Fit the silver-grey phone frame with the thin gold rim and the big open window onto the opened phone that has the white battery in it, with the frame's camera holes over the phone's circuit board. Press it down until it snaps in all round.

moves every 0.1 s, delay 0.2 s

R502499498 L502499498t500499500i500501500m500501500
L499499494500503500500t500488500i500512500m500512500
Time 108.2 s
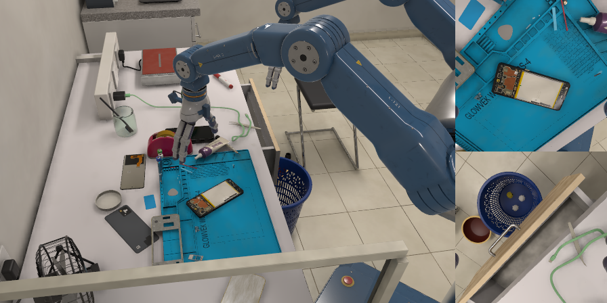C541 R545673549500600500441500419126t500425646i512574647m488574647e609581502 L478673458500600500559500581126t500575645i512426647m488426647e542581412

L496503484500507500500
L491506471500513500500t500489500i500511500m500511500
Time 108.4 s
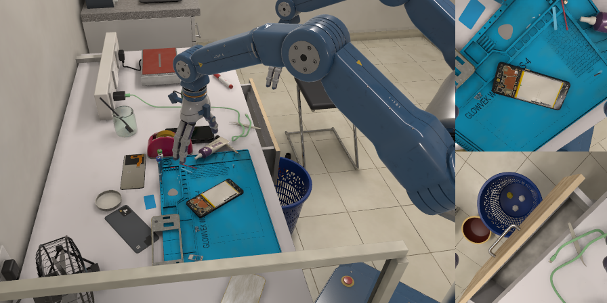C541 R545673549500600500441500419126t500425646i512574647m488574647e609582502 L478673458500600500561500580126t500573646i512429647m488429647e542582411

L486508460501518500500t500492499i500510499m500510499
L483510454501521501500t500494500i500510500m500510500
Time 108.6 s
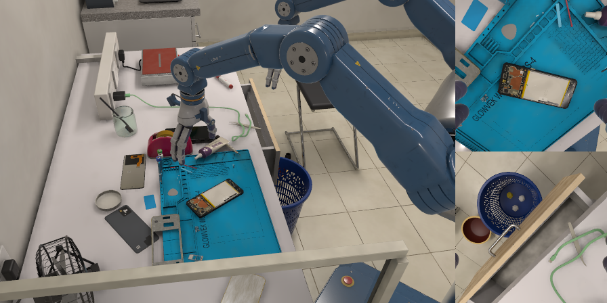C541 R545673550500600500441500419126t500425646i512574647m488574647e609582502 L476675452500600500568500574109t500564646i512438647m488438647e540581408

L482513452500522501500t500494500i500504500m500504500
L483516453499521500500t500494500i500504500m500504500
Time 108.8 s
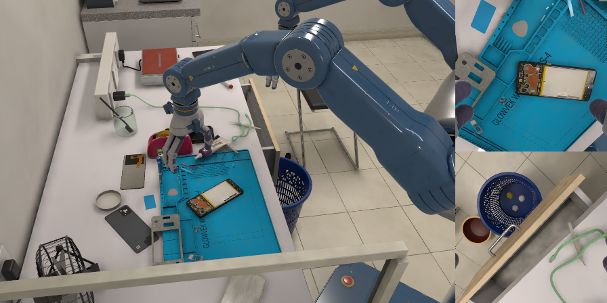C541 R545673549500600500441500419126t500425646i512574647m488574647e609582502 L471677443500600501579499562099t500559646i512444647m488444647e536581401

L484519454499521500500t500500501i500504500m500504500
L485523457499519501500t500490501i500514500m500514500
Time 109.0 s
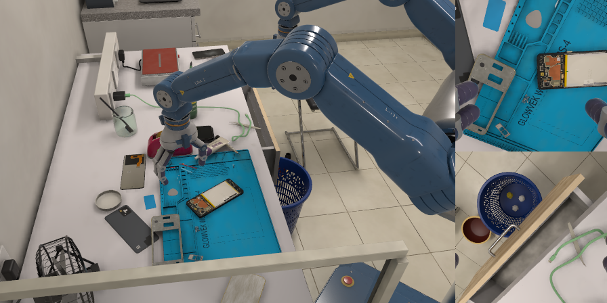C541 R545673549500600500441500419126t500425646i512574647m488574647e609582502 L467681433501600501588499548094t500556646i512445647m488445647e532582394

L487528460499518501500t500498500i500501500m500501500
L490527467499514501500t500491499i500506500m500506500
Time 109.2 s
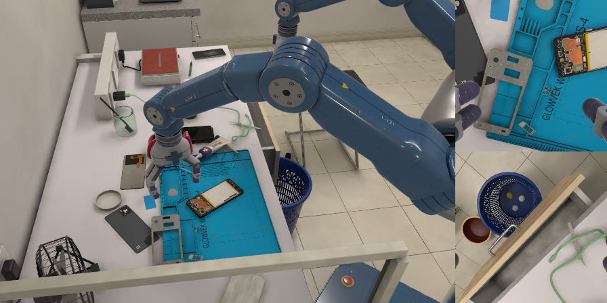C541 R545673549500600500441500419126t500425646i512574647m488574647e609582502 L464684426501600501593499537091t500556646i512448647m488448647e531584391

L493521475499510501500t500502499i500494500m500494500
L497512485499506501500i500496500m500496500
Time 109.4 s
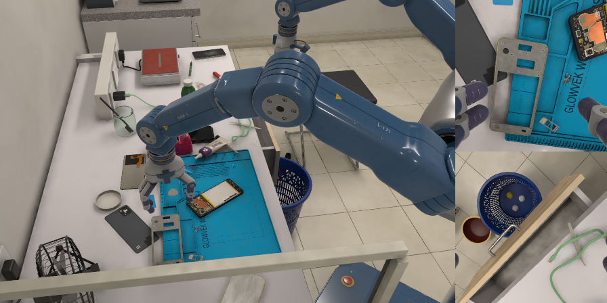C541 R545673549500600500441500419126t500425646i512574647m488574647e609582502 L460692417501600501597499523082t500551646i512452647m488452647e526589385

R503499499 L501504493
hold
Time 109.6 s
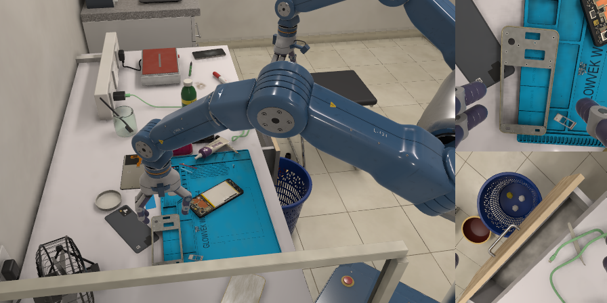C541 R544673549500600500441500419126t500425646i512574647m488574647e609582502 L459696414500600500598499518084t500551646i512450647m488450647e524591383

hold
hold
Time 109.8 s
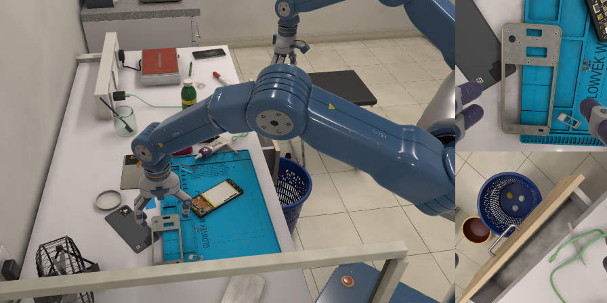C541 R545673549500600500441500419126t500425646i512574647m488574647e609582502 L459696414500600500599500517087t500552646i512449647m488449647e524592383

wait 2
L503498497
hold
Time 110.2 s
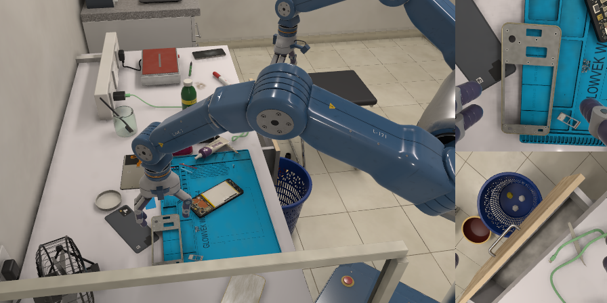C541 R545673549500600500441500419126t500425646i512574647m488574647e609582502 L459696414500600500598500517087t500553646i512448647m488448647e524591383

hold
L502500497
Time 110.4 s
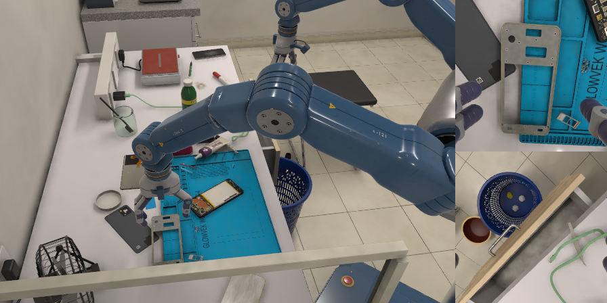C541 R545673549500600500441500419126t500425646i512574647m488574647e609582502 L459696414500600500598500517087t500553646i512448647m488448647e525591383

L502506496500500500500
L501514494
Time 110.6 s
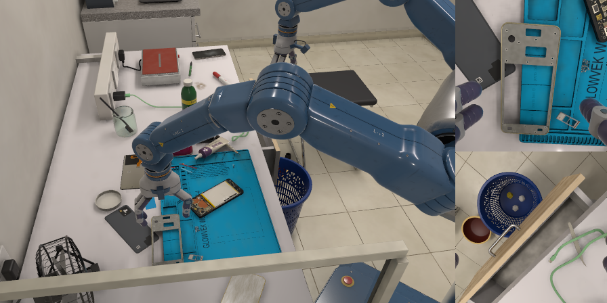C541 R545673549500600500441500419126t500425646i512574647m488574647e609582502 L459696414500600500598500518087t500553646i512448647m488448647e525591383

L501524493500500500500
L501530493
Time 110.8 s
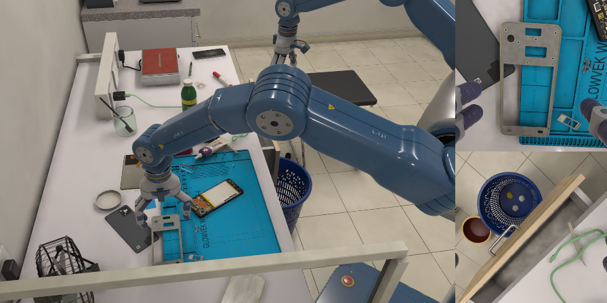C541 R545673549500600500441500419126t500425646i512574647m488574647e609582502 L459698414500600500599500517087t500553646i512448647m488448647e524592383

L501527493500501500500
L502521495
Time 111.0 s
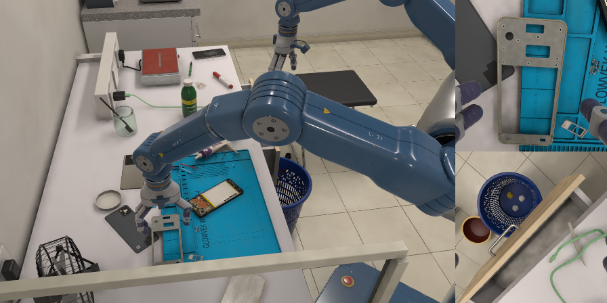C541 R545673549500600500441500419126t500425646i512574647m488574647e609582502 L459704413501600500599499517087t500553646i512448647m488448647e523595384

L502515496
L502511497
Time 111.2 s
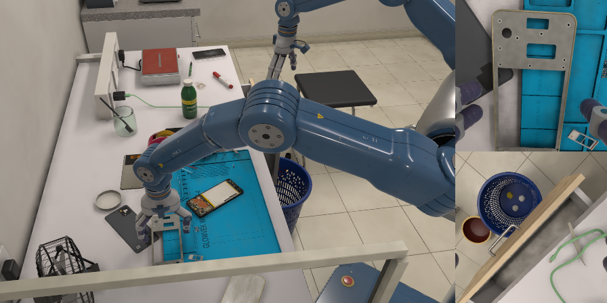C541 R545673549500600500441500419126t500425646i512574647m488574647e609582502 L459711412501600501599499516087t500553646i512448647m488448647e521601385

L502505497
hold
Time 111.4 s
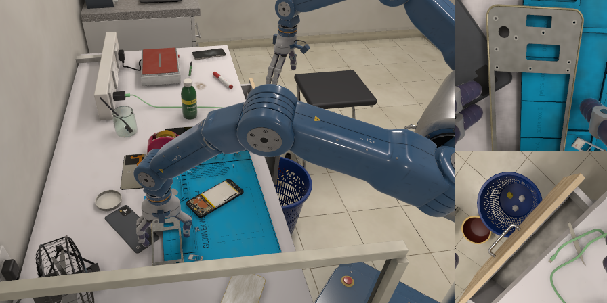C541 R545673549500600500441500419126t500425646i512574647m488574647e609582502 L459714412501600501599499516087t500553646i512448647m488448647e520603386

hold
hold
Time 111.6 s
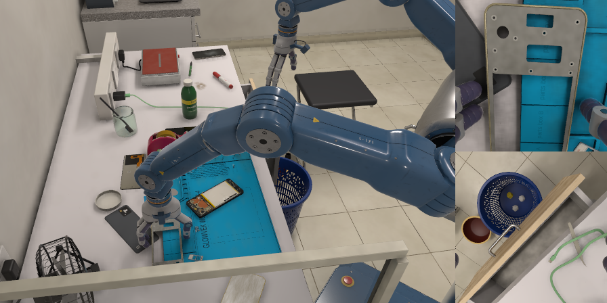C541 R545673549500600500441500419126t500425646i512574647m488574647e609582502 L459715412501600501599499516087t500553646i512448647m488448647e520604386

Lt500493500i500504500m500504500
hold
Li500504500m500504500
Lt500498500i500505500m500505500
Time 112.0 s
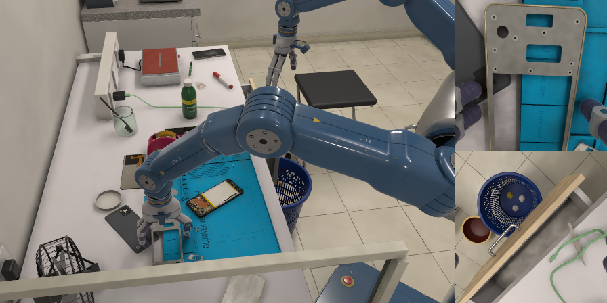C541 R545673549500600500441500419126t500425646i512574647m488574647e609582502 L459715412501600501599499516084t500550646i512450647m488450647e520604386

Li500505500m500505500
hold
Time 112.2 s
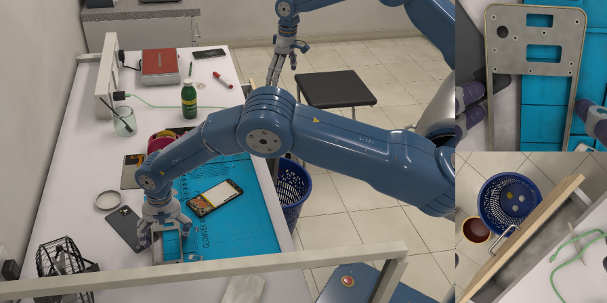C541 R545673549500600500441500419126t500425646i512574647m488574647e609582502 L459715412501600501599499516078t500547646i512452647m488452647e520604386

Lt500503500i500505500m500505500
Lt500500499i500501500m500501500
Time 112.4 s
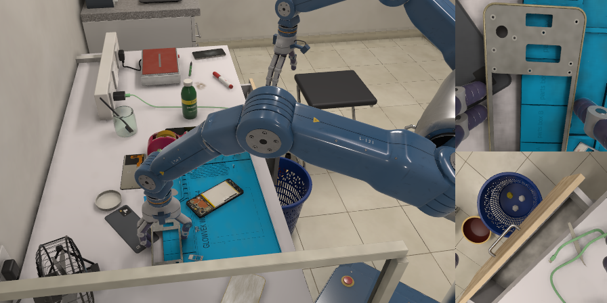C541 R545673549500600500441500419126t500425646i512574647m488574647e609582502 L459715412501600501599499516076t500547646i512454647m488454647e520604386

Lt500496500i500502500m500502500
hold
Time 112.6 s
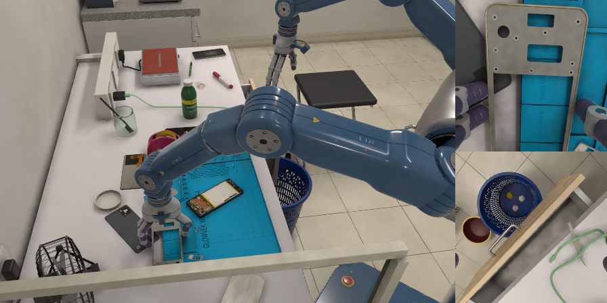C541 R545673549500600500441500419126t500425646i512574647m488574647e609582502 L459715412501600501599499516075t500548646i512455647m488455647e520604386

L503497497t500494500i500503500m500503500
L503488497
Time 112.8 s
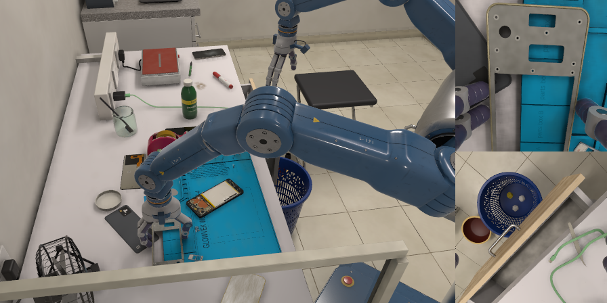C541 R545673549500600500441500419126t500425646i512574647m488574647e609582502 L459715412501600501599499516074t500547645i512456647m488456647e520604386

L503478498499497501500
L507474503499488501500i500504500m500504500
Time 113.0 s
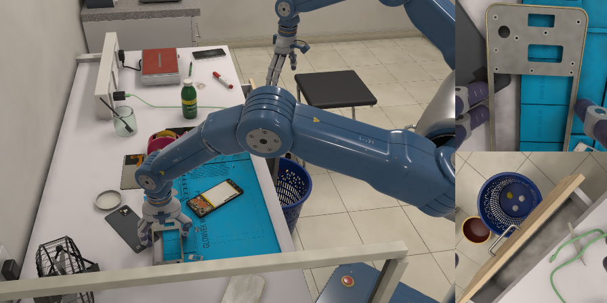C541 R545673549500600500441500419126t500425646i512574647m488574647e609582502 L459713412501600501599499516074t500547645i512456647m488456647e521602385

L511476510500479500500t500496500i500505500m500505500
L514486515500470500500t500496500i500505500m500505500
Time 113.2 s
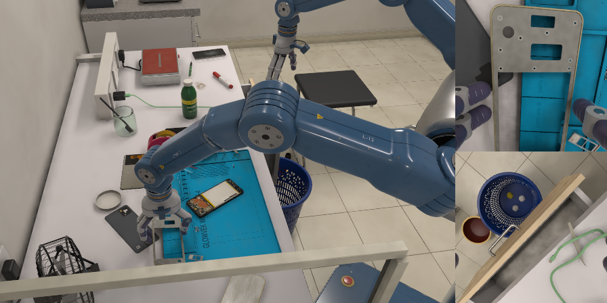C541 R545673549500600500441500419126t500425646i512574647m488574647e609582502 L460708413500600500597500523068t500543645i512458647m488458647e522598385

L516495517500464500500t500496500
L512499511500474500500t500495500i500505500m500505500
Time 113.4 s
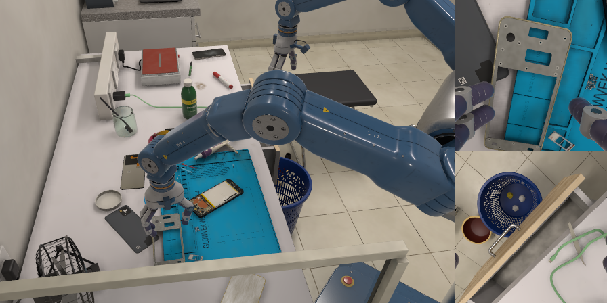C541 R545673549500600500441500419126t500425646i512574647m488574647e609582502 L461704416500600501593500538066t500542645i512460647m488460647e523596385

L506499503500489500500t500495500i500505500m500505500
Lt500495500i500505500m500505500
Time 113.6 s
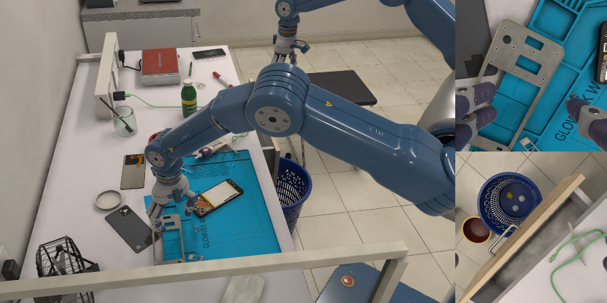C541 R545673550500600500441500419126t500425646i512574647m488574647e609582502 L465704420500600501579500562060t500539645i512463647m488463647e525593388

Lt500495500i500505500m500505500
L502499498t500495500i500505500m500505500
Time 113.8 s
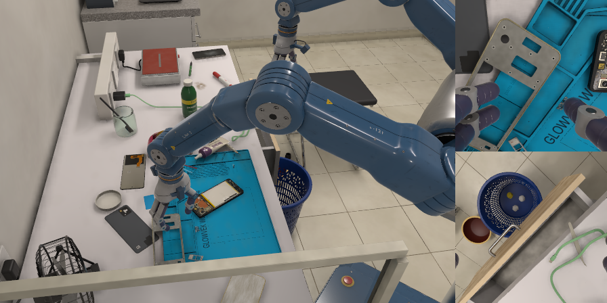C541 R545673549500600500441500419126t500425646i512574647m488574647e609582502 L465704420500600501577500563054t500536645i512466647m488466647e525593389

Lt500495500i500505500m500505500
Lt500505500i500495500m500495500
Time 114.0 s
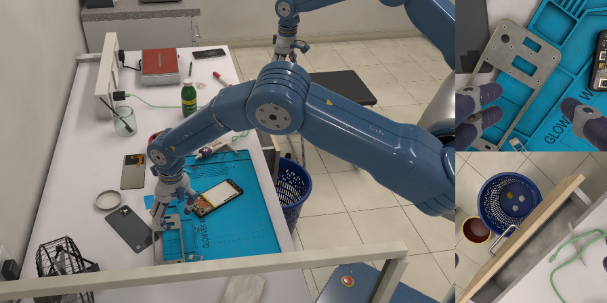C541 R545673549500600500441500419126t500425646i512574647m488574647e609582502 L465704420500600501577500563050t500534645i512467647m488467647e525593389

Lt500518500i500481500m500481500
Lt500521500i500478500m500478500
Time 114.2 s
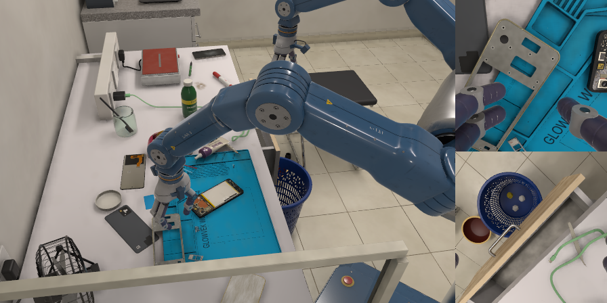C541 R545673549500600500441500419126t500425646i512574647m488574647e609582502 L465704421500600501578500563044t500531645i512470647m488470647e525593389

Lt500516500
L502498497
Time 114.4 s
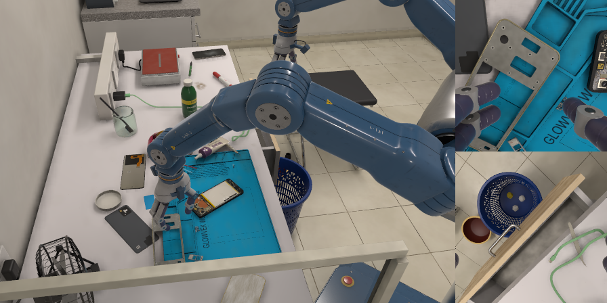C541 R545673549500600500441500419126t500425646i512574647m488574647e609582502 L465704420500600501578500563072t500545646i512456647m488456647e525593389

hold
hold
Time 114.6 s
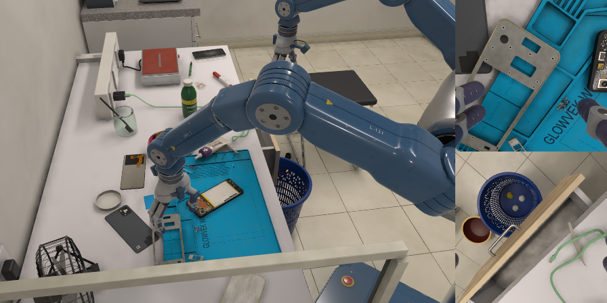C541 R545673549500600500441500419126t500425646i512574647m488574647e609582502 L465704420500600501578500563086t500552646i512449647m488449647e525593389

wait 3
L499502493500507500500
L496505489499515500500
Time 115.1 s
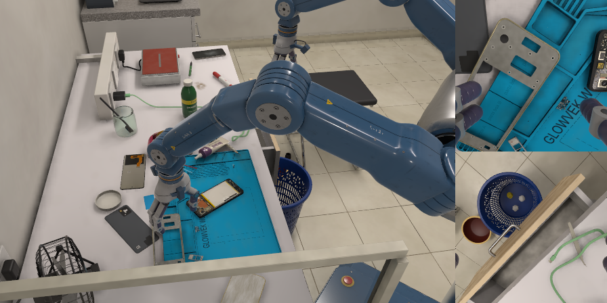C541 R545673549500600500441500419126t500425646i512574647m488574647e609582502 L465704420500600501578500563088t500553646i512448647m488448647e525593389

L493508484499522500500
L491509482500525501500
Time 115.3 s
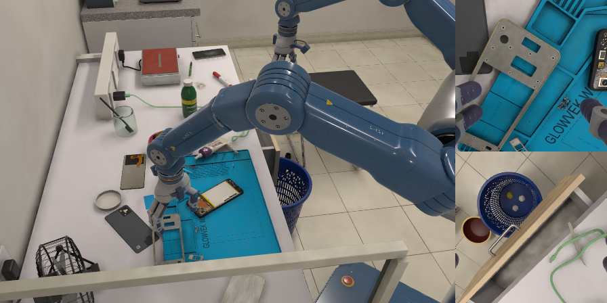C541 R545673550500600500441500419126t500425646i512574647m488574647e609582502 L464705419500600501582499557088t500553646i512448647m488448647e524595388

L493512483500524501500
L495514486499520500500
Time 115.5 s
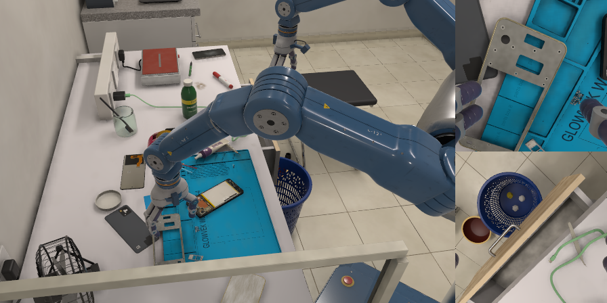C541 R545673549500600500441500419126t500425646i512574647m488574647e609582502 L462707416500600501591500541088t500553646i512448647m488448647e523597386

L498513491499511500500
L500511495
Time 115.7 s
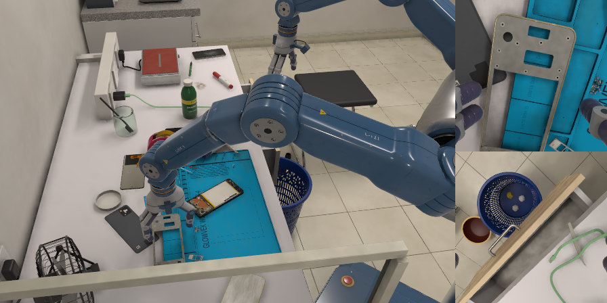C541 R545673549500600500441500419126t500425646i512574647m488574647e609582502 L461710414500600501596500528088t500553646i512448647m488448647e522599386

L502506497
hold
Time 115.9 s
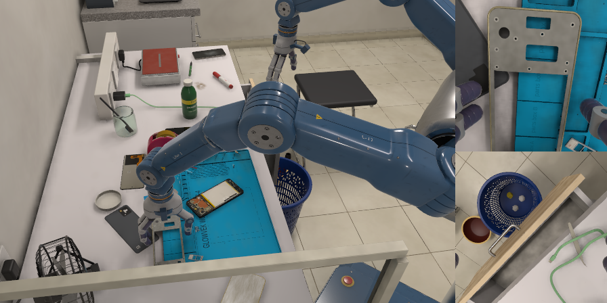C541 R545673549500600500441500419126t500425646i512574647m488574647e609582502 L459714412501600500598499518088t500553646i512448647m488448647e521603386

hold
hold
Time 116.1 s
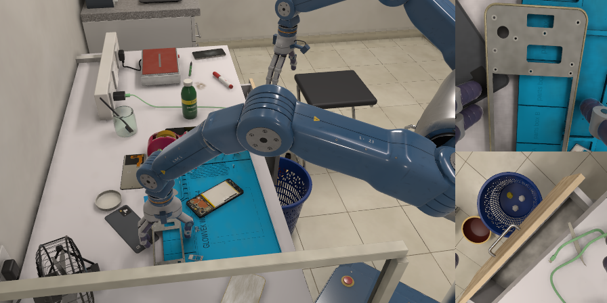C541 R545673549500600500441500419126t500425646i512574647m488574647e609582502 L459715412500600500598500518088t500553646i512448647m488448647e521603386

L502499497t500493500i500504500m500504500
hold
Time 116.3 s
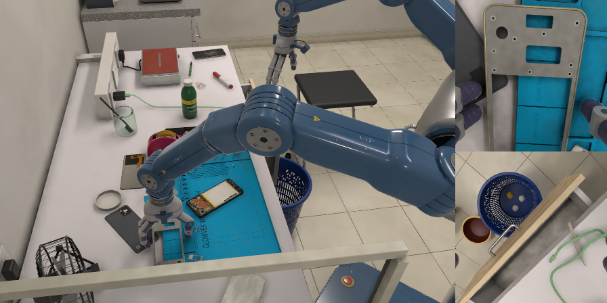C541 R545673549500600500441500419126t500425646i512574647m488574647e609582502 L460715412500600500598500518088t500553646i512448647m488448647e521603386

hold
Lt500498500i500504500m500504500
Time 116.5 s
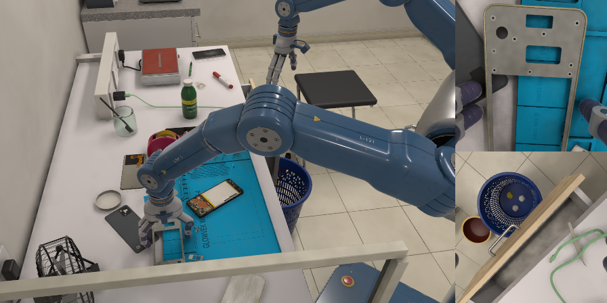C541 R545673549500600500441500419126t500425646i512574647m488574647e609582502 L459715412500600500598500518081t500548646i512450647m488450647e521603386

Li500504500m500504500
Li500504500m500504500
Lt500498500i500504500m500504500
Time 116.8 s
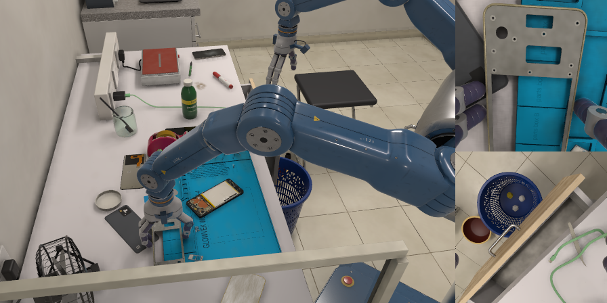C541 R545673549500600500441500419126t500425646i512574647m488574647e609582502 L459715412500600500598500518076t500547646i512453647m488453647e521603386

Lt500502500i500504500m500504500
Lt500501500i500501500m500501500
Lt500496500i500502500m500502500
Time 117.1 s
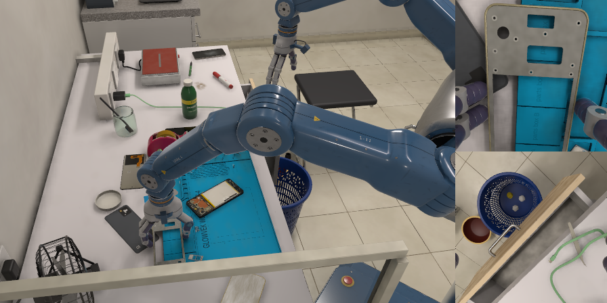C541 R545673549500600500441500419126t500425646i512574647m488574647e609582502 L459715412500600500598500518075t500547646i512455647m488455647e521603386

L502497497
L502488497t500494500i500502500m500502500
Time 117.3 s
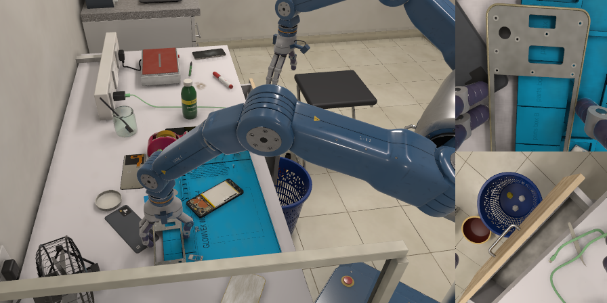C541 R545673549500600500441500419126t500425646i512574647m488574647e609582502 L459715412500600500598500518076t500548646i512456647m488456647e521603386

L503478498500498500500i500503500m500503500
L506474503500489501500
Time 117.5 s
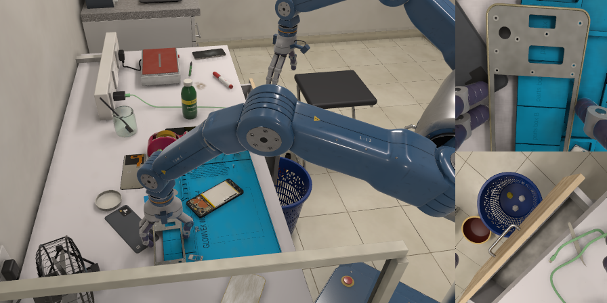C541 R545673549500600500441500419126t500425646i512574647m488574647e609582502 L459715412500600500598500518074t500547646i512456647m488456647e521603386

L511476509499478501500
L514486514499470500500
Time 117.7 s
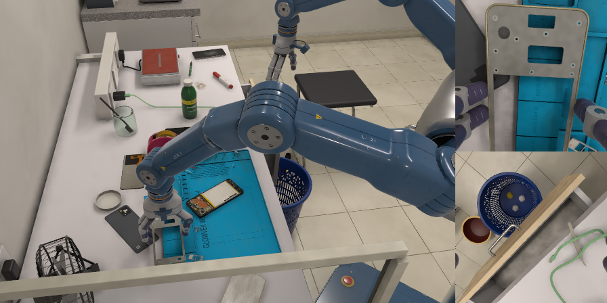C541 R545673549500600500441500419126t500425646i512574647m488574647e609582502 L460709413500600501598500522074t500547646i512456647m488455647e522597385

L515495518500465500500
L516499519500462500500
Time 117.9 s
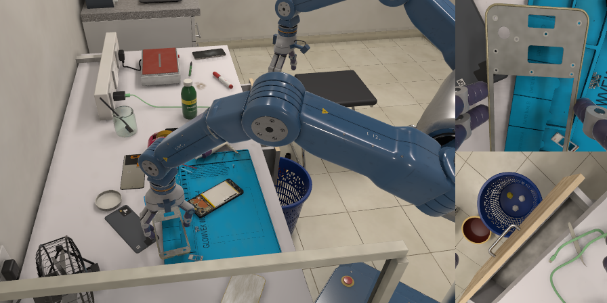C541 R545673549500600500441500419126t500425646i512574647m488574647e609582502 L461705415499600500594501535074t500547646i512456647m488455647e523595385

L516499518500462500500
L517498518500462500500
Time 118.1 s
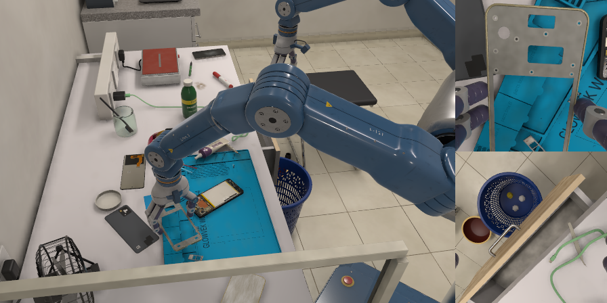C541 R545673549500600500441500419126t500425646i512574647m488574647e609582502 L464704419499600500582500558074t500547646i512456647m488455647e525593388

L517498519500461500500
L516498519500462500500
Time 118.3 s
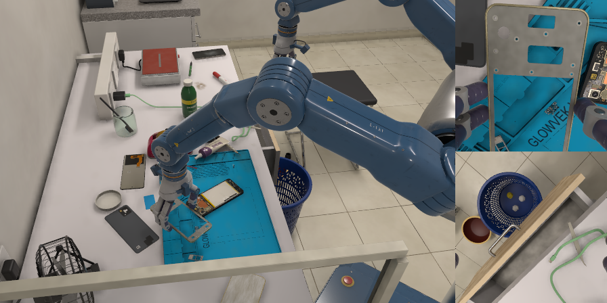C541 R545673549500600500441500419126t500425646i512574647m488574647e609582502 L468705425500600500556500583074t500547646i512456647m488455647e527592393

L517499519501462500500
L516499519501463500500
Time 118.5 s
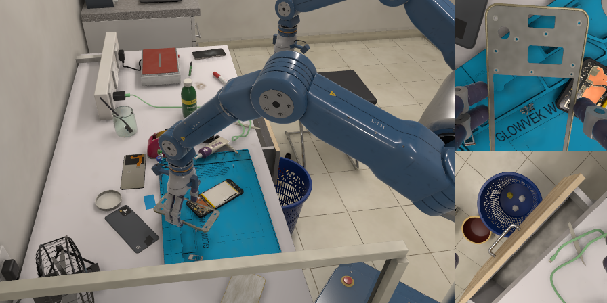C541 R545673549500600500441500419126t500425646i512574647m488574647e609582502 L472704429500600499530501595074t500547646i512456647m488455647e529591397

L516499519500462500500
L517499519500461500500
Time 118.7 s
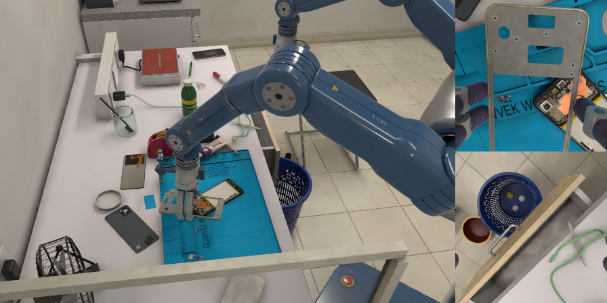C541 R545673549500600500441500419126t500425646i512574647m488574647e609582502 L475704433500600500509500600074t500547646i512456647m488455647e530590399

L516499518500463500500
L513499515500471500500
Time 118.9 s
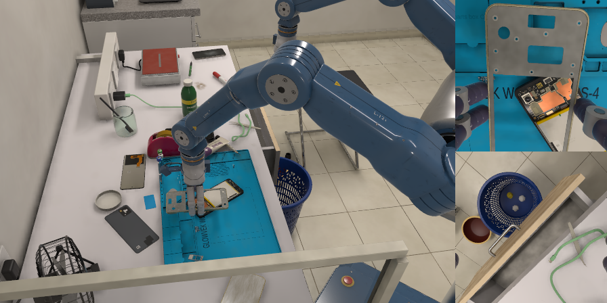C541 R545673549500600500441500419126t500425646i512574647m488574647e609582502 L479705439500600499473500596074t500547646i512456647m488455647e533589405

L510499510500478500500
L506499504501488500500
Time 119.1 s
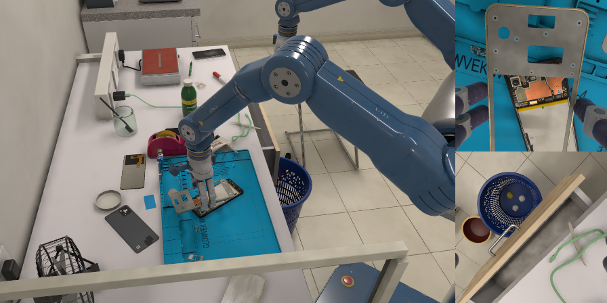C541 R545673549500600500441500419126t500425646i512574647m488574647e609582502 L481704442500600499454500589074t500547646i512456647m488455647e534589406

hold
hold
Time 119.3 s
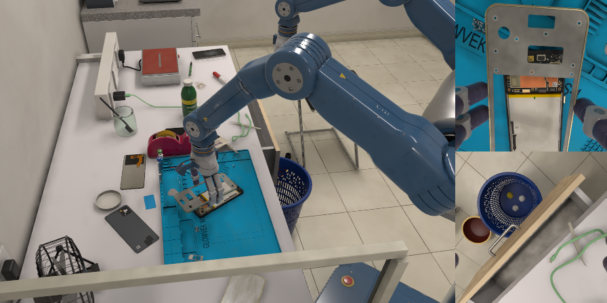C541 R545673550500600500441500419126t500425646i512574647m488574647e609582502 L483705445500600499438500578074t500547646i512456647m488455647e535589409

hold
hold
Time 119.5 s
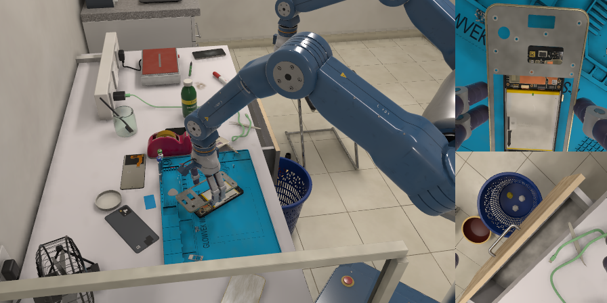C541 R545673549500600500441500419126t500425646i512574647m488574647e609582502 L483705445500600500437500577074t500547646i512456647m488455647e535589409

hold
hold
L502498498
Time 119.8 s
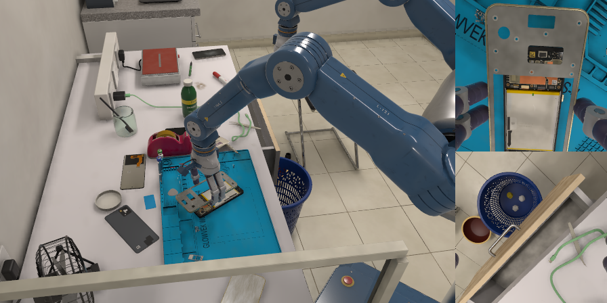C541 R545673549500600500441500419126t500425646i512574647m488574647e609582502 L483705445500600500437500578074t500547646i512456647m488455647e535589409

hold
hold
L501499498
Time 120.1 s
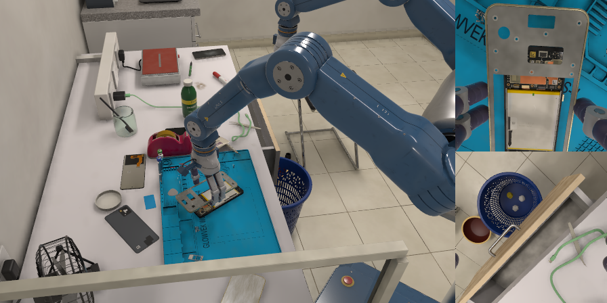C541 R545673549500600500441500419126t500425646i512574647m488574647e609582502 L484704445500600500437500578074t500547646i512456647m488455647e535588409

L502500499
L505504502
L509509506500500501500
L513514509500500502500
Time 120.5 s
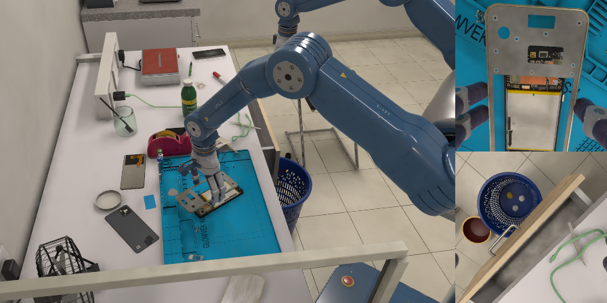C541 R545673549500600500441500419126t500425646i512574647m488574647e609582502 L484705445500600500437500578074t500547646i512456647m488455647e535589409

L514517511500499502500
L511516508
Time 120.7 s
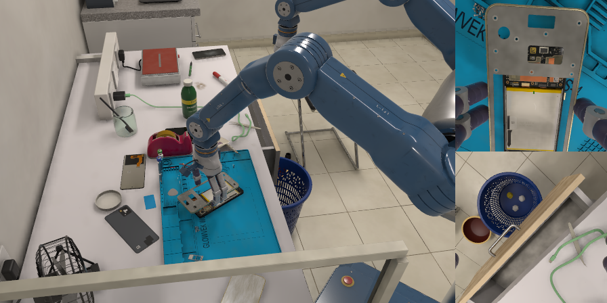C541 R545673549500600500441500419126t500425646i512574647m488574647e609582502 L486708447499600500437500578074t500547646i512456647m488455647e537590412

L507512504
L503505501
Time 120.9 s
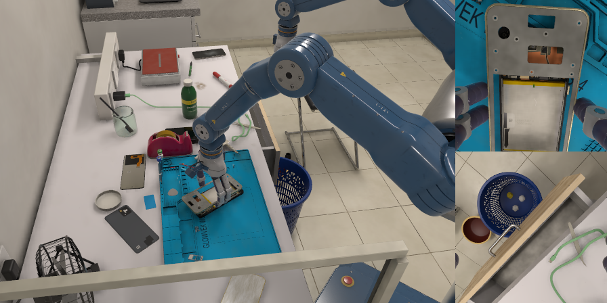C541 R545673549500600500441500419126t500425646i512574647m488574647e609582502 L488712449498600499437499577074t500546646i512456647m488455647e537592415

L502501499
hold
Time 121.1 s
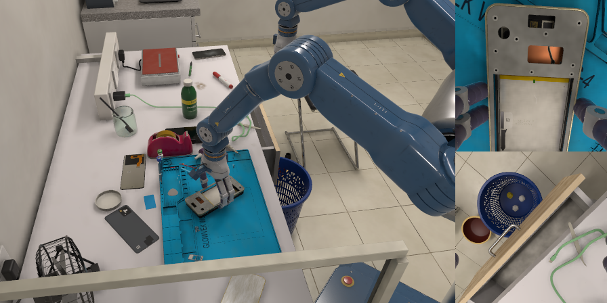C541 R545673550500600500441500419126t500425646i512574647m488574647e609582502 L489714450498600499436499577074t500546646i512456647m488455647e537593416

hold
L501499500
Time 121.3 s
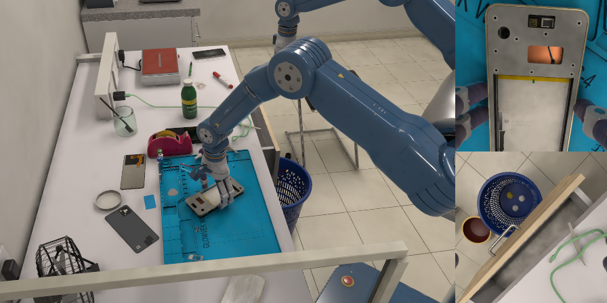C541 R545673549500600500441500419126t500425646i512574647m488574647e609582502 L489714450498600500436499577074t500546646i512456647m488455647e537593416

L501500500
hold
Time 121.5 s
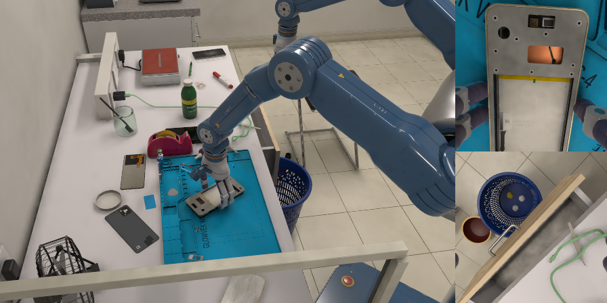C541 R545673549500600500441500419126t500425646i512574647m488574647e609582502 L489714450498600500436499577074t500546646i512456647m488455647e537594416

L501500499
L501501499
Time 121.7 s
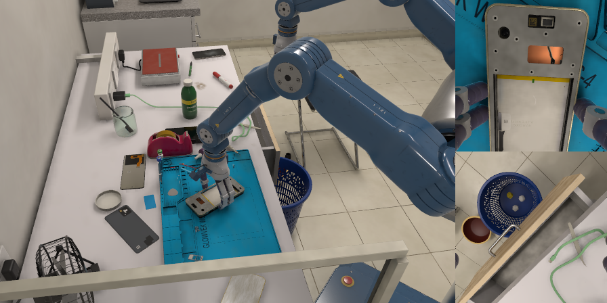C541 R545673549500600500441500419126t500425646i512574647m488574647e609582502 L489715450498600500436499577074t500546646i512456647m488455647e537594416

hold
hold
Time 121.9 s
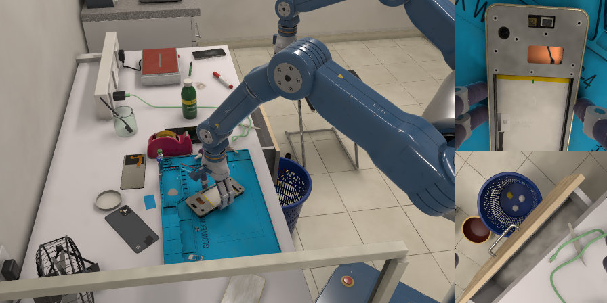C541 R545673549500600500441500419126t500425646i512574647m488574647e609582502 L489715450498600500436499577074t500546646i512456647m488455647e537594416

L502499499
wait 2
Lt500497500
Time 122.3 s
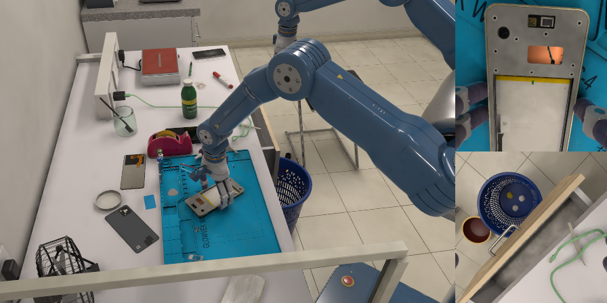C541 R545673549500600500441500419126t500425646i512574647m488574647e609582502 L489715450498600500436499577074t500546646i512456647m488455647e537594416

Lt500499500i500501500m500501500
Lt500501500i500499500m500499500
Lt500503500i500496500m500496500
Lt500504500i500496500m500496500
hold
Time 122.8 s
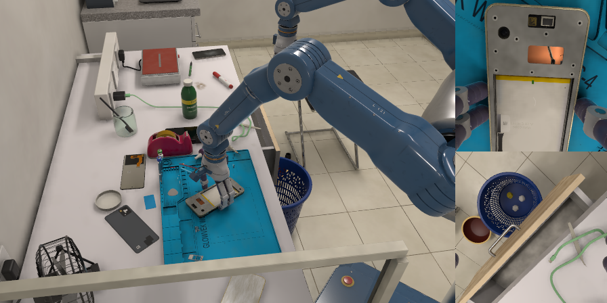C541 R545673549500600500441500419126t500425646i512574647m488574647e609582502 L489715450498600500436499577077t500548646i512454647m488454647e537594416

Li500497500m500497500
hold
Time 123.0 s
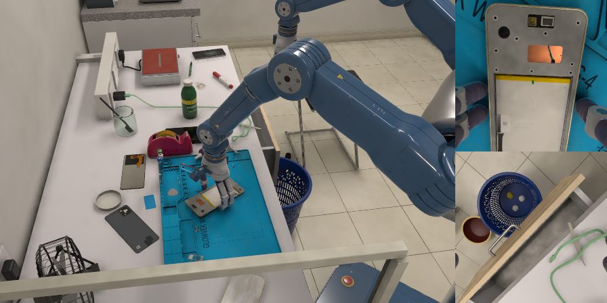C541 R545673549500600500441500419126t500425646i512574647m488574647e609582502 L489715450498600500436499577080t500550646i512452647m488452647e537594416

L501497499
L501493499
L502489498
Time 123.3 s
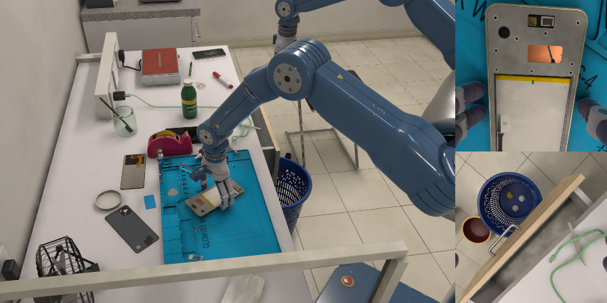C541 R545673549500600500441500419126t500425646i512574647m488574647e609582502 L489715450498600500436499577083t500551646i512451647m488451647e537594416

L502488498500500499500
L502488499500500498500
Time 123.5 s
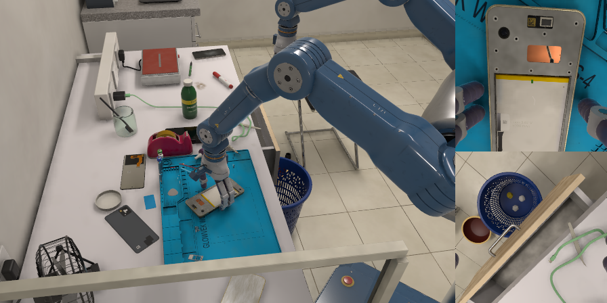C541 R545673549500600500441500419126t500425646i512574647m488574647e609582502 L489713450498600500436499577084t500551646i512450647m488450647e538593416

L501492499
hold
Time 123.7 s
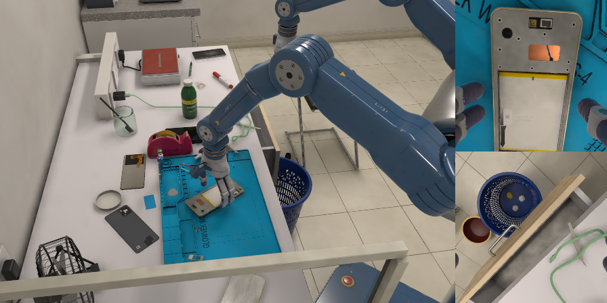C541 R545673549500600500441500419126t500425646i512574647m488574647e609582502 L489712450498600500436499577084t500551646i512450647m488450647e538592415

hold
hold
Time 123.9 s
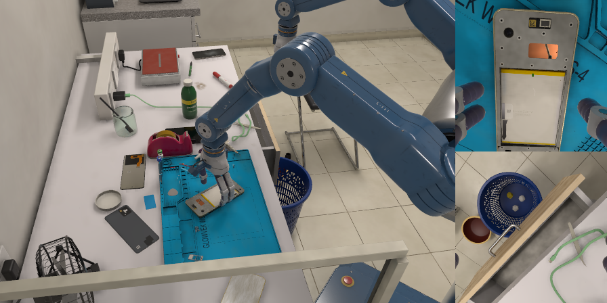C541 R545673549500600500441500419126t500425646i512574647m488574647e609582502 L489710450499600500436500577084t500551646i512450647m488450647e538591415

L500499497t500487500i500511500m500511500
L497499495
L493499492i500511500m500511500
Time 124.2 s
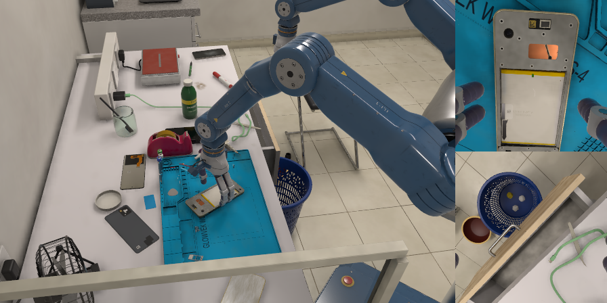C541 R545673549500600500441500419126t500425646i512574647m488574647e609582502 L489710450500600500436500577084t500551646i512450647m488450647e538591415

L491499490t500495500i500510500m500510500
L489499488500500500500t500496500i500505500m500505500
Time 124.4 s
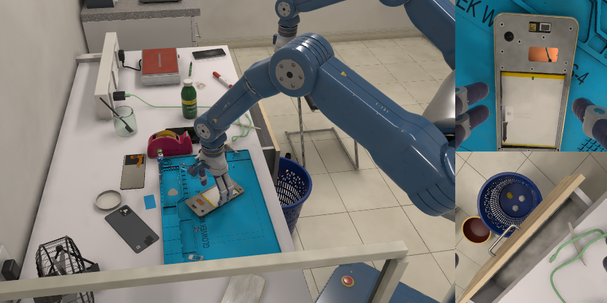C541 R545673549500600500441500419126t500425646i512574647m488574647e609582502 L488710449500600500436500577065t500541646i512459647m488459647e536592413

L487499487t500496500i500505500m500505500
L489500488t500497499i500502499m500502499
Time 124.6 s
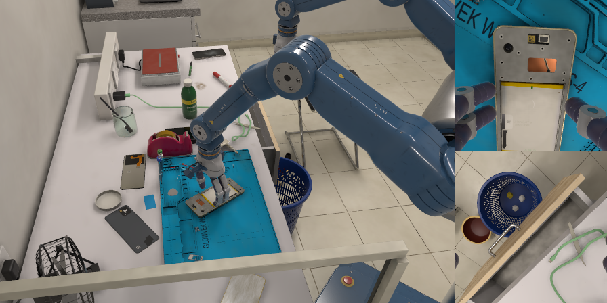C541 R545673549500600500441500419126t500425646i512574647m488574647e609582502 L486710448500600500436500577060t500539646i512462647m488462647e536592412

L492502490t500490498i500508498m500508498
L496503494t500496499i500503499m500503499
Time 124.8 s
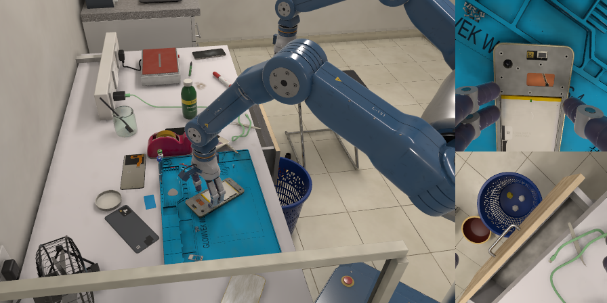C541 R545673549500600500441500419126t500425646i512574647m488574647e609582502 L483710445500600500437500577055t500536646i512465647m488465647e534593410

L499505497t500500501i500500501m500500501
L501507499500500500500t500504501i500497501m500497501
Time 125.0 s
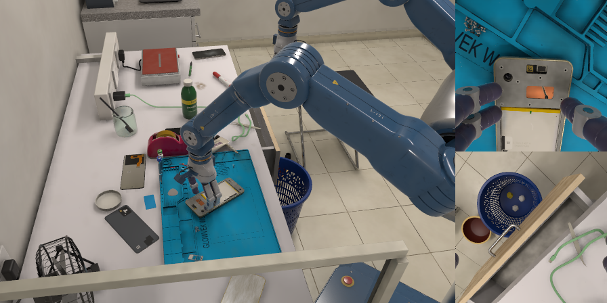C541 R545673549500600500441500419126t500425646i512574647m488574647e609582502 L480711443500600500437500577046t500532645i512469646m488469646e532594408

L502508499
L502508498
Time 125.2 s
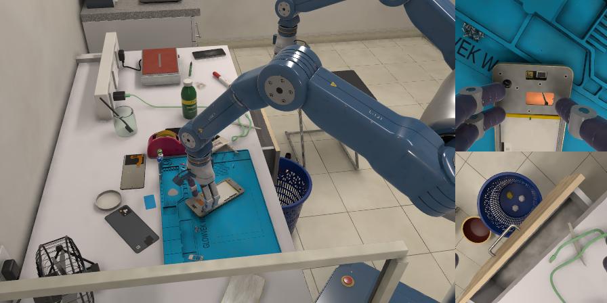C541 R545673549500600500441500419126t500425646i512574647m488574647e609582502 L480712443500600500437500577047t500532645i512468646m488468646e531596409

L502510498
hold
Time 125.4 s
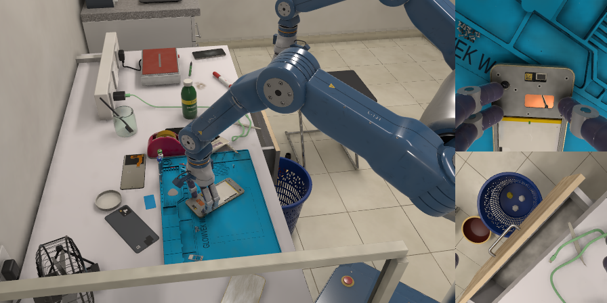C541 R545673549500600500441500419126t500425646i512574647m488574647e609582502 L480713443500600500437500577048t500533645i512467646m488467647e531596409

L502509498t500502501
L502501498
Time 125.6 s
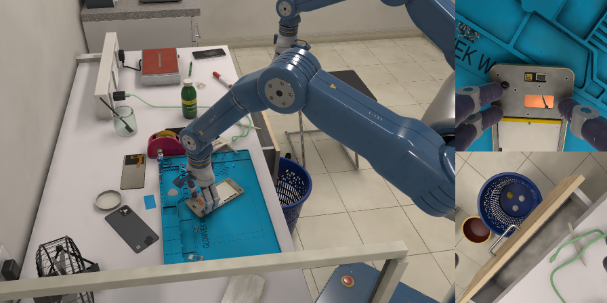C541 R545672549500600500441500419126t500425646i512574647m488574647e609582502 L480713443499600500437500577049t500533645i512467646m488467646e531597409

L503494500t500503501
L511490507
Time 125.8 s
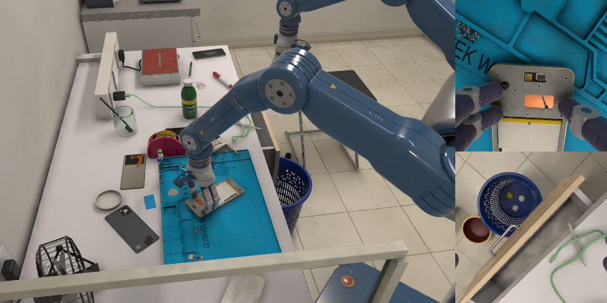C541 R545672549500600500441500419126t500425646i512574647m488574647e609582502 L480713443499600500437500577049t500533645i512467646m488467646e531596409

L521490514
L526495518t500499500
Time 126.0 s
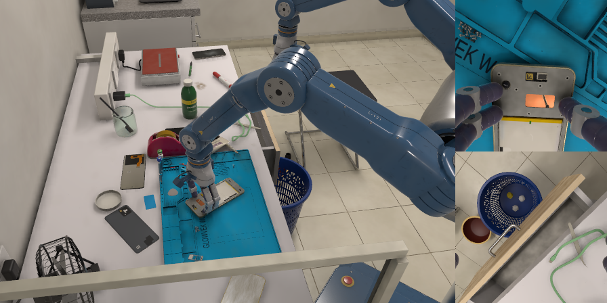C541 R545673549500600500441500419126t500425646i512574647m488574647e609582502 L480713443500600500437500577050t500534646i512467647m488467647e532596409

L524502517
L514508511
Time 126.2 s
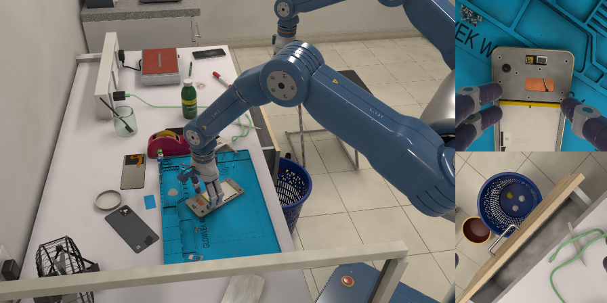C541 R544673549500600500441500419126t500425646i512574647m488574647e609582502 L484711446500600500437500577052t500535646i512467647m488467647e534593411

L505511502
L502510499
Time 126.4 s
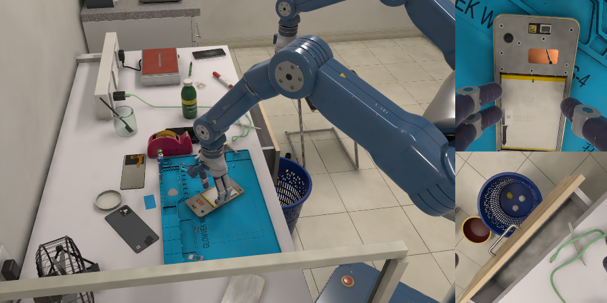C541 R545673549500600500441500419126t500425646i512574647m488574647e609582502 L490712451500600499437500577051t500534646i512467647m488467647e538593416

L502508498
L502509497
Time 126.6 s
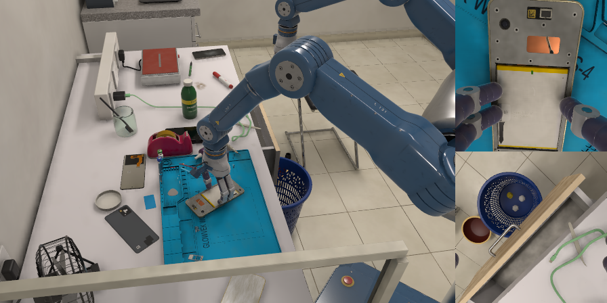C541 R545673550500600500441500419126t500425646i512574647m488574647e609582502 L490714452500600500437500577050t500534646i512467646m488467647e538594417

L502507498
L502500498
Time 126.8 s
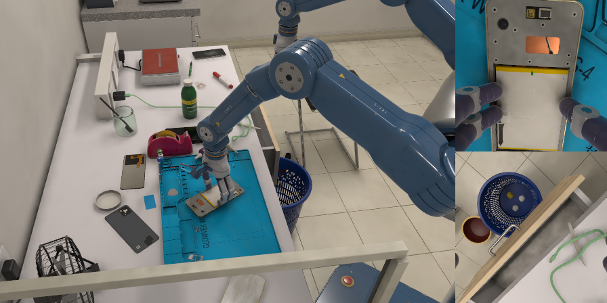C541 R545672549500600500441500419126t500425646i512574647m488574647e609581502 L490714452499600500437499577050t500534645i512467646m488467646e537594417

L503492499
L512488507
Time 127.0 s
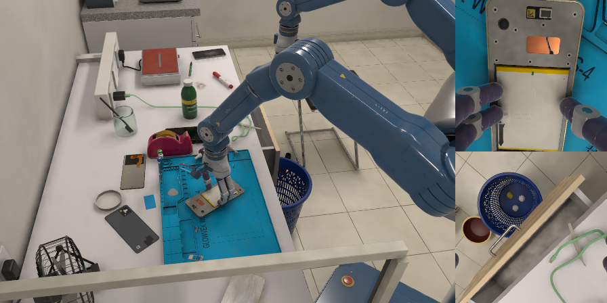C541 R545672549500600500441500419126t500425646i512574647m488574647e609582502 L490714452499600500437500577050t500534645i512467646m488467646e538594417

L522489515
L526496519
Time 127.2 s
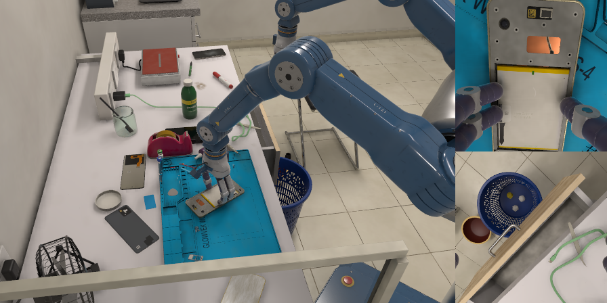C541 R544673550500600500441500419126t500425646i512574647m488574647e609582502 L491712452500600500437500577050t500534646i512467647m488467647e539592417

L525503518
L515508512
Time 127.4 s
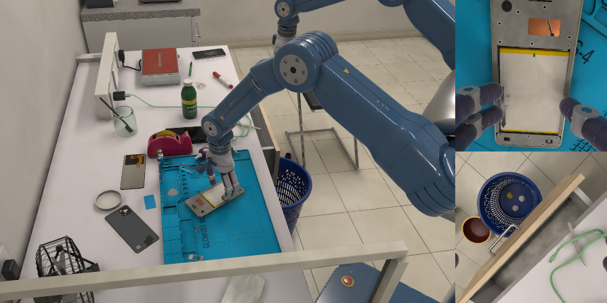C541 R545673549500600500441500419126t500425646i512574647m488574647e609582502 L494711455500600500437500577050t500534646i512467647m488467647e542591419

L505510503
L502510499
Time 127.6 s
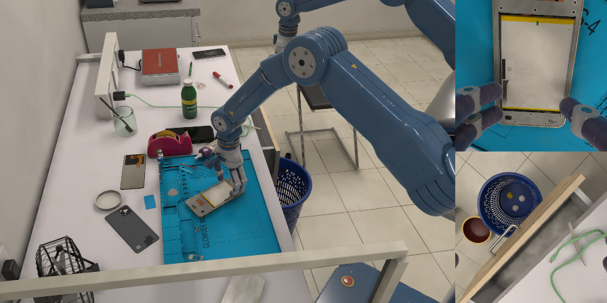C541 R545673549500600500441500419126t500425646i512574647m488574647e609582502 L500711459500600499437500577050t500534646i512467647m488467647e545591423

L502508498
L502508498
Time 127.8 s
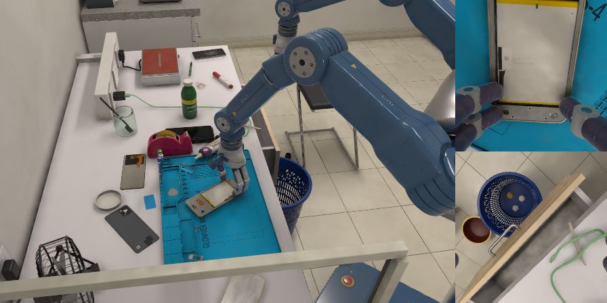C541 R545673550500600500441500419126t500425646i512574647m488574647e609582502 L501714460500600499437500577050t500534646i512467647m488467647e546592425

L502506498m500500501
L502499499
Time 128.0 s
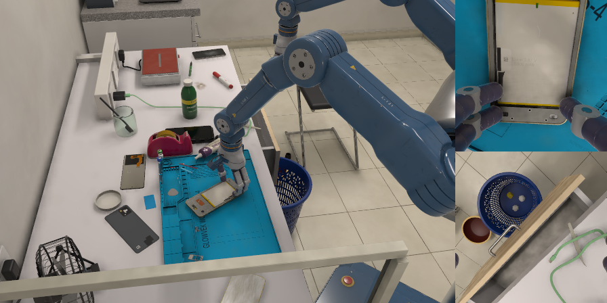C541 R545672549500600500441500419126t500425646i512574647m488574647e609582502 L501714460500600500437500577050t500534646i512468646m488467646e545593425

L502491499
L502483499m500500501
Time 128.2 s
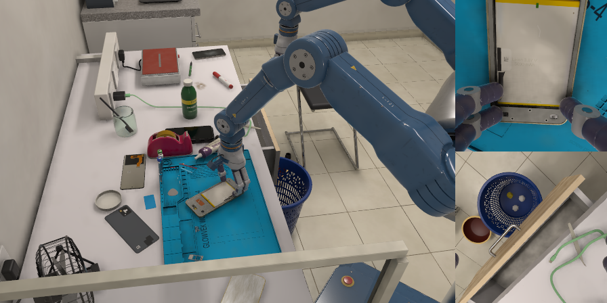C541 R545672549500600500441500419126t500425646i512574647m488574647e609582502 L501714460500600500437500577050t500534646i512468646m488467646e545593425

L502480499
L503488498
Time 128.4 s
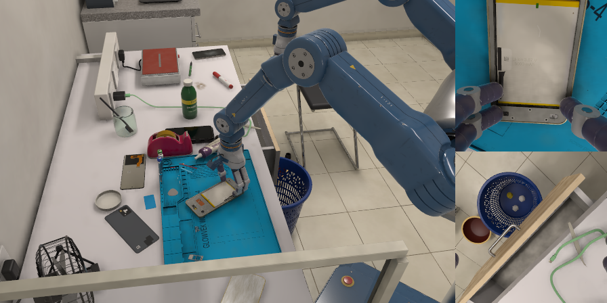C541 R544673550500600500441500419126t500425646i512574647m488574647e609582502 L501712460500600500437501577050t500534646i512467647m488467647e547590424

L502496499
hold
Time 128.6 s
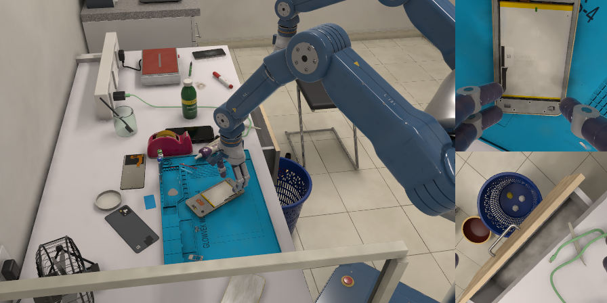C541 R545672549500600500441500419126t500425646i512574647m488574647e609582502 L501708460500600500437500577050t500534646i512467647m488467647e547588423

hold
L502491499t500506500i500494500m500495500
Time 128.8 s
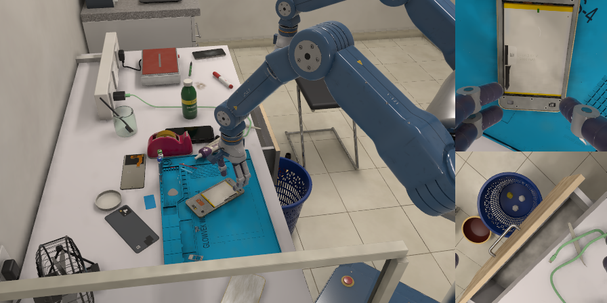C541 R545673549500600500441500419126t500425646i512574647m488574647e609582502 L501708460500600500437500577050t500534646i512467647m488467647e547588424

L504482498t500517500i500483500m500483500
L507473495t500529500i500471500m500471500
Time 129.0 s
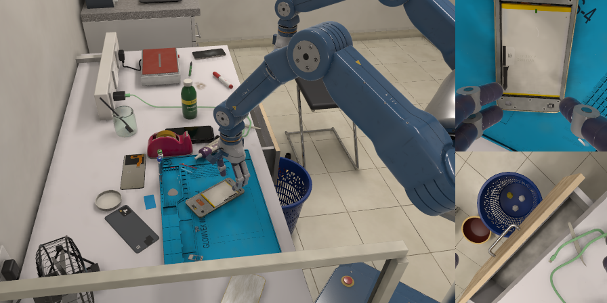C541 R545673550500600500441500419126t500425646i512574647m488574647e609582502 L501708460500600500437501577050t500534646i512467647m488467647e548588423

L510469492t500536499i500464499m500463499
L512467490t500524500i500473499
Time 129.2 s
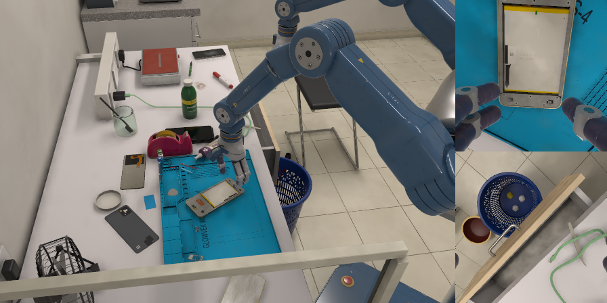C541 R545673549500600500441500419126t500425646i512574647m488574647e609582502 L501705460500600500436500577060t500539646i512462647m488463647e548586423

L514469489t500513500
L512476490t500506499
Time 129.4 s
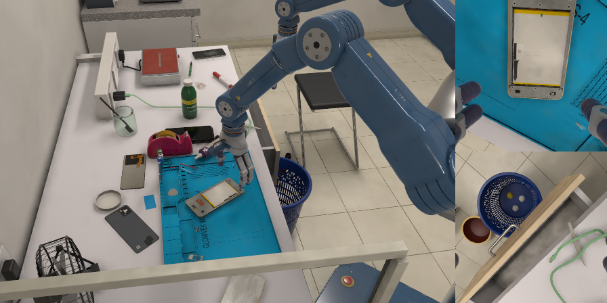C541 R545673549500600500441500419126t500425646i512574647m488574647e609582502 L503696458500600500437500577114t500566646i512435647m488435648e554577420

L509482493m500499500
L506490496t500502499
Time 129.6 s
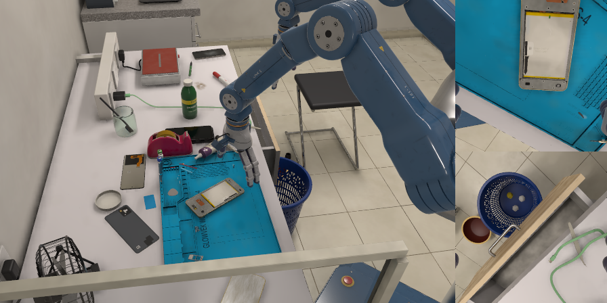C541 R545673549500600500441500419126t500425646i512574647m488574647e609582502 L505692456500600500436500577126t500572646i512427646m488427647e556575419

hold
hold
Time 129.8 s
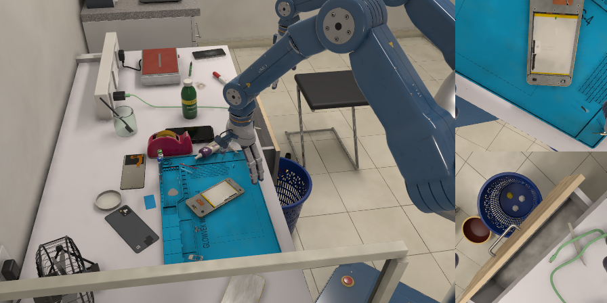C541 R545673549500600500441500419126t500425646i512574647m488574647e609582502 L507687454500600500437500577126t500575646i512426646m488426646e559571417

hold
hold
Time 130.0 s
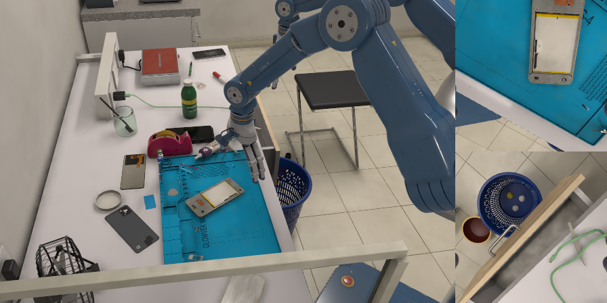C541 R545673549500600500441500419126t500425646i512574647m488574647e609582502 L507687454500600500437500577126t500575645i512426646m488426647e559571417

hold
L503499500
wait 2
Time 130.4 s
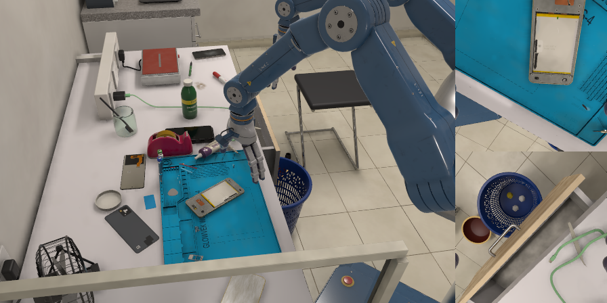C541 R545673549500600500441500419126t500425646i512574647m488574647e609582502 L507687454500600500436500577126t500575645i512426646m488426647e559571417

hold
hold
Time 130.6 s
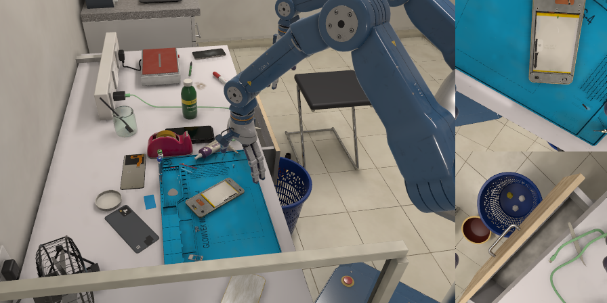C541 R545673549500600500441500419126t500425646i512574647m488574647e609582502 L507687454500600500436500577126t500575645i512426646m488426647e559571417

hold
hold
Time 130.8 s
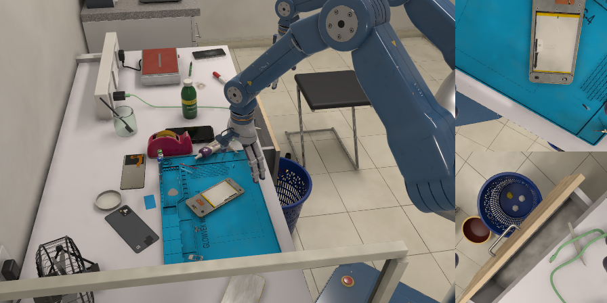C541 R545673549500600500441500419126t500425646i512574647m488574647e609582502 L507687454500600500436500577126t500575645i512426646m488426647e559571417

hold
hold
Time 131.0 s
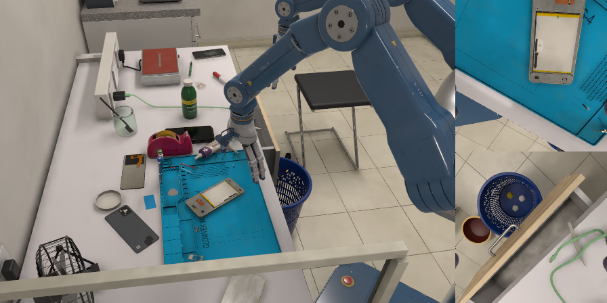C541 R545673549500600500441500419126t500425646i512574647m488574647e609582502 L507687454500600500437500577126t500575645i512426646m488426647e559571417

hold
hold
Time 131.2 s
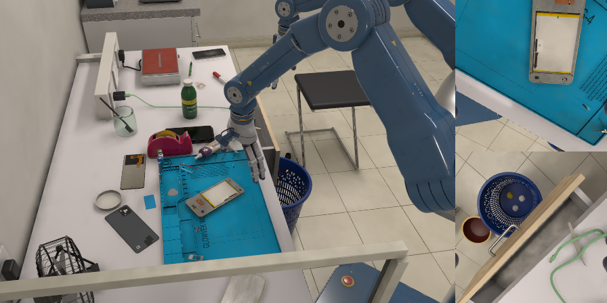C541 R545673549500600500441500419126t500425646i512574647m488574647e609582502 L507687454500600500436500577126t500575645i512426646m488426647e559571417

done
